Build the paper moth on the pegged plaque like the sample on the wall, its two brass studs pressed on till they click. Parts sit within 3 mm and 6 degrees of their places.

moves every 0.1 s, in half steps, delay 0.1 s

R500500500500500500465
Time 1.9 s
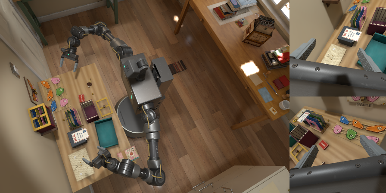C569 R386845426474553419408511537110e444834520 L449823266426557536564544564110e552815230

R497506490502496501500
R496514473508492501500
R490526451514486501500e442504451
R487536430521480502500e426488438
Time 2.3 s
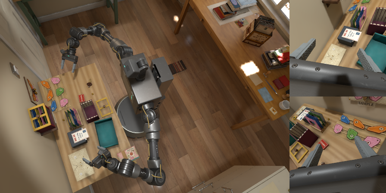C569 R386847422477556420406510533077e442835517 L449823267426557536564544564110e552815230

R485542419525476501500e419476429
R485544419525476501500e419468423
R485546419527476502500e424466416
R485546419526476504500e428458411
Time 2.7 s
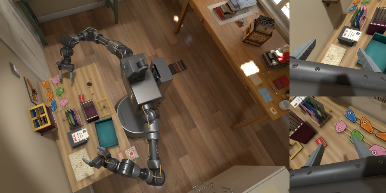C569 R382856406489568428402504518075e426832503 L449823266426557536564544564110e552815230

R484546416526476504500e433452404
R484546416527476502500e438448396
R483546418527474502500e447442391
R484546421527474502500e452434382
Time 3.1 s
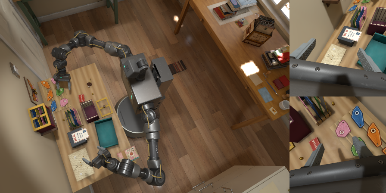C569 R379865389500581441400501501075e411822483 L449823266426557536564544564110e552815230

R483546424525478503500e464448380
R485548429523480503500e475464378
R490548449516484502500e486482406
R494544472510490502500e496492445
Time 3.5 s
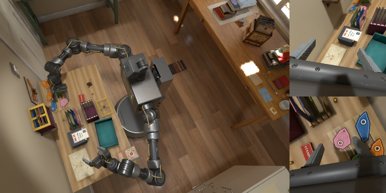C569 R376874375507589454401500486075e403812459 L449823266426557536564544564110e552815230

R497530492e499504480
R500516500
hold
hold
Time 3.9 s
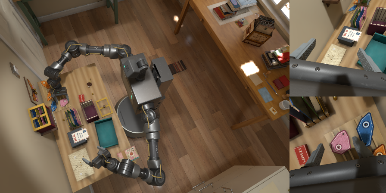C569 R375881371508591458402500482075e403811451 L449823266426557536564544563110e552815230

R500498500
hold
hold
hold
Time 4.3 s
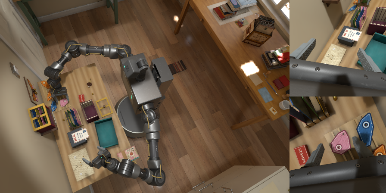C569 R375880371508591458402500482075e403811451 L449823266426557536564544564110e552815230

R499498502
hold
hold
R500502500
R500516500
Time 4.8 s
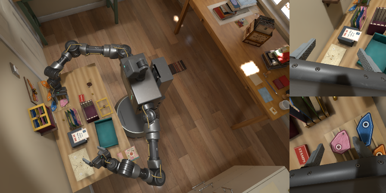C569 R375880371508591458402500482075e403811451 L449823266426557536564544564110e552815230

R498532499
R496542500502502501500
R496540500
R498534499
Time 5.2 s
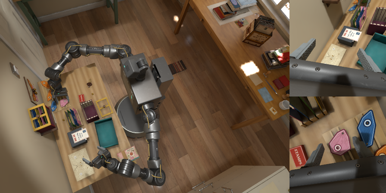C569 R374886371507591459402500483075e403814451 L449823266426557536564544564110e552815230

R502528501
R502516501
hold
hold
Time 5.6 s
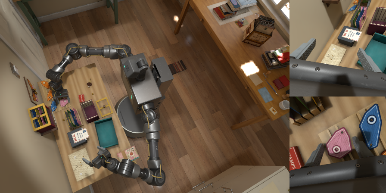C569 R374891371507591459401500483075e403817450 L449823266426557536564544564110e552815230

R500500500500500500485
hold
hold
hold
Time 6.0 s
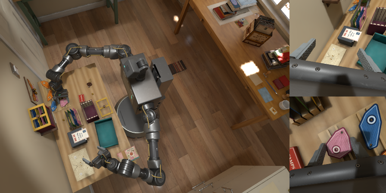C569 R374891371507591459401500483063e403818450 L449823266426557536564544564110e552815230

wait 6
R500478500
R502452501
R504424506500506500500
R507414514500512500500
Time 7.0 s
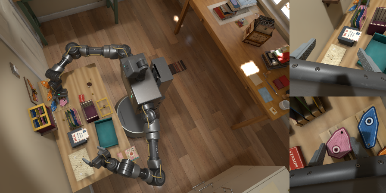C569 R374887371507591459401500483063e403815450 L449823266426557536564544564110e552815230

R510422523500520500500
R513442531500528500500
R516456535498532499500e508480557
R516460535498530499500e510470551 Le500502500
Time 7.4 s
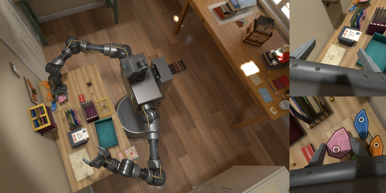C569 R376872376501591458400500497063e403808458 L449823266426557536564544564110e552815230

R516462535500530500500e510470545
R517464533501530498500e510476540
R515462532500530500500e511470537
R516462535500530500500e513462537
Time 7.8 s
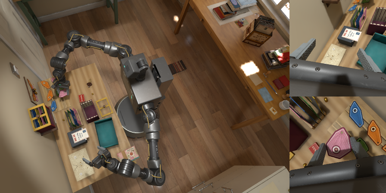C569 R380864383492591458402500519063e405803468 L449823266426557536564544564110e552815230

R516462536500532500500e514464536
R516462535501530498500e513464531
R516464535501530498500e515458523
R516464535500530500500e518450524
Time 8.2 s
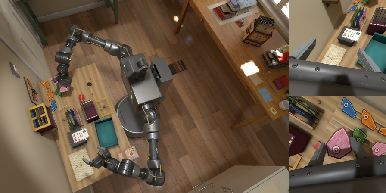C569 R383856390483590461408500540063e408795475 L449823266426557536564544564110e552815230

R516462535500530500500e519450523
R516460535500530500500e520446519
R516462535500530500500e521448517
R516464535500530500500e524446516
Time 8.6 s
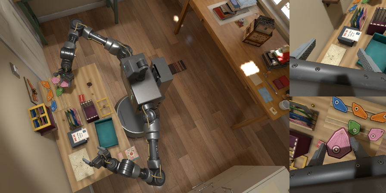C569 R386849396476590465417500556063e412785480 L449823266426557536564544564110e552815230

R514470529501526498500e520456510
R509478521501518498500e515466506
R504488510500510500500
hold
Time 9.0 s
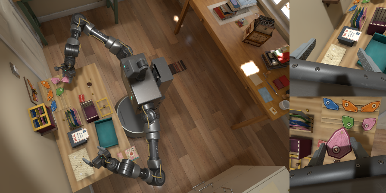C569 R389842403469590470431500572063e416776483 L449823266426557536564544564110e552815230

hold
hold
B500500502
B500500508
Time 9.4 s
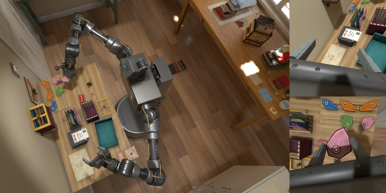C569 R389842403468590471432500574063e417775483 L449823266426557536564544564110e552815230

B500500518
B500500528
L503500497 B499500537
R502500496 B499500545
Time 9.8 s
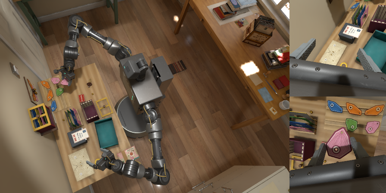C569 R389842394470590469428500569063e412775478 L456823261424557531560544567110e559815231

B499500552
B499500560
L501500498 B499500566
R501498498 B500500572
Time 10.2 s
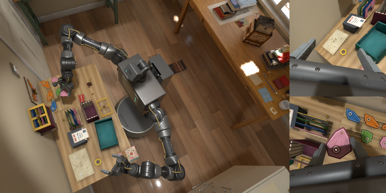C569 R391842370476590465418500557063e401775458 L479823250420557518548544576110e584815236

R501498498 B499500576
B499500579
B499500581
R501500501500498500500 B499500583
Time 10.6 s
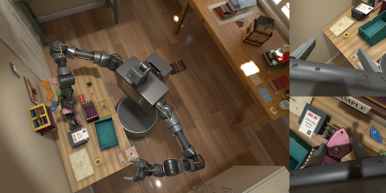C569 R400842337484590460407500537063e390775426 L514823240418557500530544585110e618815251

L501500502 B499500582
B499500582
B499500580
B499500577
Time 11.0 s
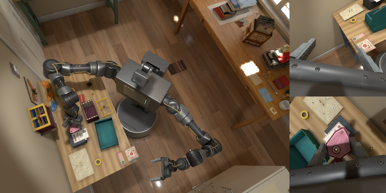C569 R417842305495590458401500512063e387775389 L552823240420557480508544590110e650815275

B499500573
B499500569
B499500563
B499500555
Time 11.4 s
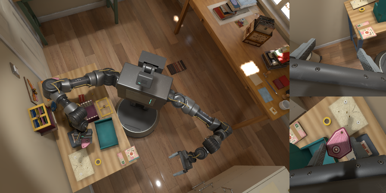C569 R439842282504590458400500490063e391775356 L584823246426557463489544589110e673815303

L498498501 B499500548
R496500501 L496498499 B499500540
B500500531
B500500522
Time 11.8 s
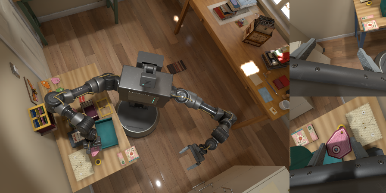C569 R455842270510590458403500477063e398775335 L603823254432557453477544587110e685815324

R498500500500502500500 B500500513
R496500502 L496500500 B497500503
B487500495
B471500488
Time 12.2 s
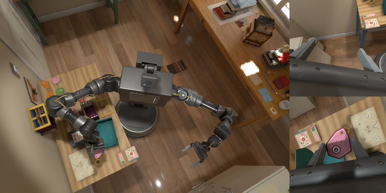C569 R458842268510591459403500475063e401775330 L607823256433557451474543586110e688815330

B457501483
B448501480
L501494510 B447501481
B453501484
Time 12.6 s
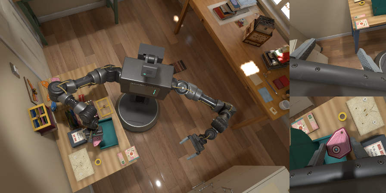C569 R454841292509590458402500480063e400775352 L603823272431557455479544587110e687815339

B465500487
B482500494
hold
hold
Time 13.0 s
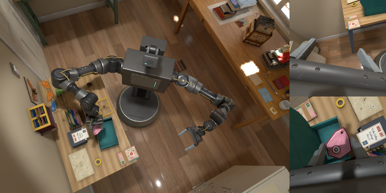C569 R454841307507590457401500483063e401775372 L601823284430556456481544588110e687815349

hold
hold
hold
hold
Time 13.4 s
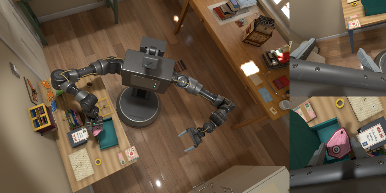C569 R453842305507591458401500483063e401775372 L601823282430557457481543588110e687815349

hold
hold
E488492
E461476
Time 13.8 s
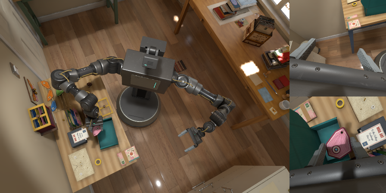C569 R453842306507590458401500483063e401775372 L601823282430557457481543588110e687815349

E430457
E408445
E408444
E431458
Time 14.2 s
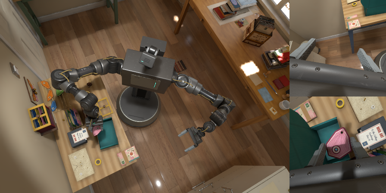C569 R453842306507590458401500483063e401775372 L601823282430557457481544588110e687815349

hold
hold
hold
hold
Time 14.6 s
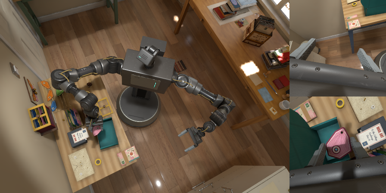C569 R453842306507590458401500483063e401775372 L601823282430557457481544588110e687815349

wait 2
R499502498
R490512487
R481524472
R470540455
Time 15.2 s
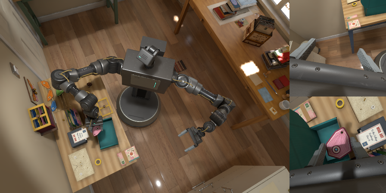C569 R453843305507590458401500483063e401776372 L601823282430557457481544588110e687815349

R460552442
R455558436
R454558432
R454560432
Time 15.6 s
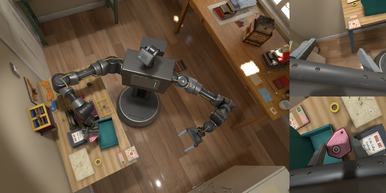C569 R445852294507591459402500483063e400784368 L601823282430557457481544588110e687815349

R453562430
R451562431e515530470
R453560430e521528466
R453560430e524534463
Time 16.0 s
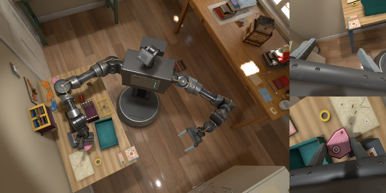C569 R436865280508591459402500483063e403791362 L601823282430557457481544588110e687815349

R455560433
R456558438
R461556444
R474548464
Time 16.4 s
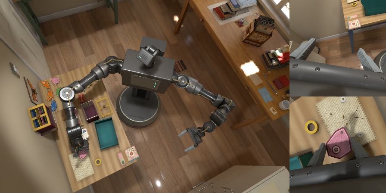C569 R426877266508591459402500483063e409799354 L601823282430557457481544588110e687815349

R488538481500500500500
R498522494
hold
R500500500
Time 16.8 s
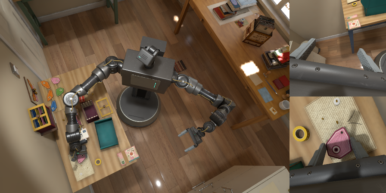C569 R423886261508591459402500483063e413805349 L601823282430557457481544588110e687815349

hold
hold
R502500493
R503500488498502501500
R504502489
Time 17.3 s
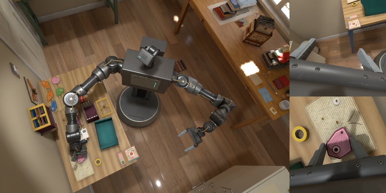C569 R423886261508591459402500483063e413805349 L601823282430557457481544588110e687815349

R502506496
R500508500
R498512501
R500514500
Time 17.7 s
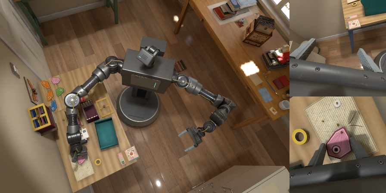C569 R423887259507590458401500484063e414806348 L601823282430557457481544588110e687815349

R500516500
R500516500
R498516501
R498512501
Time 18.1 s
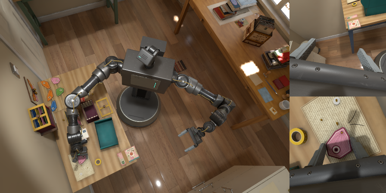C569 R423889259507590458401500484063e415808348 L601823282430557457481544588110e687815349

R500508500
hold
hold
R500500500500500500510
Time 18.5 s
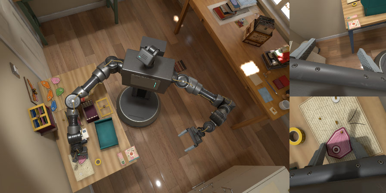C569 R423891259507590458401500484063e415809347 L601823282430557457481544588110e687815349

R500500500500500500509
hold
hold
R500490500
R500470500
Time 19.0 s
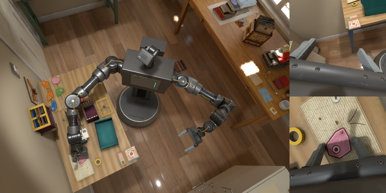C569 R423891259507590458401500484072e415809347 L601823282430557457481544588110e687815349

R504446505
R508430514
R518424526
R529434541
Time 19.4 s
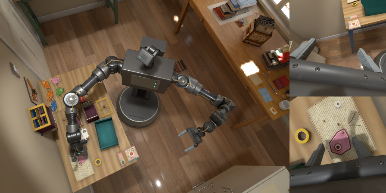C569 R424882260507590458401500484072e413803349 L601823282430557457481544588110e687815349

R536450553
R540462558
R544468559
R544470559
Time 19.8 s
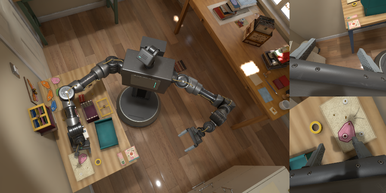C569 R431871270507590457401499484072e407796356 L601823282430557457481544588110e687815349

R545470561e484474525
R542470561
R538474554
R529480541
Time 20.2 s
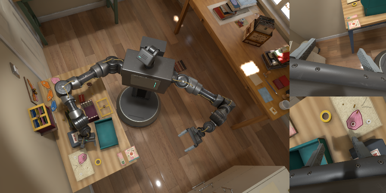C569 R440865283506590457401499484072e403791362 L601823282430557457481544588110e687815349

R518486526
hold
hold
hold
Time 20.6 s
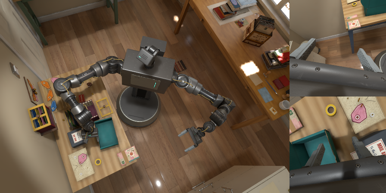C569 R444861289507590458401500484072e402789364 L601823282430557457481544588110e687815349

hold
R500496500 L500496500
R501486502e502484499 L500486500e500486500
R500470500e502468499 L500470500e500470500
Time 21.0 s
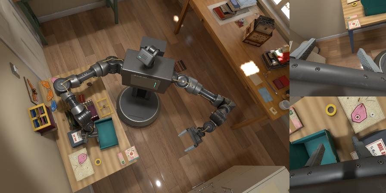C569 R444861289507590458401500484072e402789364 L601823282430557457481544588110e687815349

R500456500e502456499 L500456500e500458500
R500446500e502450499 L500446503e498454494
R500446500e502450499 L498446501e498452497
R500450500e502452499 L500450500e500452500
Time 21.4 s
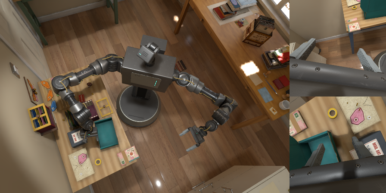C569 R444851289507590458401500484072e402781364 L601813282430557457481544588110e687807348

R500454500e502454499 L502454499e500454500
R500456500e502456499 L500456500e500456500
R501458502e502458499 L500456500e500458500
R501460502e502460499 L500458500e500460500
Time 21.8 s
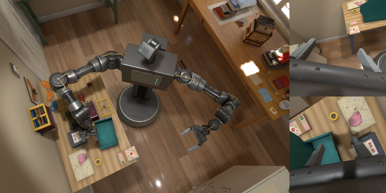C569 R444842289507590458401500484072e402771364 L601804282430557457481544588110e687798348

R500462500e502460499 L500462500e501460502
R500464500e502464499 L498466501e501462502
R500470500e499468498 L500470500e502466503
R500482500e499476498 L500482500e502474506
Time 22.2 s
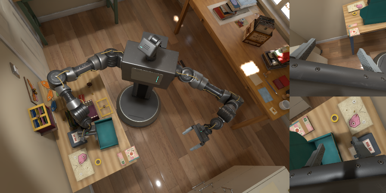C569 R444834289507590458401500484072e402763364 L601796282430557457481544588110e687789348

Re499490498
hold
hold
hold
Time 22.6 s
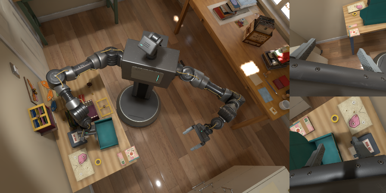C569 R444833289507590458401500484072e402760364 L601795282430557457481544588110e687786349

hold
B500500499
B500500495
B501500489
B501500481
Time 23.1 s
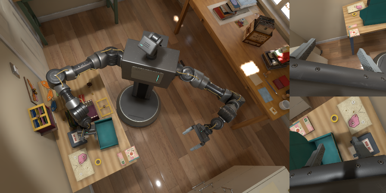C569 R443833289506590458401500484072e402760365 L600794282429557457482544588110e687786348

B501500474
R497500503 B502500467
L497498503 B503500460
R497500503 L497498500 B503500454
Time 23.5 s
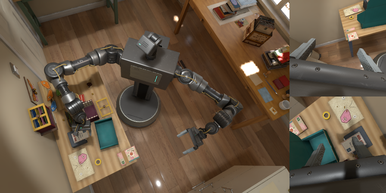C569 R432833298503590457400500493072e397760375 L587794277426557463489544589110e681786338

R497500500 B503500448
B503500443
B503500437
R497500503 B503500433
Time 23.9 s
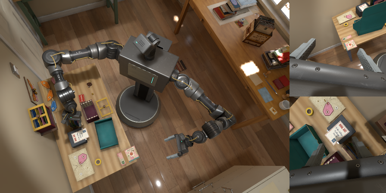C569 R413833316496590458400500509072e391760396 L563794270421557476504544590110e665786316

L499498502 B504500428
B505500423
L497500501 B505500420
B504500418
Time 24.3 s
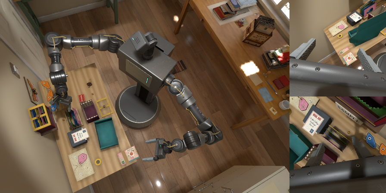C569 R394833341488590459404500527072e388760427 L533794268418557491520544588110e640786291

B504499416
B505499414
R501498502 B505499414
B505499415
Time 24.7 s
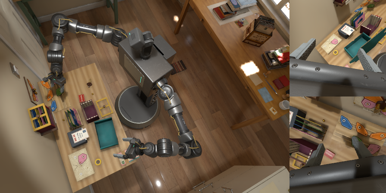C569 R376833384477590464415500553072e393760464 L489794275419557514544544579110e603786270

L500500500 B505499414
B505499416
B504499416
B504499420
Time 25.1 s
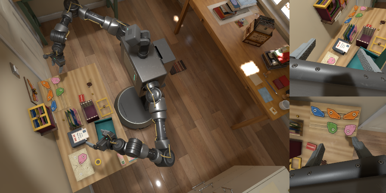C569 R371833425469590471431500572072e408760499 L453794291425557534562543565110e561786258

B504499422
B504499425
B504499431
B504499435
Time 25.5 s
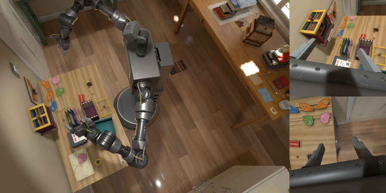C569 R375833462463590478449500586072e428760526 L424794314435557550575543549110e522786256

B503499439
B503499445
R501498497 L504498498 B503499450
B502499457
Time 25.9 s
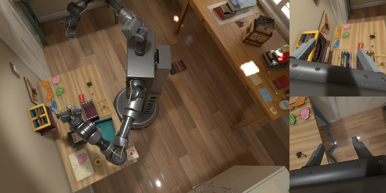C569 R383833487460590485463500593072e448760544 L408794332443557560582544537110e491786262

L501500497 B501499463
B501499469
B501499476
R499500498 B501499484
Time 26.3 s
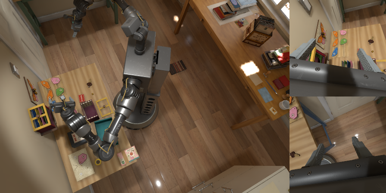C569 R391833505459590490475500597072e462760553 L398794348451557566586544526110e473786267

R498500497 L501500497 B500500491
hold
L502500496
hold
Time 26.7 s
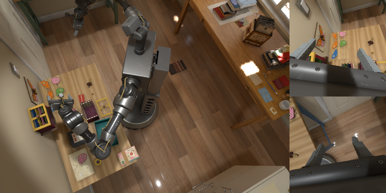C569 R393833508458590491477500597072e466760555 L396794351453557567587544524110e468786269

hold
hold
E501500
E513502
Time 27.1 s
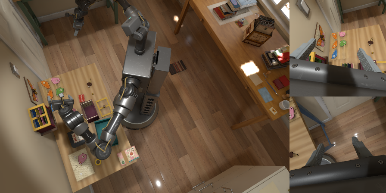C569 R393833508458590491477500597072e466760555 L396794351453557567587544524110e469786269

E538505
E571509
E603513
E629516
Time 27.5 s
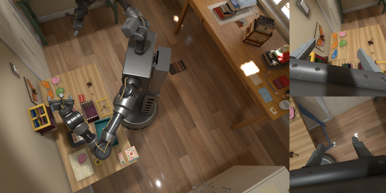C569 R393833508458590491477500597072e466760555 L397794351453557567587544524110e469786269

E646518
E653519
E648518
E632516
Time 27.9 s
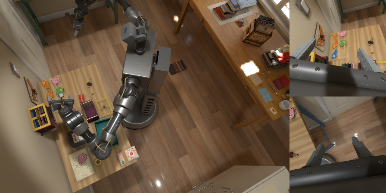C569 R393833508458590491477500597072e466760555 L396794351453557567587544524110e469786269

E605513
E571509
hold
hold
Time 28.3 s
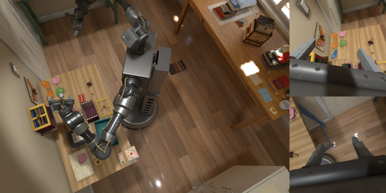C569 R393833508458590491477500597072e466760555 L396794351453557567587544524110e469786269

hold
hold
hold
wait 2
L492516514500498497465
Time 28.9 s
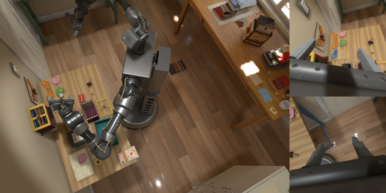C569 R393833508458590491477500597072e466760555 L396794351453557567587544524110e469786269

L481534528499494494500
L469554547500490490500
L459566559500488487500
L456576567498488486500
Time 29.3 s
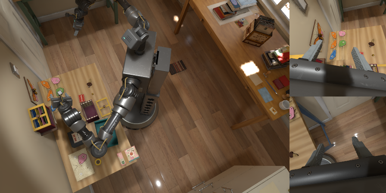C569 R393833508458590491477500597072e466760555 L392802358452559565587539528075e463790273

L456578567498486486500
L457576565498486486500
L457576565498486486500e443524554
L457576565500486487500
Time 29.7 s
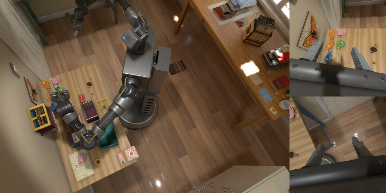C569 R393833508458590491477500597072e466760555 L383818372453565560588530536075e448799284

L457578565500486487500
L456578567498486486500
L456578567498486486500
L456576567498486486500
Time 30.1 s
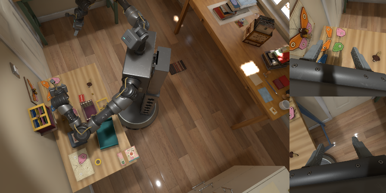C569 R393833508458590491477500597072e466760555 L374834385454570555587522544075e437805297

L456578567500486487500
L456576567500486487500
L457578565500486487500
L457576565498486486500
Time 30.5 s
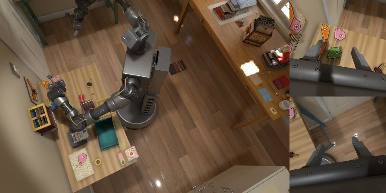C569 R393833508458590491477500597072e466760555 L364850399457574551584513552075e429813314

L457578565498486486500
L456576567500486487500
L455576564500486487500
L459574559500486487500
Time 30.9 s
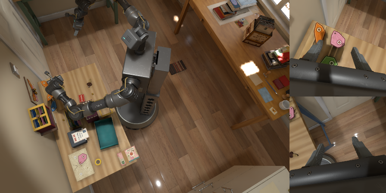C569 R393833508458590491477500597072e466760555 L356866413460579546580505560075e424817332

L464572553500488490500
L475562536501492493500
L486548515
L494526501
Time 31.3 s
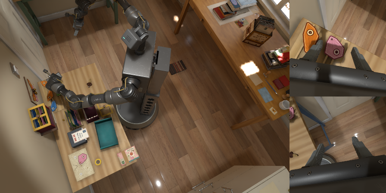C569 R393833508458590491477500597072e466760555 L349880423463582544576500565075e421818350

L500510497
hold
hold
hold
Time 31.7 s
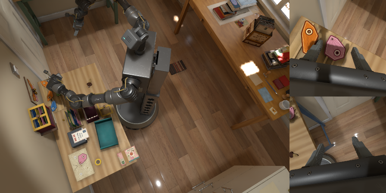C569 R393833508458590491477500597072e466760555 L349882422463582544576500565075e422819352

L498518499500498500500
L498536496
L500544497
L500536500
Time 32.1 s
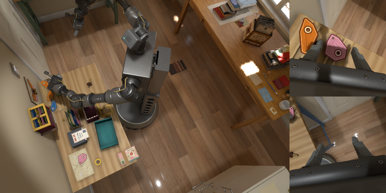C569 R393833508458590491477500597072e466760555 L349886422462582543575500566075e422821353

L502522501
L500508500
hold
L498498499500500500485
hold
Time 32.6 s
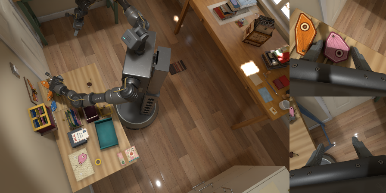C569 R393833508458590491477500597072e466760555 L349891422462582543575500566075e423822355

hold
hold
hold
hold
L501476498
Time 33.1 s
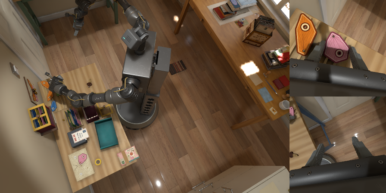C569 R393833508458590491477500597072e466760555 L349891422463582543575500566063e423822355

L501448498
L501416498
L504400498
L511390486
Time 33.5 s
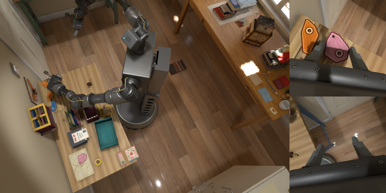C569 R393833508458590491477500597072e466760555 L349884422462582543575500566063e422819351

L523398470e493470454
L536414444
L548436426
L556464412
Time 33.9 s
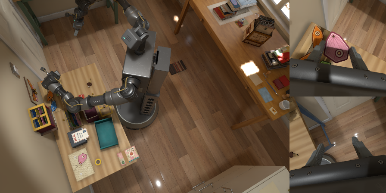C569 R393833508458590490477500597072e466760555 L353861416462582543575500566063e420813341

L561484405e531496392
L566496402e540494387
L566500402e544480385
L568504403e552482391
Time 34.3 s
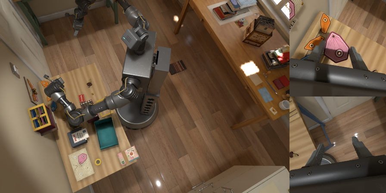C569 R393833508458590491477500597072e466760555 L365855397462582543575501566063e426812320

L566502402
L563502402
L562502404
L562502401
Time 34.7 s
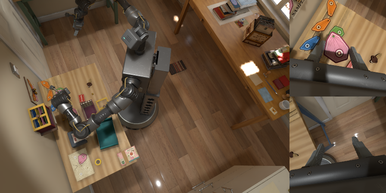C569 R393833508458590491477500597072e466760555 L377855380462582543575500566063e438809299

L560500400500502500500
L557500400
L553500399
L551500398
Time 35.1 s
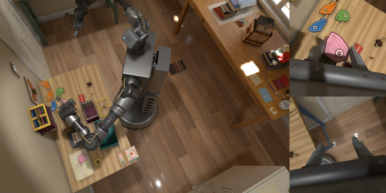C569 R393833508458590491477500597072e466760555 L389856360462582543576500565063e455804281

L550500397
L549500394
L547500394
L545500393
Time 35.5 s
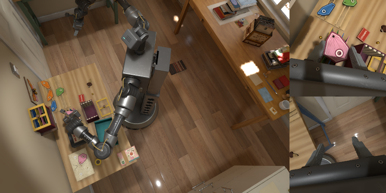C569 R393833508458590491477500597072e466760555 L401856336462582543576500565063e475793268

L542500394
L541500392
L539500391
L537500390
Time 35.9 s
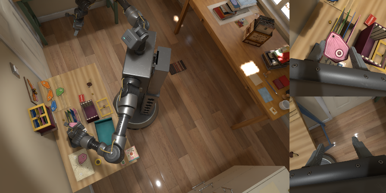C569 R393833508458590491477500597072e466760555 L410856314462582544576500565063e490777262

L535500390
L533500389
L530500389498500499500
L532502388
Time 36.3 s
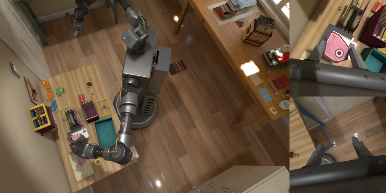C569 R393833508458590491477500597072e466760555 L417856291462582544576500565063e498766262

L532502391
L532504388
L532510391
L527526400
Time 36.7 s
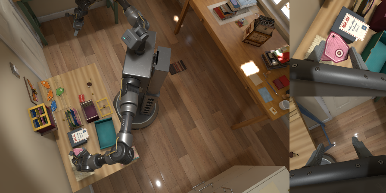C569 R393833508458590491477500597072e466760555 L423856268463582543576500565063e500762262

L524544410
L520564429
L512576451
L508586473
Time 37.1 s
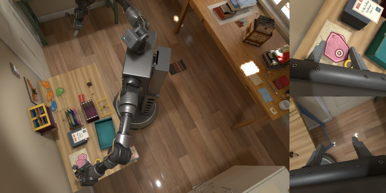C569 R393833508458590491477500597072e466760555 L429864249463582544576500565063e496770262

L504588488
L501574496
L500556500
L500528500499502502500
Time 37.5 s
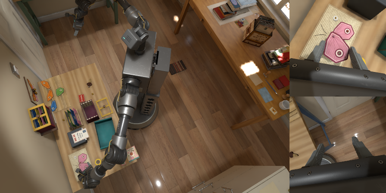C569 R393833508458590491477500597072e466760555 L430881246463582544576500565063e491784262

hold
L500498500500500500500
hold
hold
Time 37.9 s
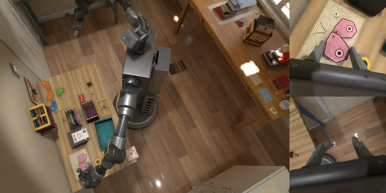C569 R393833508458590491477500597072e466760555 L430885245463582543577501564063e490787263

L502502497500498500500
L505502494
L504504495502498501500
L501506498
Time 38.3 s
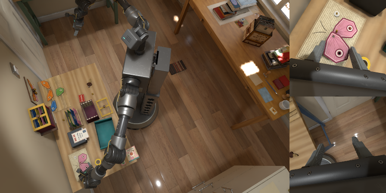C569 R393833508458590491477500597072e466760555 L430885245463582543576500565063e490787263

L500510500
L500510500
L500514500
L500514500
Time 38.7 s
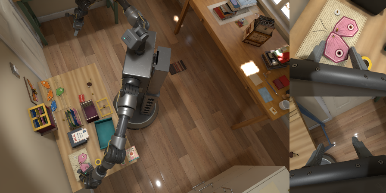C569 R393833508458590491477500597072e466760555 L430887245462582544576500566063e489789263

L500516500
L500516500
L500512500
L500506500
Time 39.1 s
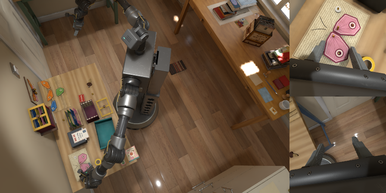C569 R393833508458590491477500597072e466760555 L430890245462582544576500566063e488792263

hold
hold
hold
L500500500500500500510
L500500500500500500509
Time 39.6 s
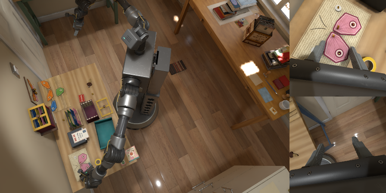C569 R393833508458590491477500597072e466760555 L430891245462582544576500566063e488793264

hold
hold
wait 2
L500488500
L500466500
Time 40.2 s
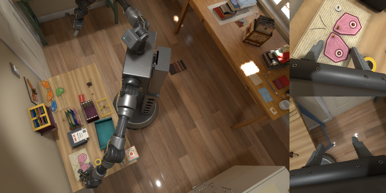C569 R393833508458590491477500597072e466760555 L430891245462582544576500566072e488793264

L500436503
L500412510
L495402526500498500489
L489406547
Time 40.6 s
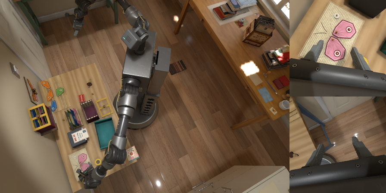C569 R393833508458590491477500597072e466760555 L430880245462582543575500566072e491782262

L483424571502498501500e536430500
L478448590502496501500
L474470602502496501500
L476486606503496500500
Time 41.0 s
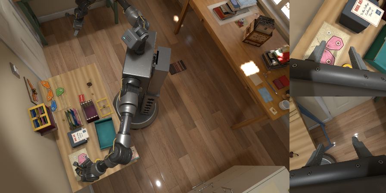C569 R393833508458590491477500597072e466760555 L427864259460581543574501567061e498767262

L474496609504496501500
L472498608503496502500
L474500609503496502500
L474500609502496501500
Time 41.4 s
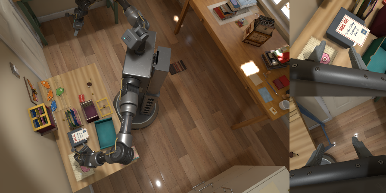C569 R393833508458590491477500597072e466760555 L421862280459580542572500570061e500765262

L473500606502496501500
L471498606502496501500
L468498607503496502500
L463498606502494504500
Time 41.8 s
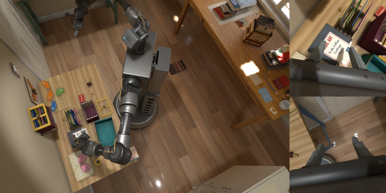C569 R393833508458590491477500597072e466760555 L416862303457580542570500572061e496770262

L460500603
L457500604502496501500
L453500600502496501500
L448500599502494501500
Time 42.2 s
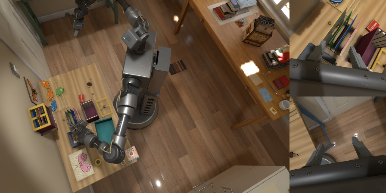C569 R393833508458590491477500597072e466760555 L408862324454578541567501574061e487783263

L445498597502494501500e421576537
L442498597502496501500e413568547
L438498593502496501500
L436500589500494503500
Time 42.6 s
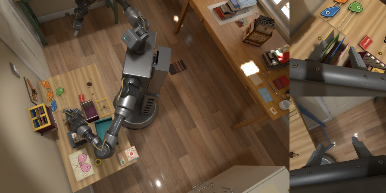C569 R393833508458590491477500597072e466760555 L397862344451577541564500577061e471799270

L434500588500494503500
L430500587502496501500
L426498582502496501500
L423498582502496501500
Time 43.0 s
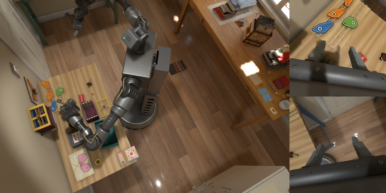C569 R393833508458590491477500597072e466760555 L383862362449577540562500579061e453810284

L421500578500494503500
L421500575500494503500
L421500575500496503500
L418498576502496501500
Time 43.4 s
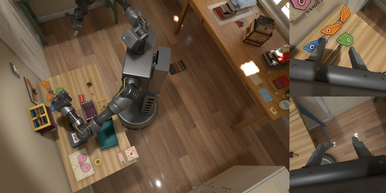C569 R393833508458590491477500597072e466760555 L366862379447576538559500581061e439815301

L417498575503494502500
L417498575502494504500
L421502573500494503500
L420504574
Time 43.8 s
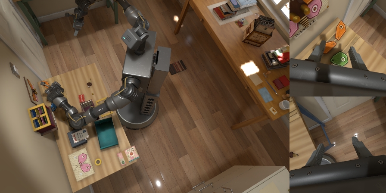C569 R393833508458590491477500597072e466760555 L349862395445575538556500583061e427815321

L424516568500496503500
L432536561502496504500
L446558547
L464572527502496501500
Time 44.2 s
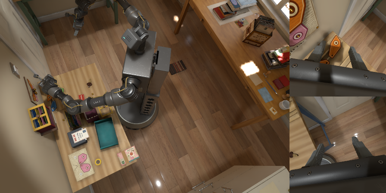C569 R393833508458590491477500597072e466760555 L334866409444574537554500584061e420812342

L480572512
L493562502
L498542496
hold
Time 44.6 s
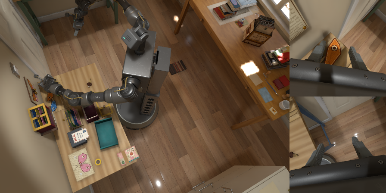C569 R393833508458590491477500597072e466760555 L329879414443574536553499585061e420815355

hold
L500500500
hold
L500502500
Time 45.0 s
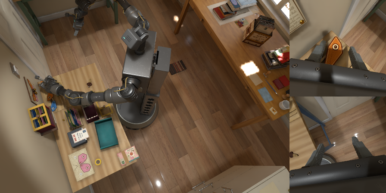C569 R393833508458590491477500597072e466760555 L329882413443573536553499585061e421816356

L498512499499500502500
L498524499
L498532499
L498530499
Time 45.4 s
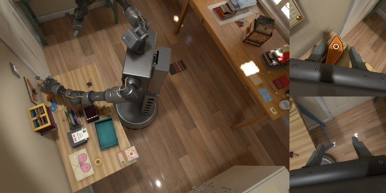C569 R393833508458590491477500597072e466760555 L329885413442573536553500585061e421817358

L498528499
L500522500
L501514498
hold
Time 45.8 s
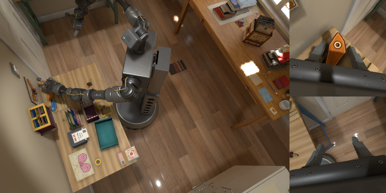C569 R393833508458590491477500597072e466760555 L328890413442573536553500585061e422819363

hold
L500498500500500500485
hold
hold
hold
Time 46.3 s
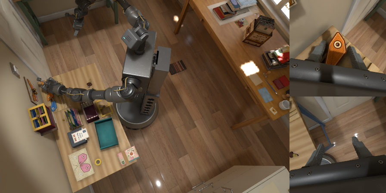C569 R393833508458590491477500597072e466760555 L328891413442573536553500585056e422819363

hold
hold
L500478500
L501450498
L501418498
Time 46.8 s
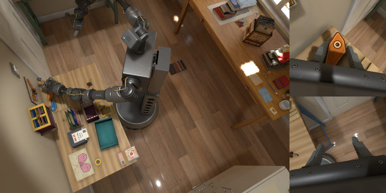C569 R393833508458590491477500597072e466760555 L329890413442573536553500585049e422819362

L504402495
L513394487
L526396477
L545414459500500500500
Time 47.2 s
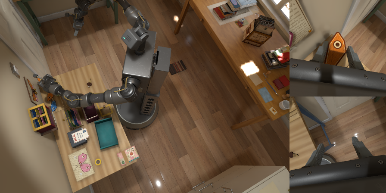C569 R393833508458590491477500597072e466760555 L329874413442573536553500585049e420813349

L560436443
L574460428
L580480423
L583496423e546520402
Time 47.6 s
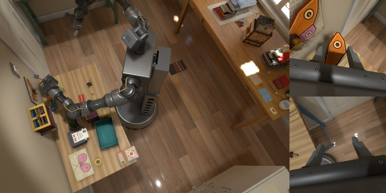C569 R393833508458590491477500597072e466760555 L341856402441573535552501585049e422811329

L586502422
L583504423
L583502423
L583504420
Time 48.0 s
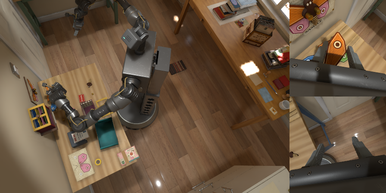C569 R393833508458590491477500597072e466760555 L358856386441573535552501585049e433814309

L583502420
L579504417
L576504415
L572502411
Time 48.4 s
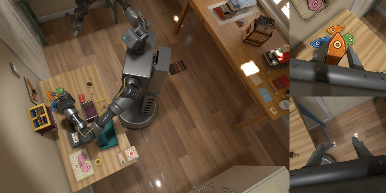C569 R393833508458590491477500597072e466760555 L374856369441573535553501585049e446812291

L568502409
L564502405
L558500403
L553500399499500502500
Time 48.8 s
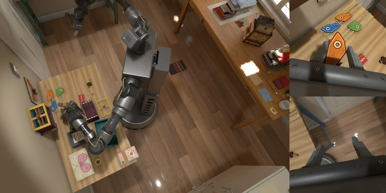C569 R393833508458590491477500597072e466760555 L388856351442573536553501585049e465804275

L547500397
L543502396
L538500393
L532500393
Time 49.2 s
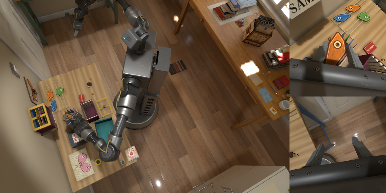C569 R393833508458590491477500597072e466760555 L398856329441573535553502585049e483788264

L528500390
L523502389
L520502386e534452499
L517502389
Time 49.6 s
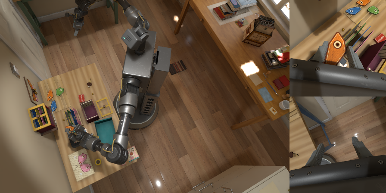C569 R393833508458590491477500597072e466760555 L404856310441573535553501585049e494771262

L517500387
L517504389498500499500
L516512391
L516528398
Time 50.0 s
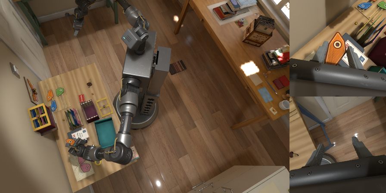C569 R393833508458590491477500597072e466760555 L408856284441573535553502585049e498765262

L513546411
L510566432
L508578451
L504584472
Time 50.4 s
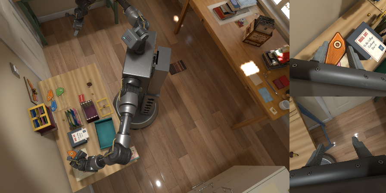C569 R393833508458590491477500597072e466760555 L411865265442573535553501585049e496770262

L503584487
L500570497
L500554500
L500528500
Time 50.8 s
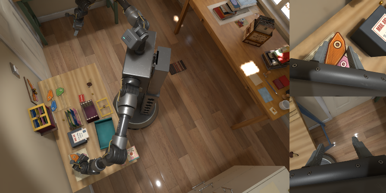C569 R393833508458590491477500597072e466760555 L411882262442573535553501585049e491783262

hold
hold
hold
hold
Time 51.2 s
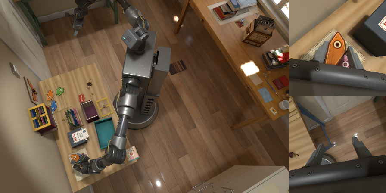C569 R393833508458590491477500597072e466760555 L411885262442573535553502585049e490786262

L497498500500502500500
L496498499501502498500
L497502500
L500504500
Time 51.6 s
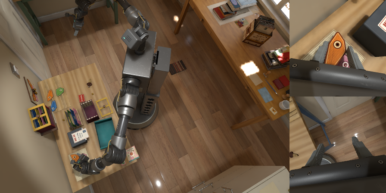C569 R393833508458590491477500597072e466760555 L411885261442573536554501584049e490786262

L500508500
L500510500
L500512500
L500514500
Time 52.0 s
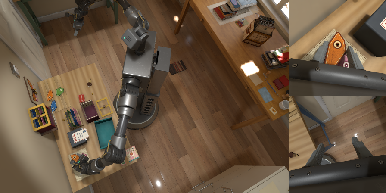C569 R393833508458590491477500597072e466760555 L411887261442573536554501584049e489788263

L500514500
L502512501
L502508501
L500506500
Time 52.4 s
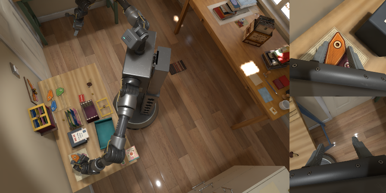C569 R393833508458590491477500597072e466760555 L411889261442573536554501584049e489790263

hold
hold
hold
R516508512500502503489 L500500500500500500510
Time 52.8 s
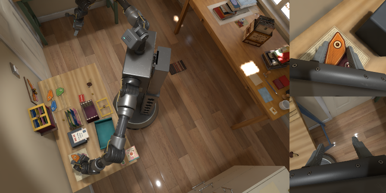C569 R393833508458590491477500597072e466760555 L411890261442573536554501584049e488791263

R532516527499504504500 L500496500500500500508
R550522544499504507500 L500476503
R556526551498504509500 L500450503
R561530555498506509500 L502428501
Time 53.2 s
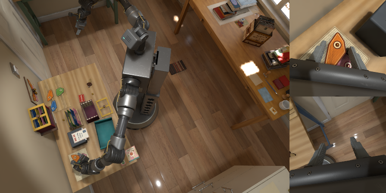C569 R398835512456589492479499598061e472763560 L411889261442573536554501584058e489790263

R562530553498506509500 L502416501
R562528553500506510500 L501426498
R561528552500506510500 L500448500
R559528551498506509500 L500474500
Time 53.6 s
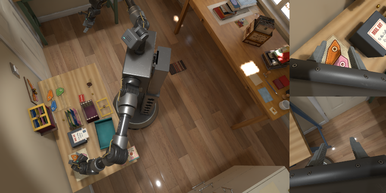C569 R411841524449586493484499599061e489770571 L411874261442574535553501585057e493777262

R559530551498506509500 L500490500
R561530552498506509500
R561528552500506510500 L500500500
R561528552500506510500
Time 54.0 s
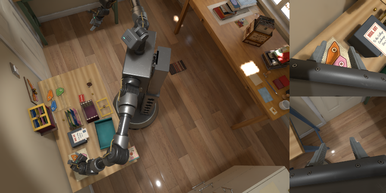C569 R424847534443582494488498599061e509777577 L411870261442573536554501584057e494775262

R562528553500506510500
R562528553498506509500
R561528552498506509500
R559528554500506510500e604514487
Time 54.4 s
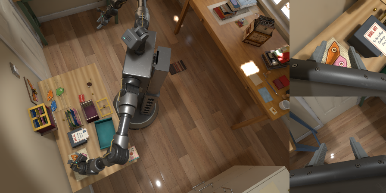C569 R436853545438578497492498600061e531781579 L411870262442573536554501584057e494775262

R559528554499506512500e599510483
R559528551499504512500e591512477
R564530552498506509500e586502478
R561528552498506509500e577502476
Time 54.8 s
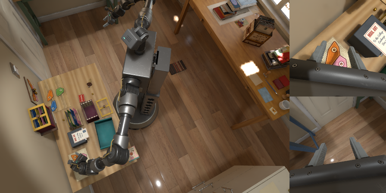C569 R449859556432573499496499600061e551783576 L411870262442573536554501584057e494775262

R562528553500506510500e566504473
R561528555500506510500e564504473
R562528553500506510500e556508473
R561528552498506509500e551510474
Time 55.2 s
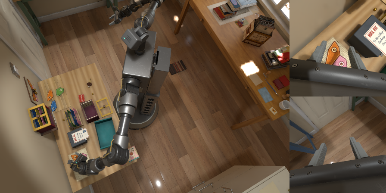C569 R461865567427569501501499600061e565784570 L411870262442573536554501584057e494775262

R558528550498506509500
R547522541499504507500
R535518530501504506500
R518508516
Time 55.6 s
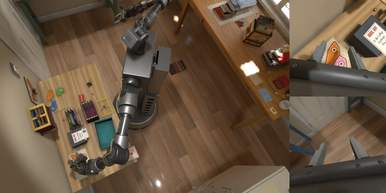C569 R473870577423564503505500600061e574786566 L411870262442573536554501584057e494775262

hold
R500500500500500500500
hold
hold
B500500502
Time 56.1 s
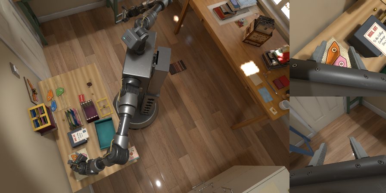C569 R475871579422563504506500600061e576786565 L411870261442573536554501584057e494775262

B500500506
R500500500 B500500513
B500500521
L501500498 B500500529
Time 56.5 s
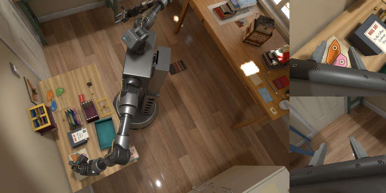C569 R473871578422563503504500600061e573786565 L414870259442573535552501585057e497775261

R498500499 B500500536
B500500542
L501500499 B500500548
B500500553
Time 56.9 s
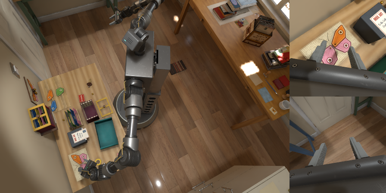C569 R456872571422563495494500600061e558786569 L430870248439573529543501590057e513775258

R499500499 B500500558
L503500500 B500500564
B500500570
B500500573
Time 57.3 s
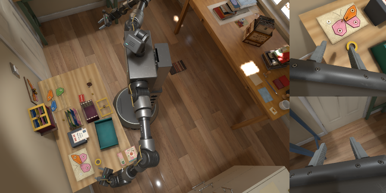C569 R431872555424563482477500597061e531786571 L461870232435573518527501596057e541775257

B500500576
R498500501 B500500580
B500500583
L502500499 B500500584
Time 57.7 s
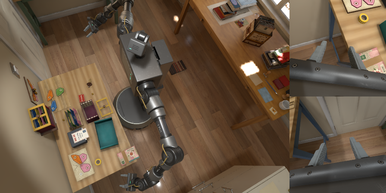C569 R403872528430563465456500590061e497786566 L505870221432573503505501600057e576775262

B500500585
B500500587
B500500586
B500500586
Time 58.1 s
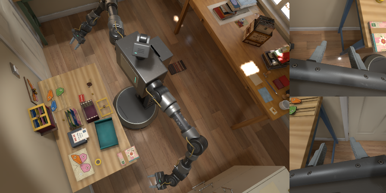C569 R379872491441563449434500576061e461786552 L555870220434573486480501598057e614775278

B500500584
B500500583
B500500579
B500500578
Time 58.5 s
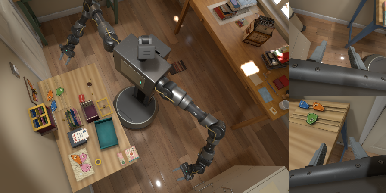C569 R365872451456563436418500557061e430786529 L603870231439573470456501590057e646775302

B500500574
B500500568
L498498499 B500500564
B500500558
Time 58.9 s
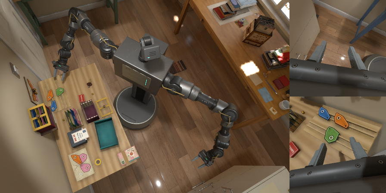C569 R362872413471563428407500537061e407786503 L643870251447573457437501578057e669775329

R501500503 L498500499 B500500553
B500500548
L498500499 B500500541
B500500534
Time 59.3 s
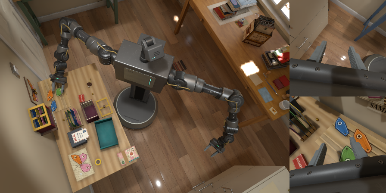C569 R365872385483563424402500522061e395786482 L668870270455573449426501567057e681775352

R499500502 B500500528
B500500521
L498500499 B500500514
R499500502 L498500496
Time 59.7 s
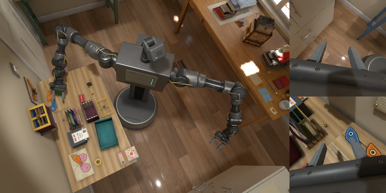C569 R369871371490563423401500513061e390786470 L680870282460573445420501560057e687775365

hold
hold
hold
hold
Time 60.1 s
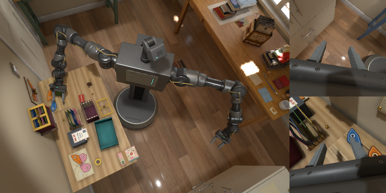C569 R369872369490563423401500512061e390786468 L681870283460573445419501559057e687775366

hold
E490499
E469499
E441498
E410498
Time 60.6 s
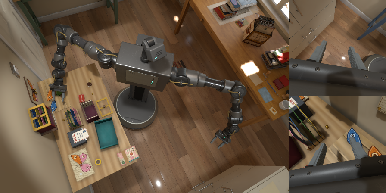C569 R369871369490563423401500512061e390786468 L681870283460573445419501559057e687775366

E382497
E359496
E344496
E336495
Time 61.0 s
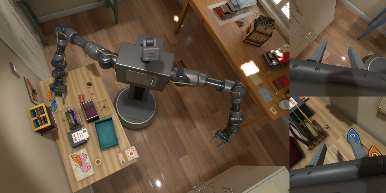C569 R369871369490563423401500512061e390786468 L681870283460573445419501559057e687775366

E334495
E341496
E356496
E379497
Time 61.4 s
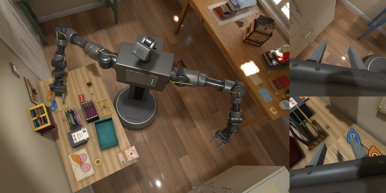C569 R369872369490563423401500512061e390786468 L681870283460573445419501559057e687775366

E408498
E441499
hold
hold
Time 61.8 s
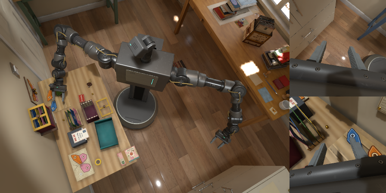C569 R369872369490563423401500512061e390786468 L681870283460573445419501559057e687775366

hold
hold
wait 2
R496500503
R482504513
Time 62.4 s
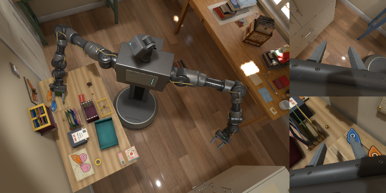C569 R369872369490563423401500512061e390786468 L681870283460573445419501559057e687775366

R462508525
R438514540500502500500
R421518551
R415522554500502500500e499510497
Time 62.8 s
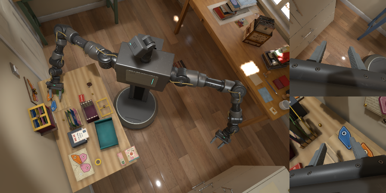C569 R360874376490563423401500513061e390786469 L681870283460573445419501559057e687775366

R423524548500502500500e498520495
R446532533e495524488
R473536517
R493524505
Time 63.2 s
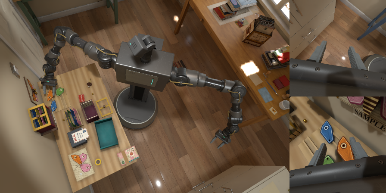C569 R346879384489563423401500514061e389789467 L681870283460573445419501559057e687775366

hold
hold
hold
R500500500
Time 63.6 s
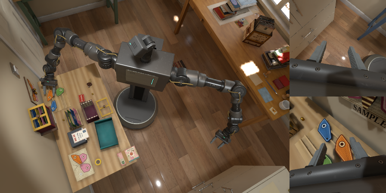C569 R346881384489563423401500514061e389791466 L681870283460573445419501559057e687775366

R496508500
R491520500e509534505
R489528499e522562514
R493530501e528574515
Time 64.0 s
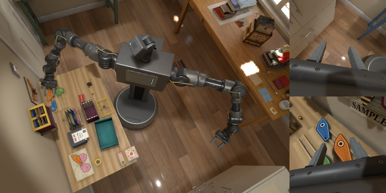C569 R345884384489563423401500514061e389793466 L681870283460573445419501559057e687775366

R496528500500498500500e526564507
R497526501e520554501
R500520500e515536501
Re508514502
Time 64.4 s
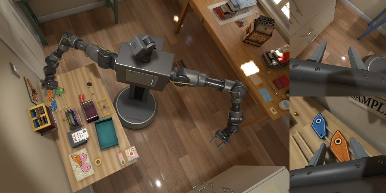C569 R344890384490563423401500513061e394807468 L681870283460573445419501559057e687775366

hold
hold
R500500500500500500485
hold
hold
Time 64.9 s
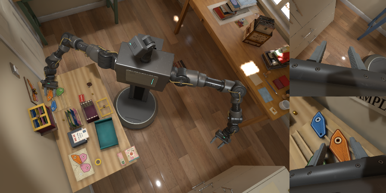C569 R344890384490563423401500513061e395809468 L681870283460573445419501559057e687775366

hold
hold
hold
R501476498e508498511
R505450496e512490520
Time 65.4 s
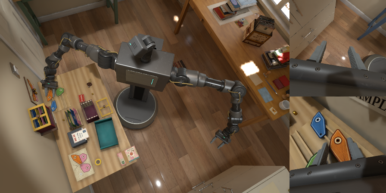C569 R344890384490563423401500513049e395809468 L681870283460573445419501559057e687775366

R518428483e513476527
R535422464501500503500e509472525
R555430443500500504500
R567444429497500505500
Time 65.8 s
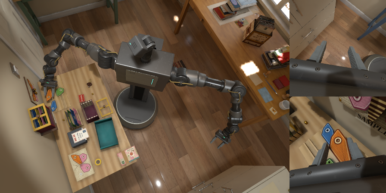C569 R349876379488563423401498514049e397805473 L681870283460573445419501559057e687775366

R573452421497498505500
R572456420497498505500
R574456419499496506500
R575460418500494504500
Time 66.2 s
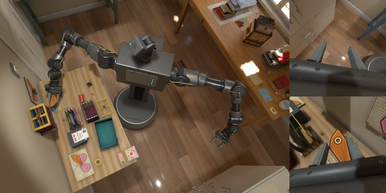C569 R364866363486562422401495513049e397804473 L681870283460573445419501559057e687775366

R576462416500490504500
R574466415500486504500e457488441
R573470412501482507500e451484429
R573474412501480507500e443462411
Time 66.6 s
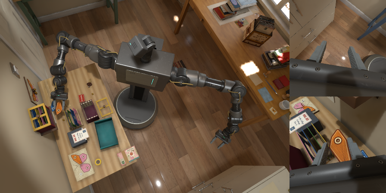C569 R379858346490561422401491506049e390801464 L681870283460573445419501559057e687775366

R573478412503474506500e435432391
R574480410503470506500e438416373
R574486408503466506500e449424365
R575488406503466506500e466442362
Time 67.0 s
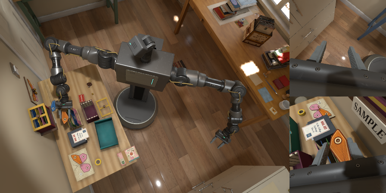C569 R394854328501563422402486487049e377790442 L681870283460573445419501559057e687775366

R573490405505464507500
R567490407505466507500e491480375 Le502500501
R567494404504470505500e501494378 Le502500501
R564502405504476502500
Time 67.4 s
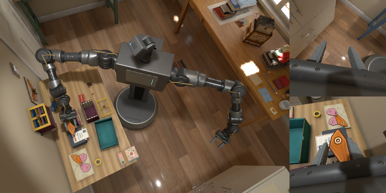C569 R409852308517566427409482463049e372780414 L681870283460573445419501559057e687775366

R558502399501482503500
R550510397502490501500
R540514394
R533520391501506498500e539506387
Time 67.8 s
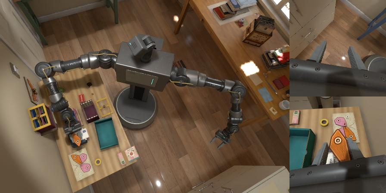C569 R420854287525567430414482452049e375780389 L681870283460573445419501559057e687775366

R521528391498518495500e544512395
R513532394497528492500
R502536402497534492500
R494536409498538490500
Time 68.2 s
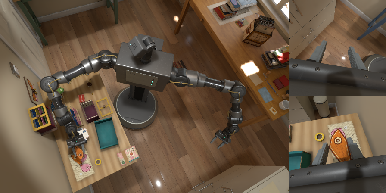C569 R425860265518566427408486464049e385783367 L681870283460573445419501559057e687776367

R489540417497540489500
R488540419496540491500
R487540421496540491500
R486542420496540491500
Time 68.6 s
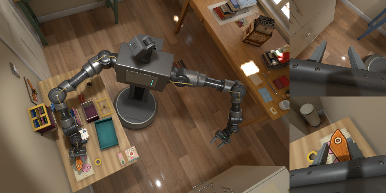C569 R424868247503564423401493490049e396791352 L681870283460573445419501559057e687775367

R487552430497536492500
R489562444499530493500
R490562468499520497500
R492550489498510499500
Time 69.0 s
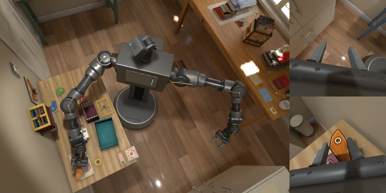C569 R422879233490564424401500513049e411802340 L681870283460573445419501559057e687775367

R493530501
hold
hold
hold
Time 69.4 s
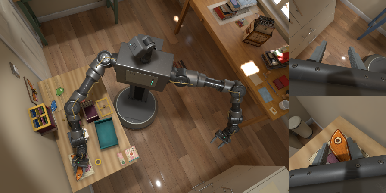C569 R422885233488563423401500515049e416808339 L681870283460573445419501559057e687775367

hold
R506500506500498500500
R512500511
R511502510499498502500
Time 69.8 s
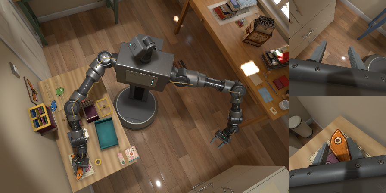C569 R423885233489563423401500514049e416808339 L681870283460573445419501559057e687775367

R503504504
R500510500
R500512500
R500512500
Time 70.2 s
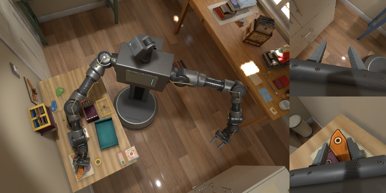C569 R423886234488563423401499514049e415808339 L681870283460573445419501559057e687775367

R499512502
R499514502
R499514502
R500510500
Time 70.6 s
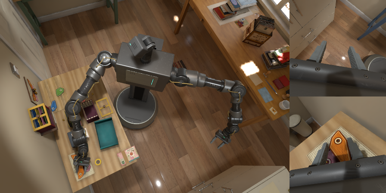C569 R423889234488563423401499514049e416810339 L681870283460573445419501559057e687775367

R500508500
hold
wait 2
R500500500500500500510
R500500500500500500508
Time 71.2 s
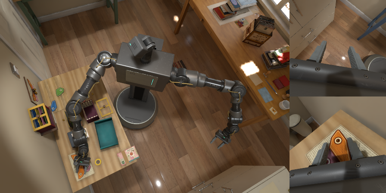C569 R424890234488563423401499514049e417811339 L681870283460573445419501559057e687775367

hold
hold
R500486500
R500464500
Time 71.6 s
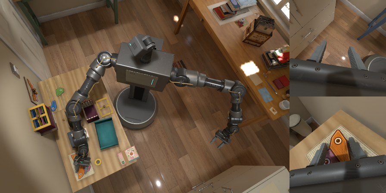C569 R424890234488563423401499514057e417812339 L681870283460573445419501559057e687775367

R498440508500498500500
R497426523501496498500
R495426543501492498500
R496442563500488500500
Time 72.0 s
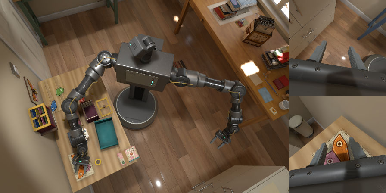C569 R423880236489563423401499513057e410804342 L681870283460573445419501559057e687775367

R496458577502486501500
R496468584503486499500
R495472586503484499500
R495476588503484499500e444470568
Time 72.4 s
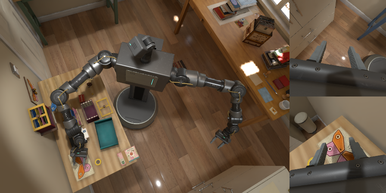C569 R423869250496563423400499504057e396796353 L681870283460573445419501559057e687776367

R495474586503484499500e447468570
R497474587503484499500e453476572
R495476586503484499500e455478576
R495474586503484499500
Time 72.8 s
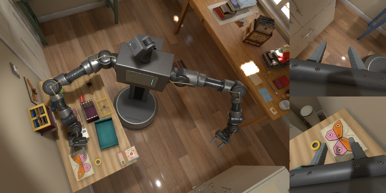C569 R422864268505565424400499493057e385790367 L681870283460573445419501559057e687776367

R495474586503484499500
R497474587503484499500
R497474587502484501500
R495476586502484501500
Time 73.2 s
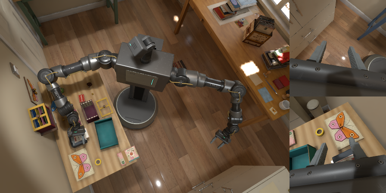C569 R421858286513566426402500483057e377786384 L681870283460573445419501559057e687776367

R495474586501484498500
R495474586503486499500
R496478577503486499500
R497482562503488499500
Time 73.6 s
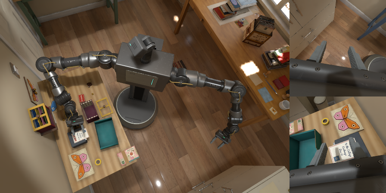C569 R420853304521566428404500472057e373784403 L681870283460573445419501559057e687776367

R498488538
R501494516
R501500503500498500500
hold
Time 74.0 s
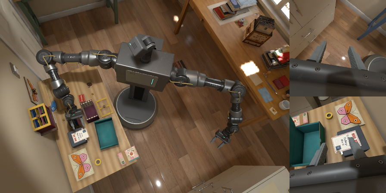C569 R420850313524567430406500467057e372783412 L681870283460573445419501559057e687776367

hold
hold
B500500492
B500500477
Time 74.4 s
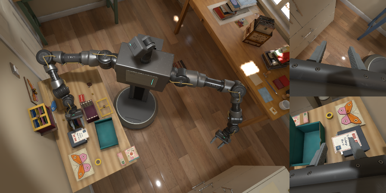C569 R420850313525567430406500466057e372783412 L681870283460573445419501559057e687776367

R497500501 L496500498 B500500459
R495500502 L495498497 B500500446
L495498498 B500500436
R497500503 B500500431
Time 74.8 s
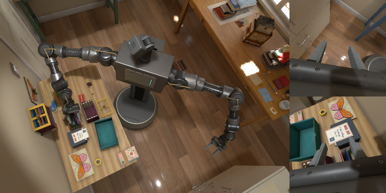C569 R410850325517567428403500477057e373783430 L666870268455573449426501567057e681776351

R499500502500502500500 B500500431
L500500500 B500500434
L500500500 B500500443
B500500454
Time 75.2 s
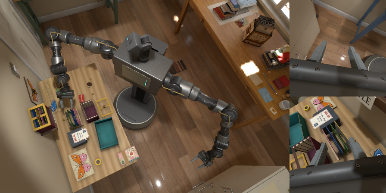C569 R393850352502567426400500497057e379783462 L633870245446573460441501581057e665776323

L502500500 B500500470
R502500498 L504500500 B500500487
R502500496500498500500 L508500503
R502498496 L506500500
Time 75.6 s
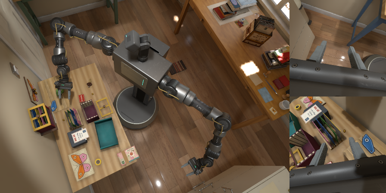C569 R387850367495567426400500507057e384783477 L616870236442574465449501586057e655776311

hold
R500500500
hold
hold
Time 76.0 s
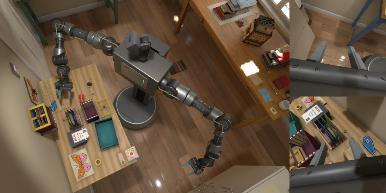C569 R388850366496567426400500506057e383783477 L617870236442573465449501586057e655776311

hold
R513510517
R527522538
R541536564
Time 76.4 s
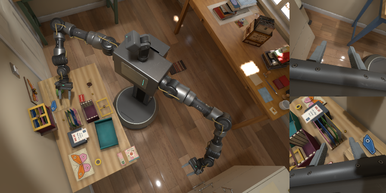C569 R388850366496567426400500506057e384783477 L617870236442573465449501586057e655776311

R550544578
R555550587
R557550585
R559552587
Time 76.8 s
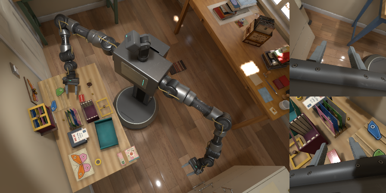C569 R398859381495567426400500506057e390785489 L617870236442573465449501586057e655776311

R559552587
R559552587
R557552587e505498510
R553552583e494506496
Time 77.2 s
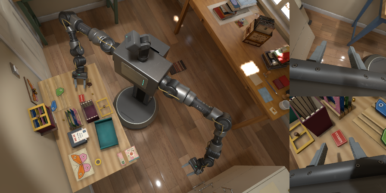C569 R411870399495567426400500506057e395784497 L617870236442573465449501586057e655776311

R548552572e487520485
R534552549
R516544523
R505528506
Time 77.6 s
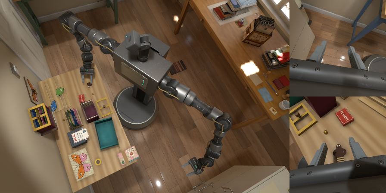C569 R420880414496567426400500506057e394787495 L617870236442573465449501586057e655776311

R502512502
hold
hold
hold
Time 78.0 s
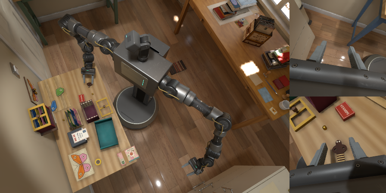C569 R421884415496567426400500506057e392791492 L617870236442573465449501586057e655776311

R500518498
R502536498
R502544498e494542477
R500536500e499534486
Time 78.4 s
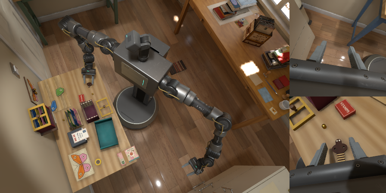C569 R421888415496567426400500506057e391794490 L617870236442573465449501586057e655776311

R502522502e502522494
R500508500
hold
R500500500502500502485
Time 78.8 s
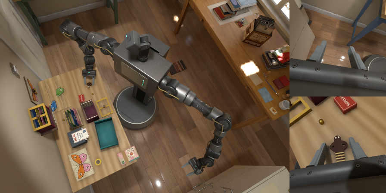C569 R421893415496567426400500506057e391799488 L617870236442573465449501586057e655776311

R500500500
R500500500500500500500
hold
hold
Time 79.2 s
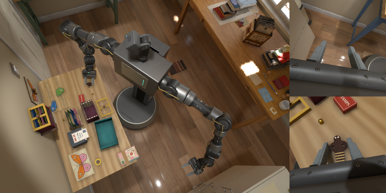C569 R421893415495567426400500506046e391799488 L617870236442573465449501586057e655776311

hold
R500476500
R500450498
R499426490497500494500
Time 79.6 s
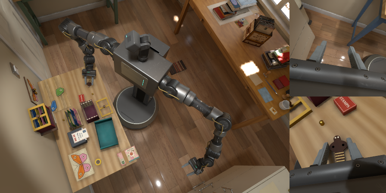C569 R421891415495567426400500506046e391798489 L617870236442573465449501586057e655776311

R500420478493502485500
R499440460488502477500
R498468448487502469500
R497482444487500463500
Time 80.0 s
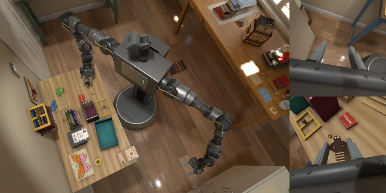C569 R421876409502563422401512507046e394786495 L617870236442573465449501586057e655776311

R498480446491500461500
R502476448495500461500
R506472448497502462500
R508470450501500462500
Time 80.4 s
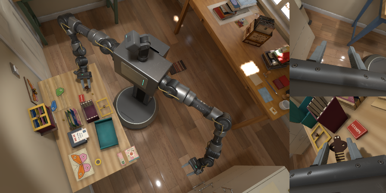C569 R421872397518556419408539506046e392787493 L617870236442573465449501586057e655776311

R508468452503500462500
R510466453507500462500
R512464453509500463500
R512462455515498465500
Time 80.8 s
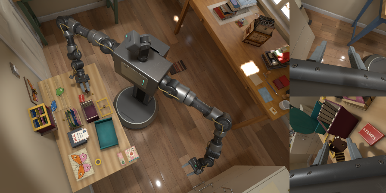C569 R423865387532551420422562508046e390788490 L617870236442573465449501586057e655776311

R514462455519498467500
R516466455523498470500
R515470459526498472500
R513474463530498476500
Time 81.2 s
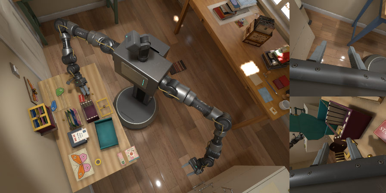C569 R426858378545553428438576517046e387789484 L617870236442573465449501586057e655776311

R513476465532498481500
R515476467535500485500
R511478469537502489500
R508478471539502495500
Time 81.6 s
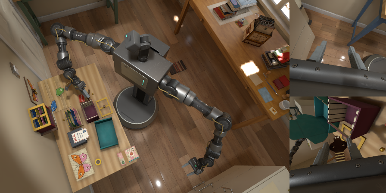C569 R429853371553562442448578535046e382791473 L617870236442573465449501586057e655776311

R506478472538504499500
R506478474538506505500
R504478478537508509500
R502478480535510513500
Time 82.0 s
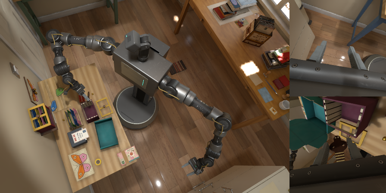C569 R430849366551576459449565557046e378789456 L617870236442573465449501586057e655776311

R499478482535510515500
R497478484533512519500e496450405
R495478484530514523500
R493478485526514524500
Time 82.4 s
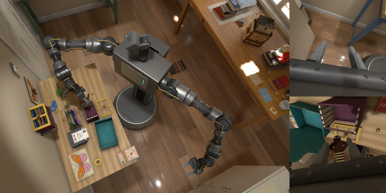C569 R430844362538589475449543574046e376781437 L617870236442573465449501586057e655776311

R493476487524516526500e515440415
R491476487522518528500e523428416
R491474487520518530500e531418418
R491474489518518530500e536418425
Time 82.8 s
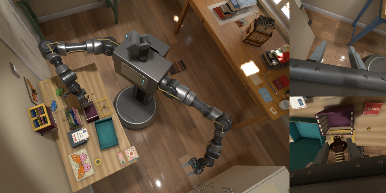C569 R428839359519597487452521585046e379769419 L617870236442573465449501586057e655775311

R489472489513518531500e544418429
R489474489511518533500e548422432
R489474489509518533500e558422433
R489472489507518533500e563422439
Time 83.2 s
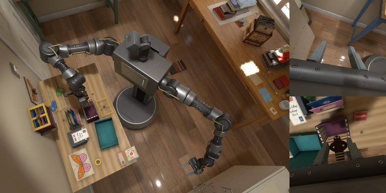C569 R426834357495600495461503592046e388752404 L617870236442573465449501586057e655776311

R489472489503518534500e569424441
R491472491501518534500e573430446
R491470491499518534500e579434448
R491470491499518534500e584440451
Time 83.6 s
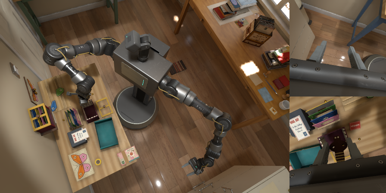C569 R424828355471596500475493596046e402737392 L617870236442573465449501586057e655775311

R491468491497518534500e590442453
R493468489495516534500e592448457
R493468489493514534500e596454460
R493472491491512531500e593462468
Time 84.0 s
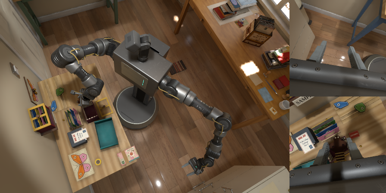C569 R422822353449586502489491599046e420725383 L617870236442573465449501586057e655775311

R495472492490510529500e590466473
R495472492490510527500e590470475
R495472494490510525500e590476477
R497476494492508521500e576484482
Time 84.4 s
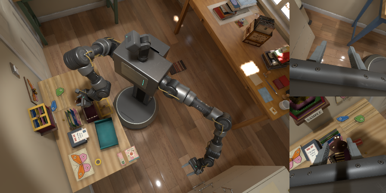C569 R421816351433574501498496600046e439718377 L617870236442573465449501586057e655776311

R498482496495506518500e557492487
R498490498e531498492
hold
hold
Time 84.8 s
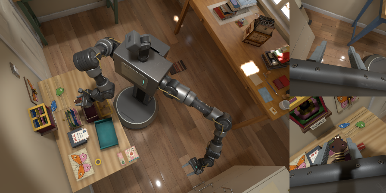C569 R420813350425567502502500600046e451716374 L617870236442573465449501586057e655776311

hold
hold
B500500504
B500500514
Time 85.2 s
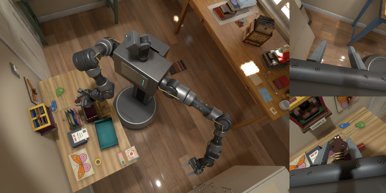C569 R420813350426567501502500600046e451715374 L617870236442573465449501586057e655776311

B500500530
R502498498 L504500502 B500500546
L506500503 B500500558
R506498499 L506500503 B500500566
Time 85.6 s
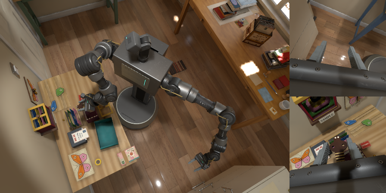C569 R427813338426567494492500600046e454715368 L635870246446574459441501581057e663776321

L504500503 B500500571
B500500572
B500500570
L498498499 B500500563
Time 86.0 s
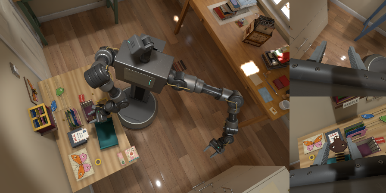C569 R447813318429567479471500596046e466716352 L669870271455573449425501566057e680775349

B500500552
B500500539
R496500500 L496498498 B500500523
L495498497
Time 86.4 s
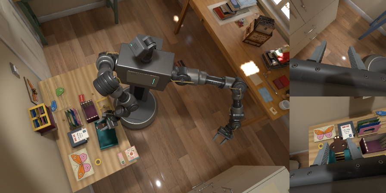C569 R462813307432567469458500591046e478716342 L689870291463573443417501555057e689775373

R493502500 L493498496
hold
hold
hold
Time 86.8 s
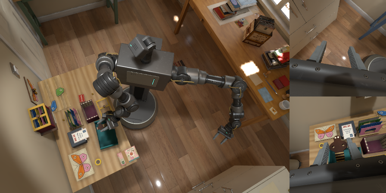C569 R462813306433567468457500590046e478716341 L688870291463573443416501555057e690775375

R491514488
R478534471
R465556453
R457568439
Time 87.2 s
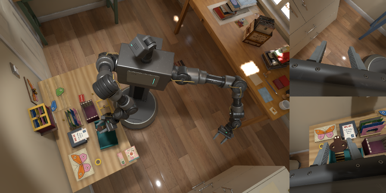C569 R459817303433567469457500590046e477718338 L689870292463573443416501555057e690775375

R453574434
R453574434
R455574436
R454574433
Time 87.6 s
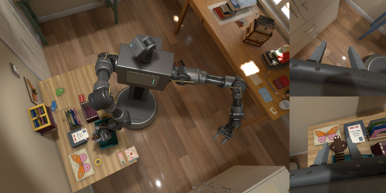C569 R450832289432567469458499591046e471732328 L689870291463573443416501555057e690775375

R452576432e455586462
R452578432e448592466
R453578434e451592473
R453574434e460592478
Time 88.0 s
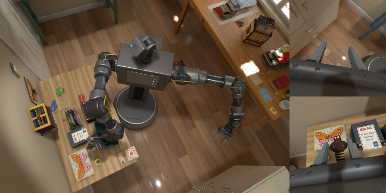C569 R440848275432567469458499591046e463750320 L689870292463573443416501555057e690775375

R454574433e466596482
R455576431e468602488
R455578431e469610493
R452576432498500499500e475614499 Le500498500
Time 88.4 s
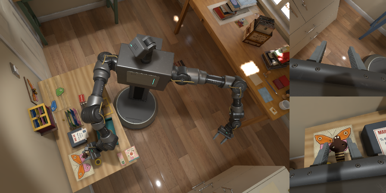C569 R431864262432567469458499591046e456770316 L689870292463573443416501555057e690776375

R453576434e487616506
R459570440e505614510
R473560460e516592512
R488546481e518568509
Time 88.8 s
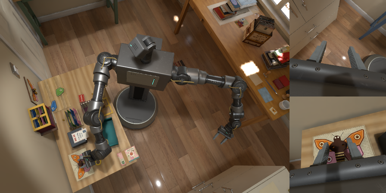C569 R422879249433567470458499591046e454793317 L688870292463574443416501555057e690775375

R497526493
hold
hold
hold
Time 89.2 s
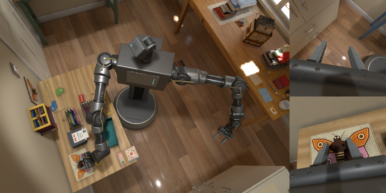C569 R421884248433567469458500591046e456802318 L689870292463573443416501555057e690775375

hold
R500502504
R498504508
R497506505
R498506503e495512501
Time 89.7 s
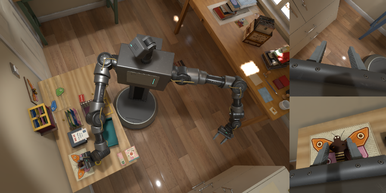C569 R421884249433567469458500591046e455802318 L689870291463573443416501555057e690775375

R499508502e493516503
R499510502
R498512499
R500512500
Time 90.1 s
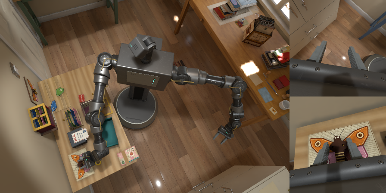C569 R420886249433567469458500591046e454804319 L688870292463573443416501555057e690775375

R500512500
R500510500
R500510500
R500506500
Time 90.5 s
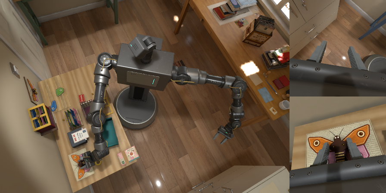C569 R420888249433567469458500591046e455807320 L689870292463573443416501555057e690775375

hold
hold
R500500500500500500510
R500500500500500500509
hold
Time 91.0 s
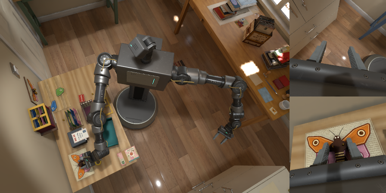C569 R420889249433567469458500591046e456807320 L689870292463573443416501555057e690775375

hold
R500496500
R499476502
R500450504
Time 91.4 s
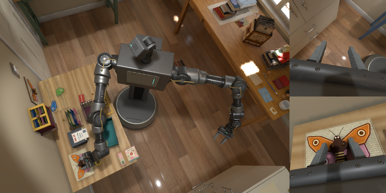C569 R420889249433567469458500591055e456807320 L689870292463573443416501555057e690775375

R497420510500498500500
R498404520500496500500e428414499
R495400539500490500500e398410514
R493414561500482500500
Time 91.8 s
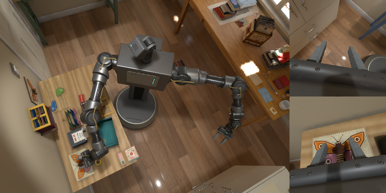C569 R420874251433567467456500590055e445793319 L689870291463573443416501555057e690775375

R490436583497474501500e386426541
R489462600497470501473e405426541
R490482610497468501500e418440544
R490488613499468502500e422460549
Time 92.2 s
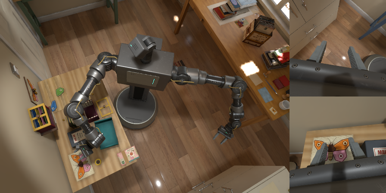C569 R419861266439566455442502581051e424778326 L688870292463573443416501555057e690776375

R491494611499468502500e434464547
R489498612499468502500e438472549
R484502612499466502500
R482504608500466500500
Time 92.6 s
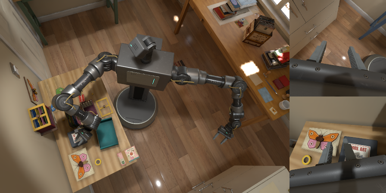C569 R417859289451564441424502565028e410770335 L688870292463573443416501555057e690775375

R483504583500474500500
R489504554498484499500e412536604
R493504535500488500500e417552618
R497506533500488500500e415566650
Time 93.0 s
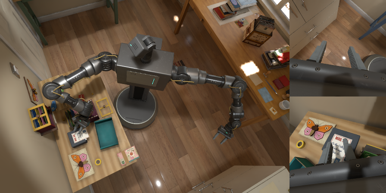C569 R415859306463563432414503550028e391773354 L688870292463573443416501555057e690775375

R494502534500486500500e423566671
R491498534498486499500
R487492534497486501500
R480492537497484501500
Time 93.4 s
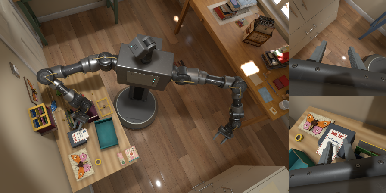C569 R413860313469564430410503543028e376786385 L688870292463573443416501555057e690775375

R477492538497480501500
R476492539495478501500
R471496545495476501500
R457498560495468501500
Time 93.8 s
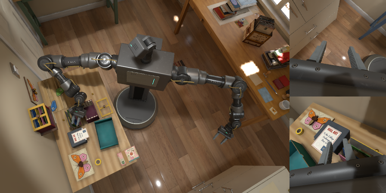C569 R409859321477563425405502531028e373788410 L689870291463573443416501555057e690775375

R444498569496462500500
R437498570497460501500
R435502566497460501500
R433502560497460501500
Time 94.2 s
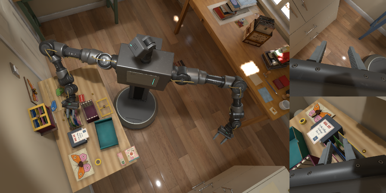C569 R399859334495560420400502508028e376779434 L688870292463573443416501555057e690775375

R430502558497458501500
R426504561497458501500
R429514556496462500500
R434536544497466501500
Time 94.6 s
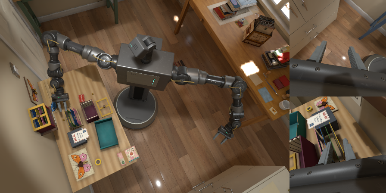C569 R384859346517559421402501479028e379773445 L689870292463573443416501555057e690775375

R449556523498474499500
R464572497498482499500
R483574478500490500500
R497566466500494500500
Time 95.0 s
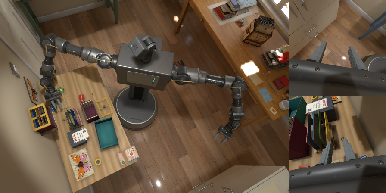C569 R374867352532557424408500462028e376778437 L688870292463573443416501555057e690775375

R505554464500496500500
R509544466
R507532474502498501500 L500500500
R504516486
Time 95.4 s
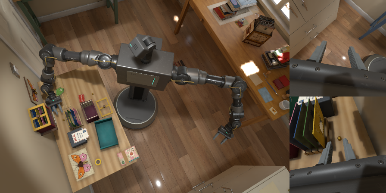C569 R373881345536557426410500457028e374786423 L688870292463573443416501555057e690775375

hold
hold
hold
R509510485
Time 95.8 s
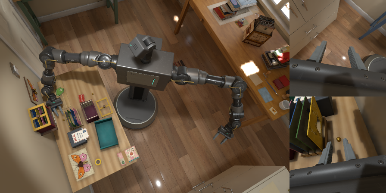C569 R373883343536557426410500456028e373788420 L688870292463573443416501555057e690775375

R516524470499498502500
R519534460
R517534464500498500500
R513530471
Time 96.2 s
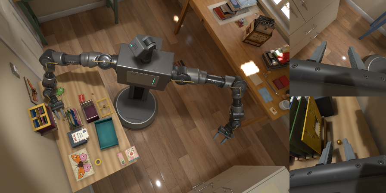C569 R376887338536557427410500455028e373791415 L688870292463573443416501555057e690775375

R509528482
R505518491
hold
hold
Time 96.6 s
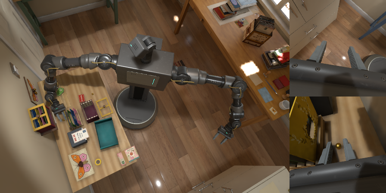C569 R378893334537557427411500455028e374796409 L688870291463573443416501555057e690775375

R500498500500500500472
hold
hold
hold
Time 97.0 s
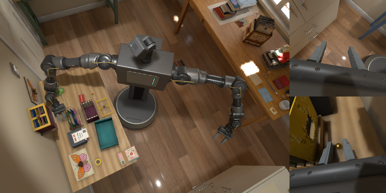C569 R378892334537557427411500455018e374796409 L688870292463573443416501555057e690775375

hold
hold
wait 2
R496482511500498500500
R488462523
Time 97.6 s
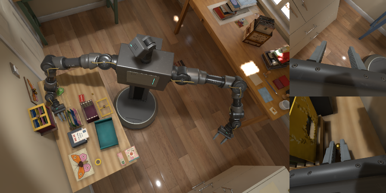C569 R378892334537557427411500455014e374796409 L688870291463573443416501555057e690775375

R480448541
R476444556500502500500
R474436566500504500500
R480426565500506500500
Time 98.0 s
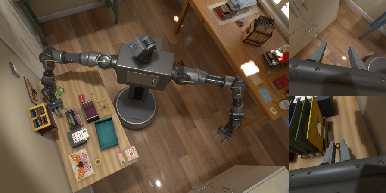C569 R374882343536558427410500455014e373788419 L688870291463573443416501555057e690775375

R499414553500510500500
R521406531500512500500
R550420502500514500500
R571442475500516500500
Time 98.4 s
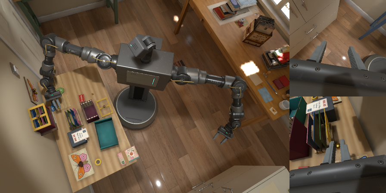C569 R375864352530558424407499462014e377775439 L688870292463573443416501555057e690775375

R581468451498516499500
R584486438499516497500
R582496430499516497500
R576496424500516500500
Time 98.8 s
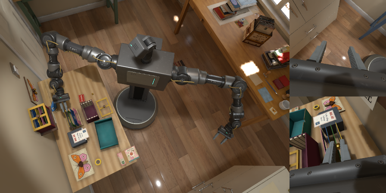C569 R390858344523557421404500472014e378772442 L689870292463573443416501555057e690775375

R569498416500516500500
R562502409500516500500
R555504405500516500500
R550506402500516500500
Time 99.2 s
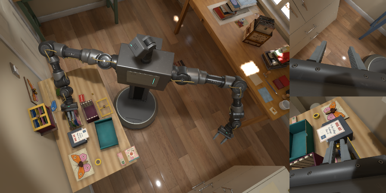C569 R406858324513557419401500485014e374780429 L688870292463573443416501555057e690775375

R545506401500516500500
R540504398500514500500
R536504398499514502500e508534386
R529504396499512502500e516526384
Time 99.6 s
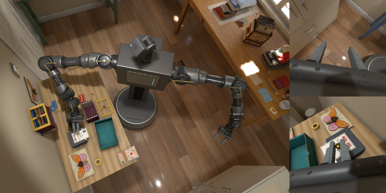C569 R415859303504557418400500495014e373790407 L688870291463573443416501555057e690775375

R525504392500510500500e522524390
R520504393500508500500e527520397
R517506394500508500500
R515504393500508500500
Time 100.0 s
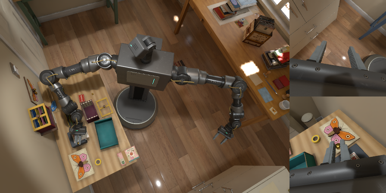C569 R420860281498557418400500502014e377795385 L688870291463573443416501555057e690775375

R515506393500508500500
R514512394500508500500
R511532404500506500500
R507554415500504500500
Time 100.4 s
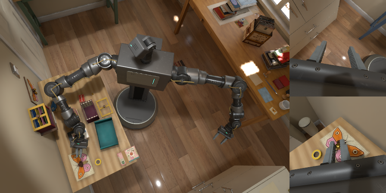C569 R423863259494557418400500507014e386799365 L688870291463573443416501555057e690775375

R503576437
R499586455
R498574476499500502500e537538473
R497552489
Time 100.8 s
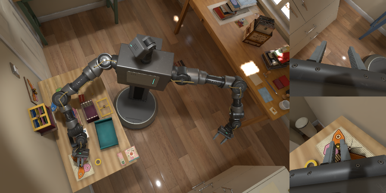C569 R424878246493557418400500509014e397808353 L688870291463573443416501555057e690775375

R498528499
hold
hold
hold
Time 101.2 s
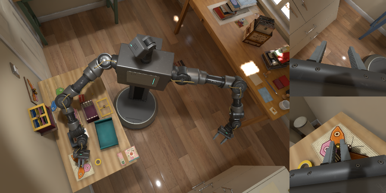C569 R424883245493557418400500509014e400811351 L688870291463573443416501555057e690775375

hold
R497502501
R496504500501502498500
R496506500
R500508500
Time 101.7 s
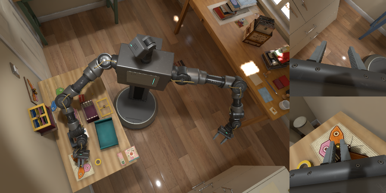C569 R423883245492557418400500509014e400811351 L688870291463573443416501555057e690775375

R502510501
R500512500
R500512500
R500512500
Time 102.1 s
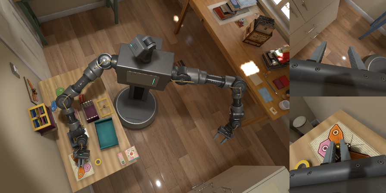C569 R423886245492557418400500510014e401813351 L688870291463573443416501555057e690775375

R500510500
hold
R499508502502500501500
hold
hold
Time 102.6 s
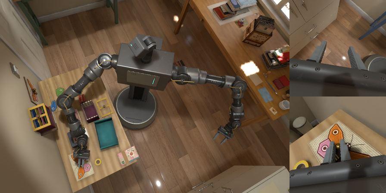C569 R423886245492557418400500510014e402813350 L689870292463573443416501555057e690775375

R499504502
R499502502502500501510
R499502502502500501507
hold
hold
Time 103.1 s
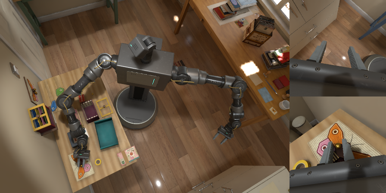C569 R423887245492557418400500510024e401813350 L688870291463573443416501555057e690775375

R500494500
R500474500
R501452503
R499426513498494496500
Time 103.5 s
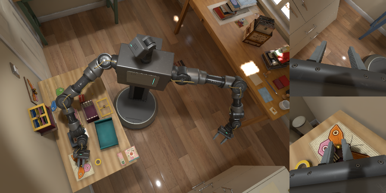C569 R423883245492557418400499510021e401812351 L688870291463573443416501555057e690775375

R498418531496488495510
R495432562491480492500
R497458591486472492500
R495470606484470492500
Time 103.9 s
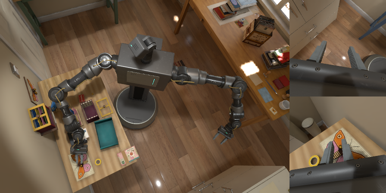C569 R423869254502554416400504500029e391804359 L689870291463573443416501555057e690775375

R494470611483472494500
R497468610483474494500
R497466610483476497500e463474601
R497466610484478500500
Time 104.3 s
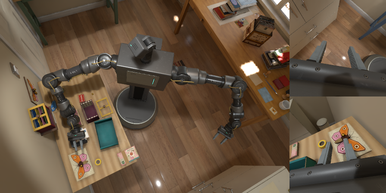C569 R422863274518545412402506482031e379801382 L688870292463573443416501555057e690775375

R495468614483482501500
R495476614486484501500
R495484614490486501500
R497490615492486502500
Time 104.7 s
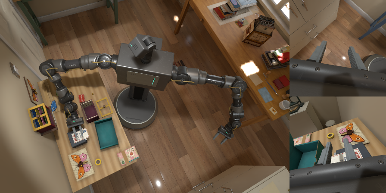C569 R421856300531534411405503468031e374795402 L688870292463573443416501555057e690775375

R498496616493488503500
R498500616496490502500
R497500615498492503500
R496502616501494505500
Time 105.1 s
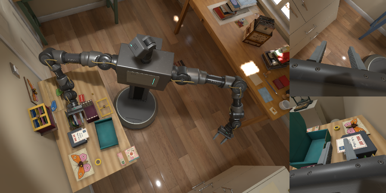C569 R420856324537532413408499461031e373788418 L688870291463573443416501555057e690775375

R497502615504496505500e508452568
R497504615508496507500e514452567
R498504613509496508500
R498510616513496510500
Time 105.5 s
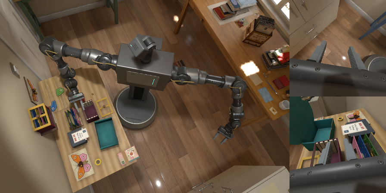C569 R420856347537537415409496458031e375778432 L688870291463573443416501555057e690775375

R499520614515498509500
R506532611520498510500
R514548604523500509500
R528562594522500506500e490514478
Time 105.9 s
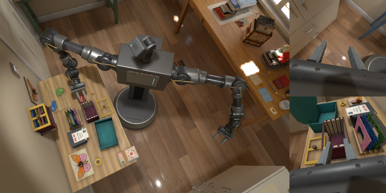C569 R420861371535550421410495457031e379768441 L688870292463573443416501555057e690775375

R538572584521500503500e480550448
R544576575520502502500e476578434
R543572565518504501500e484592446
R531562542511502502500
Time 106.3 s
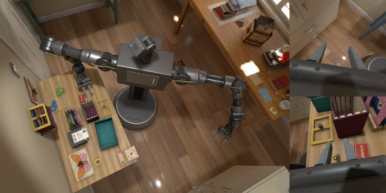C569 R428875388533561428410499457031e375776433 L688870291463573443416501555057e690775375

R515550521506500501500
R505530508
R502510501
hold
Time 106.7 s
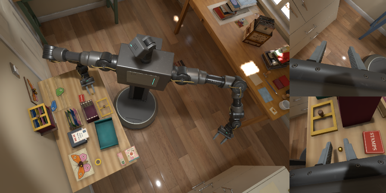C569 R431883392532564431409500458031e374789427 L688870292463573443416501555057e690775375

hold
hold
R500514500
R500528500
R501532498
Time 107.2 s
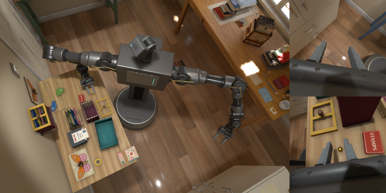C569 R431884392532565431409500458031e375790426 L688870292463573443416501555057e690775375

R500530500e505532496
R500528500e505530499
R501524503500502500500e504524500
hold
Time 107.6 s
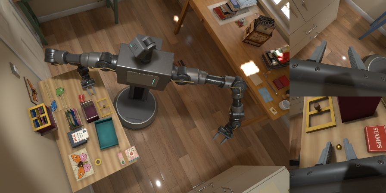C569 R431891392532565431409500458031e375797425 L688870291463573443416501555057e690775375

R500504500
hold
R500500500500500500469
hold
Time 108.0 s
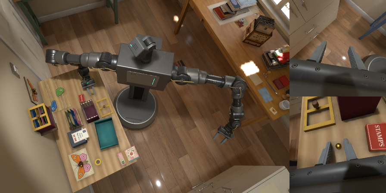C569 R431893392532564430409500459031e376799425 L688870291463573443416501555057e690775375

hold
R500500500
hold
hold
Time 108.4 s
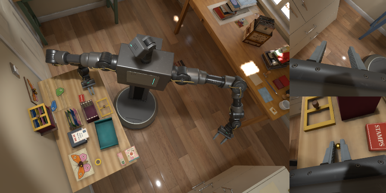C569 R431893392532564430409500459014e376799425 L688870292463573443416501555057e690775375

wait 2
R500478500
R497454498
R483432485496500500500
R468422467491500499500
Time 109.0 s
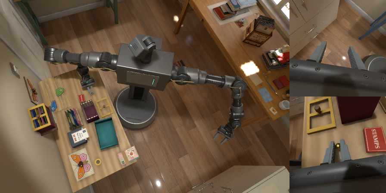C569 R430887392531564430409500459014e375794426 L688870291463573443416501555057e690775375

R453420453488502500500
R444424441487502502500
R446428435486502501500
R450428428484504500500
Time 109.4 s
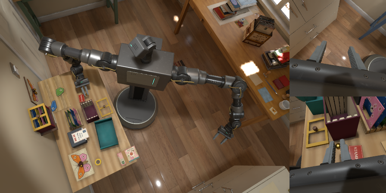C569 R421871381530559425409496460014e375775430 L688870292463573443416501555057e690775375

R463434417480504498500
R477442407480502495500
R492460397484502492500
R499478392487502490500
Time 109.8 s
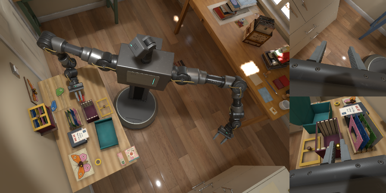C569 R414858364530548418408493462014e376765433 L688870292463573443416501555057e690775375

R506492389492502490500
R508498390495502492500
R509502389497504493500
R508504393499506495500
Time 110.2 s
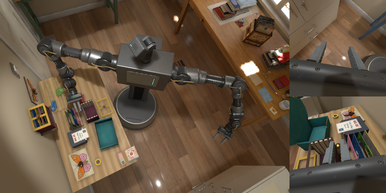C569 R416856341532541415407497464014e375773429 L688870292463573443416501555057e690775375

R508506393502506497500
R508506393504508498500
R507508392505510499500
R505508391507512500500
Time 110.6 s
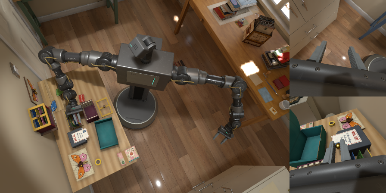C569 R417857318529541414405501468014e373786420 L688870292463573443416501555057e690775375

R505510391507514500500
R504514393509516501500
R504520395511520502500
R504524395512522500500
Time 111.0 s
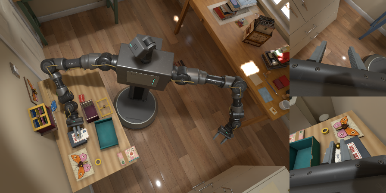C569 R418860296521546414402502478014e374798407 L688870292463573443416501555057e690775375

R503528397513526501500
R503530397513528501500
R504532400513530501500e543540393
R503532402513534501500
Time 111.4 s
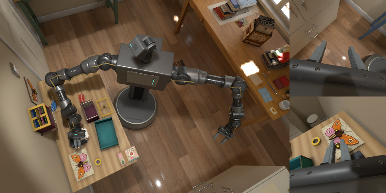C569 R419866274505554416400503496014e380810387 L688870291463573443416501555057e690775375

R502532410513536501500
R502534422511536502500
R504540439511536502500
R506546455511532502500
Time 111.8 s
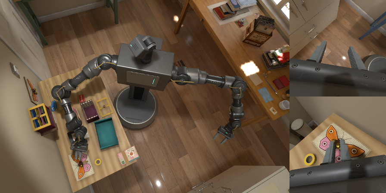C569 R419873256484561422402502521014e392817366 L688870291463573443416501555057e690775375

R505548475509522501500
R503544488504512500500
R498528499
hold
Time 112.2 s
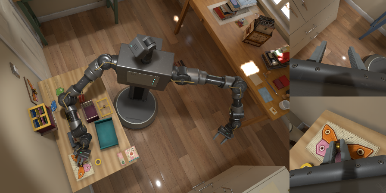C569 R420882251474564428406500535014e402822356 L689870291463573443416501555057e690775375

hold
hold
hold
R500502500
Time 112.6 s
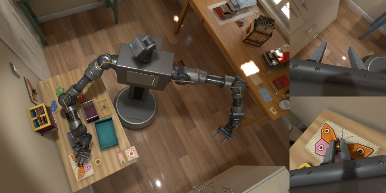C569 R420883251474564428406500535014e402823356 L688870291463573443416501555057e690775375

R498504499
R498508499
R500510500
R500512500
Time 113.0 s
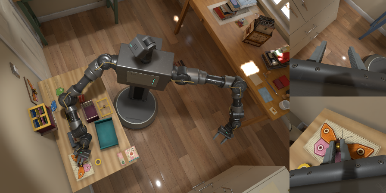C569 R420884251474564428406500535014e402823356 L688870292463573443416501555057e690775375

R500512500
R499512502
R499512502
R502512501
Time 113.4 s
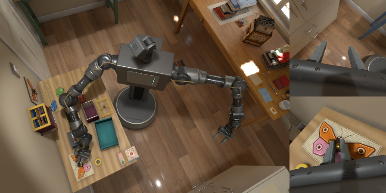C569 R420886251473564428406500535014e403824356 L688870292463573443416501555057e690775375

hold
R500506500
R500506500503500499500
hold
hold
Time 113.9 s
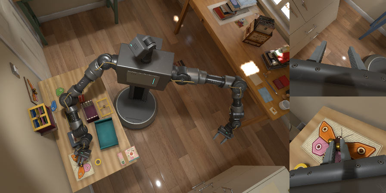C569 R420886251473564428406500535014e403824356 L688870292463573443416501555057e690775375

hold
R500504500
R500500500500500500510
R500500500500500500506
hold
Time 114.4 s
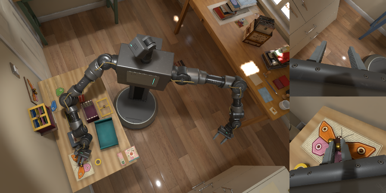C569 R420886251473564428406500535023e403824356 L688870292463573443416501555057e690775375

hold
R500496500
R500482500503500499500
R500468500507498500500
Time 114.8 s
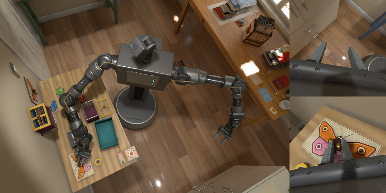C569 R420886251473564428406500535020e403824356 L688870292463573443416501555057e690775375

R500474500514494497500
R500492500522490495480
R500502500526490495500
R502504501527490493500
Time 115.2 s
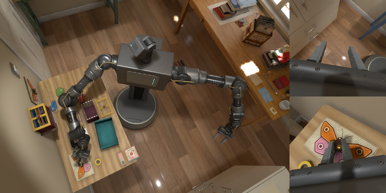C569 R420882251478573435405499530018e403821354 L688870292463573443416501555057e690775375

R503506502527490493500
R501504503527490493500
R501502503526490495500
R501502503526490495500
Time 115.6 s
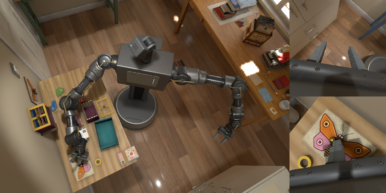C569 R420883252486585448403498523000e407817347 L688870291463573443416501555057e690775375

R501502503526488495500
R501502503527488493500
R501502503527490493500
R501500503526492495500
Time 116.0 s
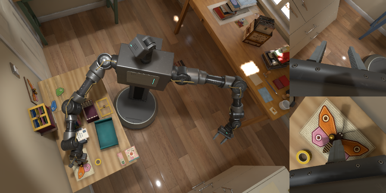C569 R420884252494593465401499515000e414811338 L688870291463573443416501555057e690775375

R501500503521492496500
R501500503515494498500
R498508503
R497516501
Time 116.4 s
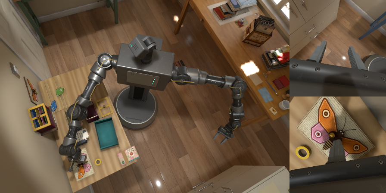C569 R421884253498597477400500509000e426804328 L689870291463573443416501555057e690775375

R497522501500500500500
R500520500
R499524502
R499530502
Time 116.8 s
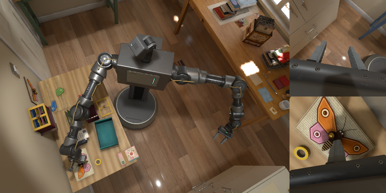C569 R421885253498597477400500509000e429804326 L689870292463573443416501555057e690775375

hold
hold
R498514499
R498500499
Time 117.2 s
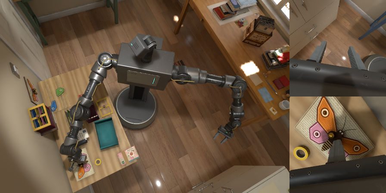C569 R421886253497597477400500509000e430804326 L689870292463573443416501555057e690775375

R500490500
R501482498
R504486493500500500500
R505488480497500501500
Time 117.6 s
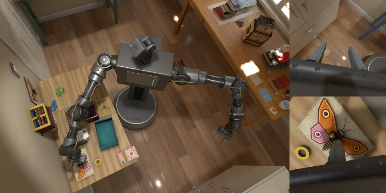C569 R421884252498597478400500509000e428803327 L688870291463574443416501555057e690775375

R505490468495500501500e559480472
R510500476499500502500e546486478
R515510486503500499500e516506496
R511516497505500499500e490522508
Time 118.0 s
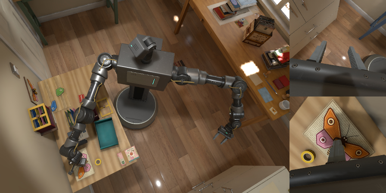C569 R423883247497597476400499509000e438799322 L689870291463573443416501555057e690775375

R499516497e489524510
R498522499e499520506
R501528498e501522505
R502530497e501522505
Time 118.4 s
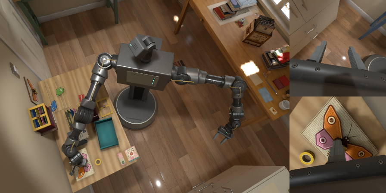C569 R423886247497597478400500509000e437803323 L688870292463573443416501555057e690775375

R501538498e503526507
R501544498e503526507
R503544499 L497502493
hold
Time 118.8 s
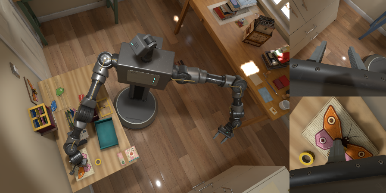C569 R423886247497597476400499509000e436805324 L689870293463573442416501555057e690775375

hold
hold
R504520498e496518507
R504498498e484518511 L495500490
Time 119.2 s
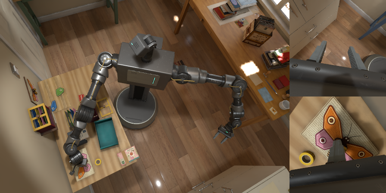C569 R423886247497597476400499510000e436805324 L689870293463573442416501555057e690775375

R501474498e479510511 L495500490
R502450501498500499500
R503440514491500499500
R504448528484500500500
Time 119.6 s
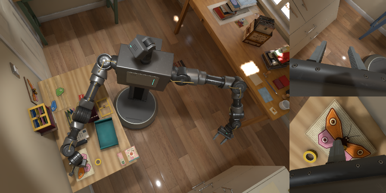C569 R423881246497597478400500509000e432807326 L688870291464574443416501555057e690776375

R502460536478500501540
R500466539474500501540
R501468545471500501540
R503464549470500503540e445556576
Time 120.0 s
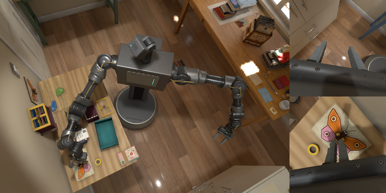C569 R424871254496592461400500510015e421820338 L688870291463573443416501555057e690775375

R505466545473500502538e442532570 L501500503
R506474536478498501500e446514559
R504486524487498499500e461504542
R503494511494498499500
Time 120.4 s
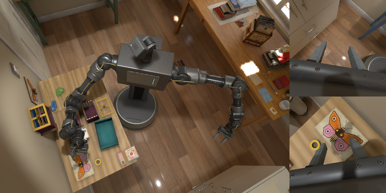C569 R425864262494583445400499509060e410829352 L688870292463573443416501555057e690775375

R502500504498500499500
hold
hold
hold
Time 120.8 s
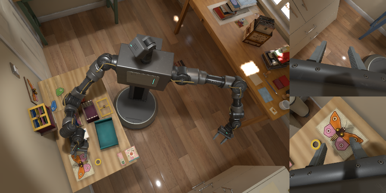C569 R425864263495583444400500509060e408829355 L688870291463573443416501555057e690775375

hold
hold
hold
hold
hold
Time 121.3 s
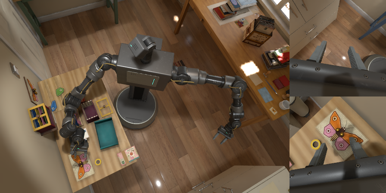C569 R425864263495583444400500509060e408829354 L688870292463573443416501555057e690775375

hold
hold
hold
hold
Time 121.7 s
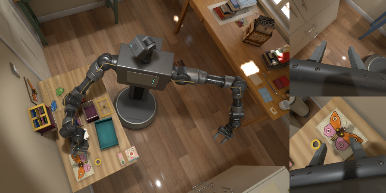C569 R425864263495583444400500509060e408829354 L688870292463573443416501555057e690775375

hold
hold
hold
hold
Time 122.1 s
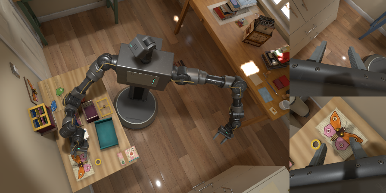C569 R425864263495583444400500509060e408829354 L688870292463573443416501555057e690775375

done
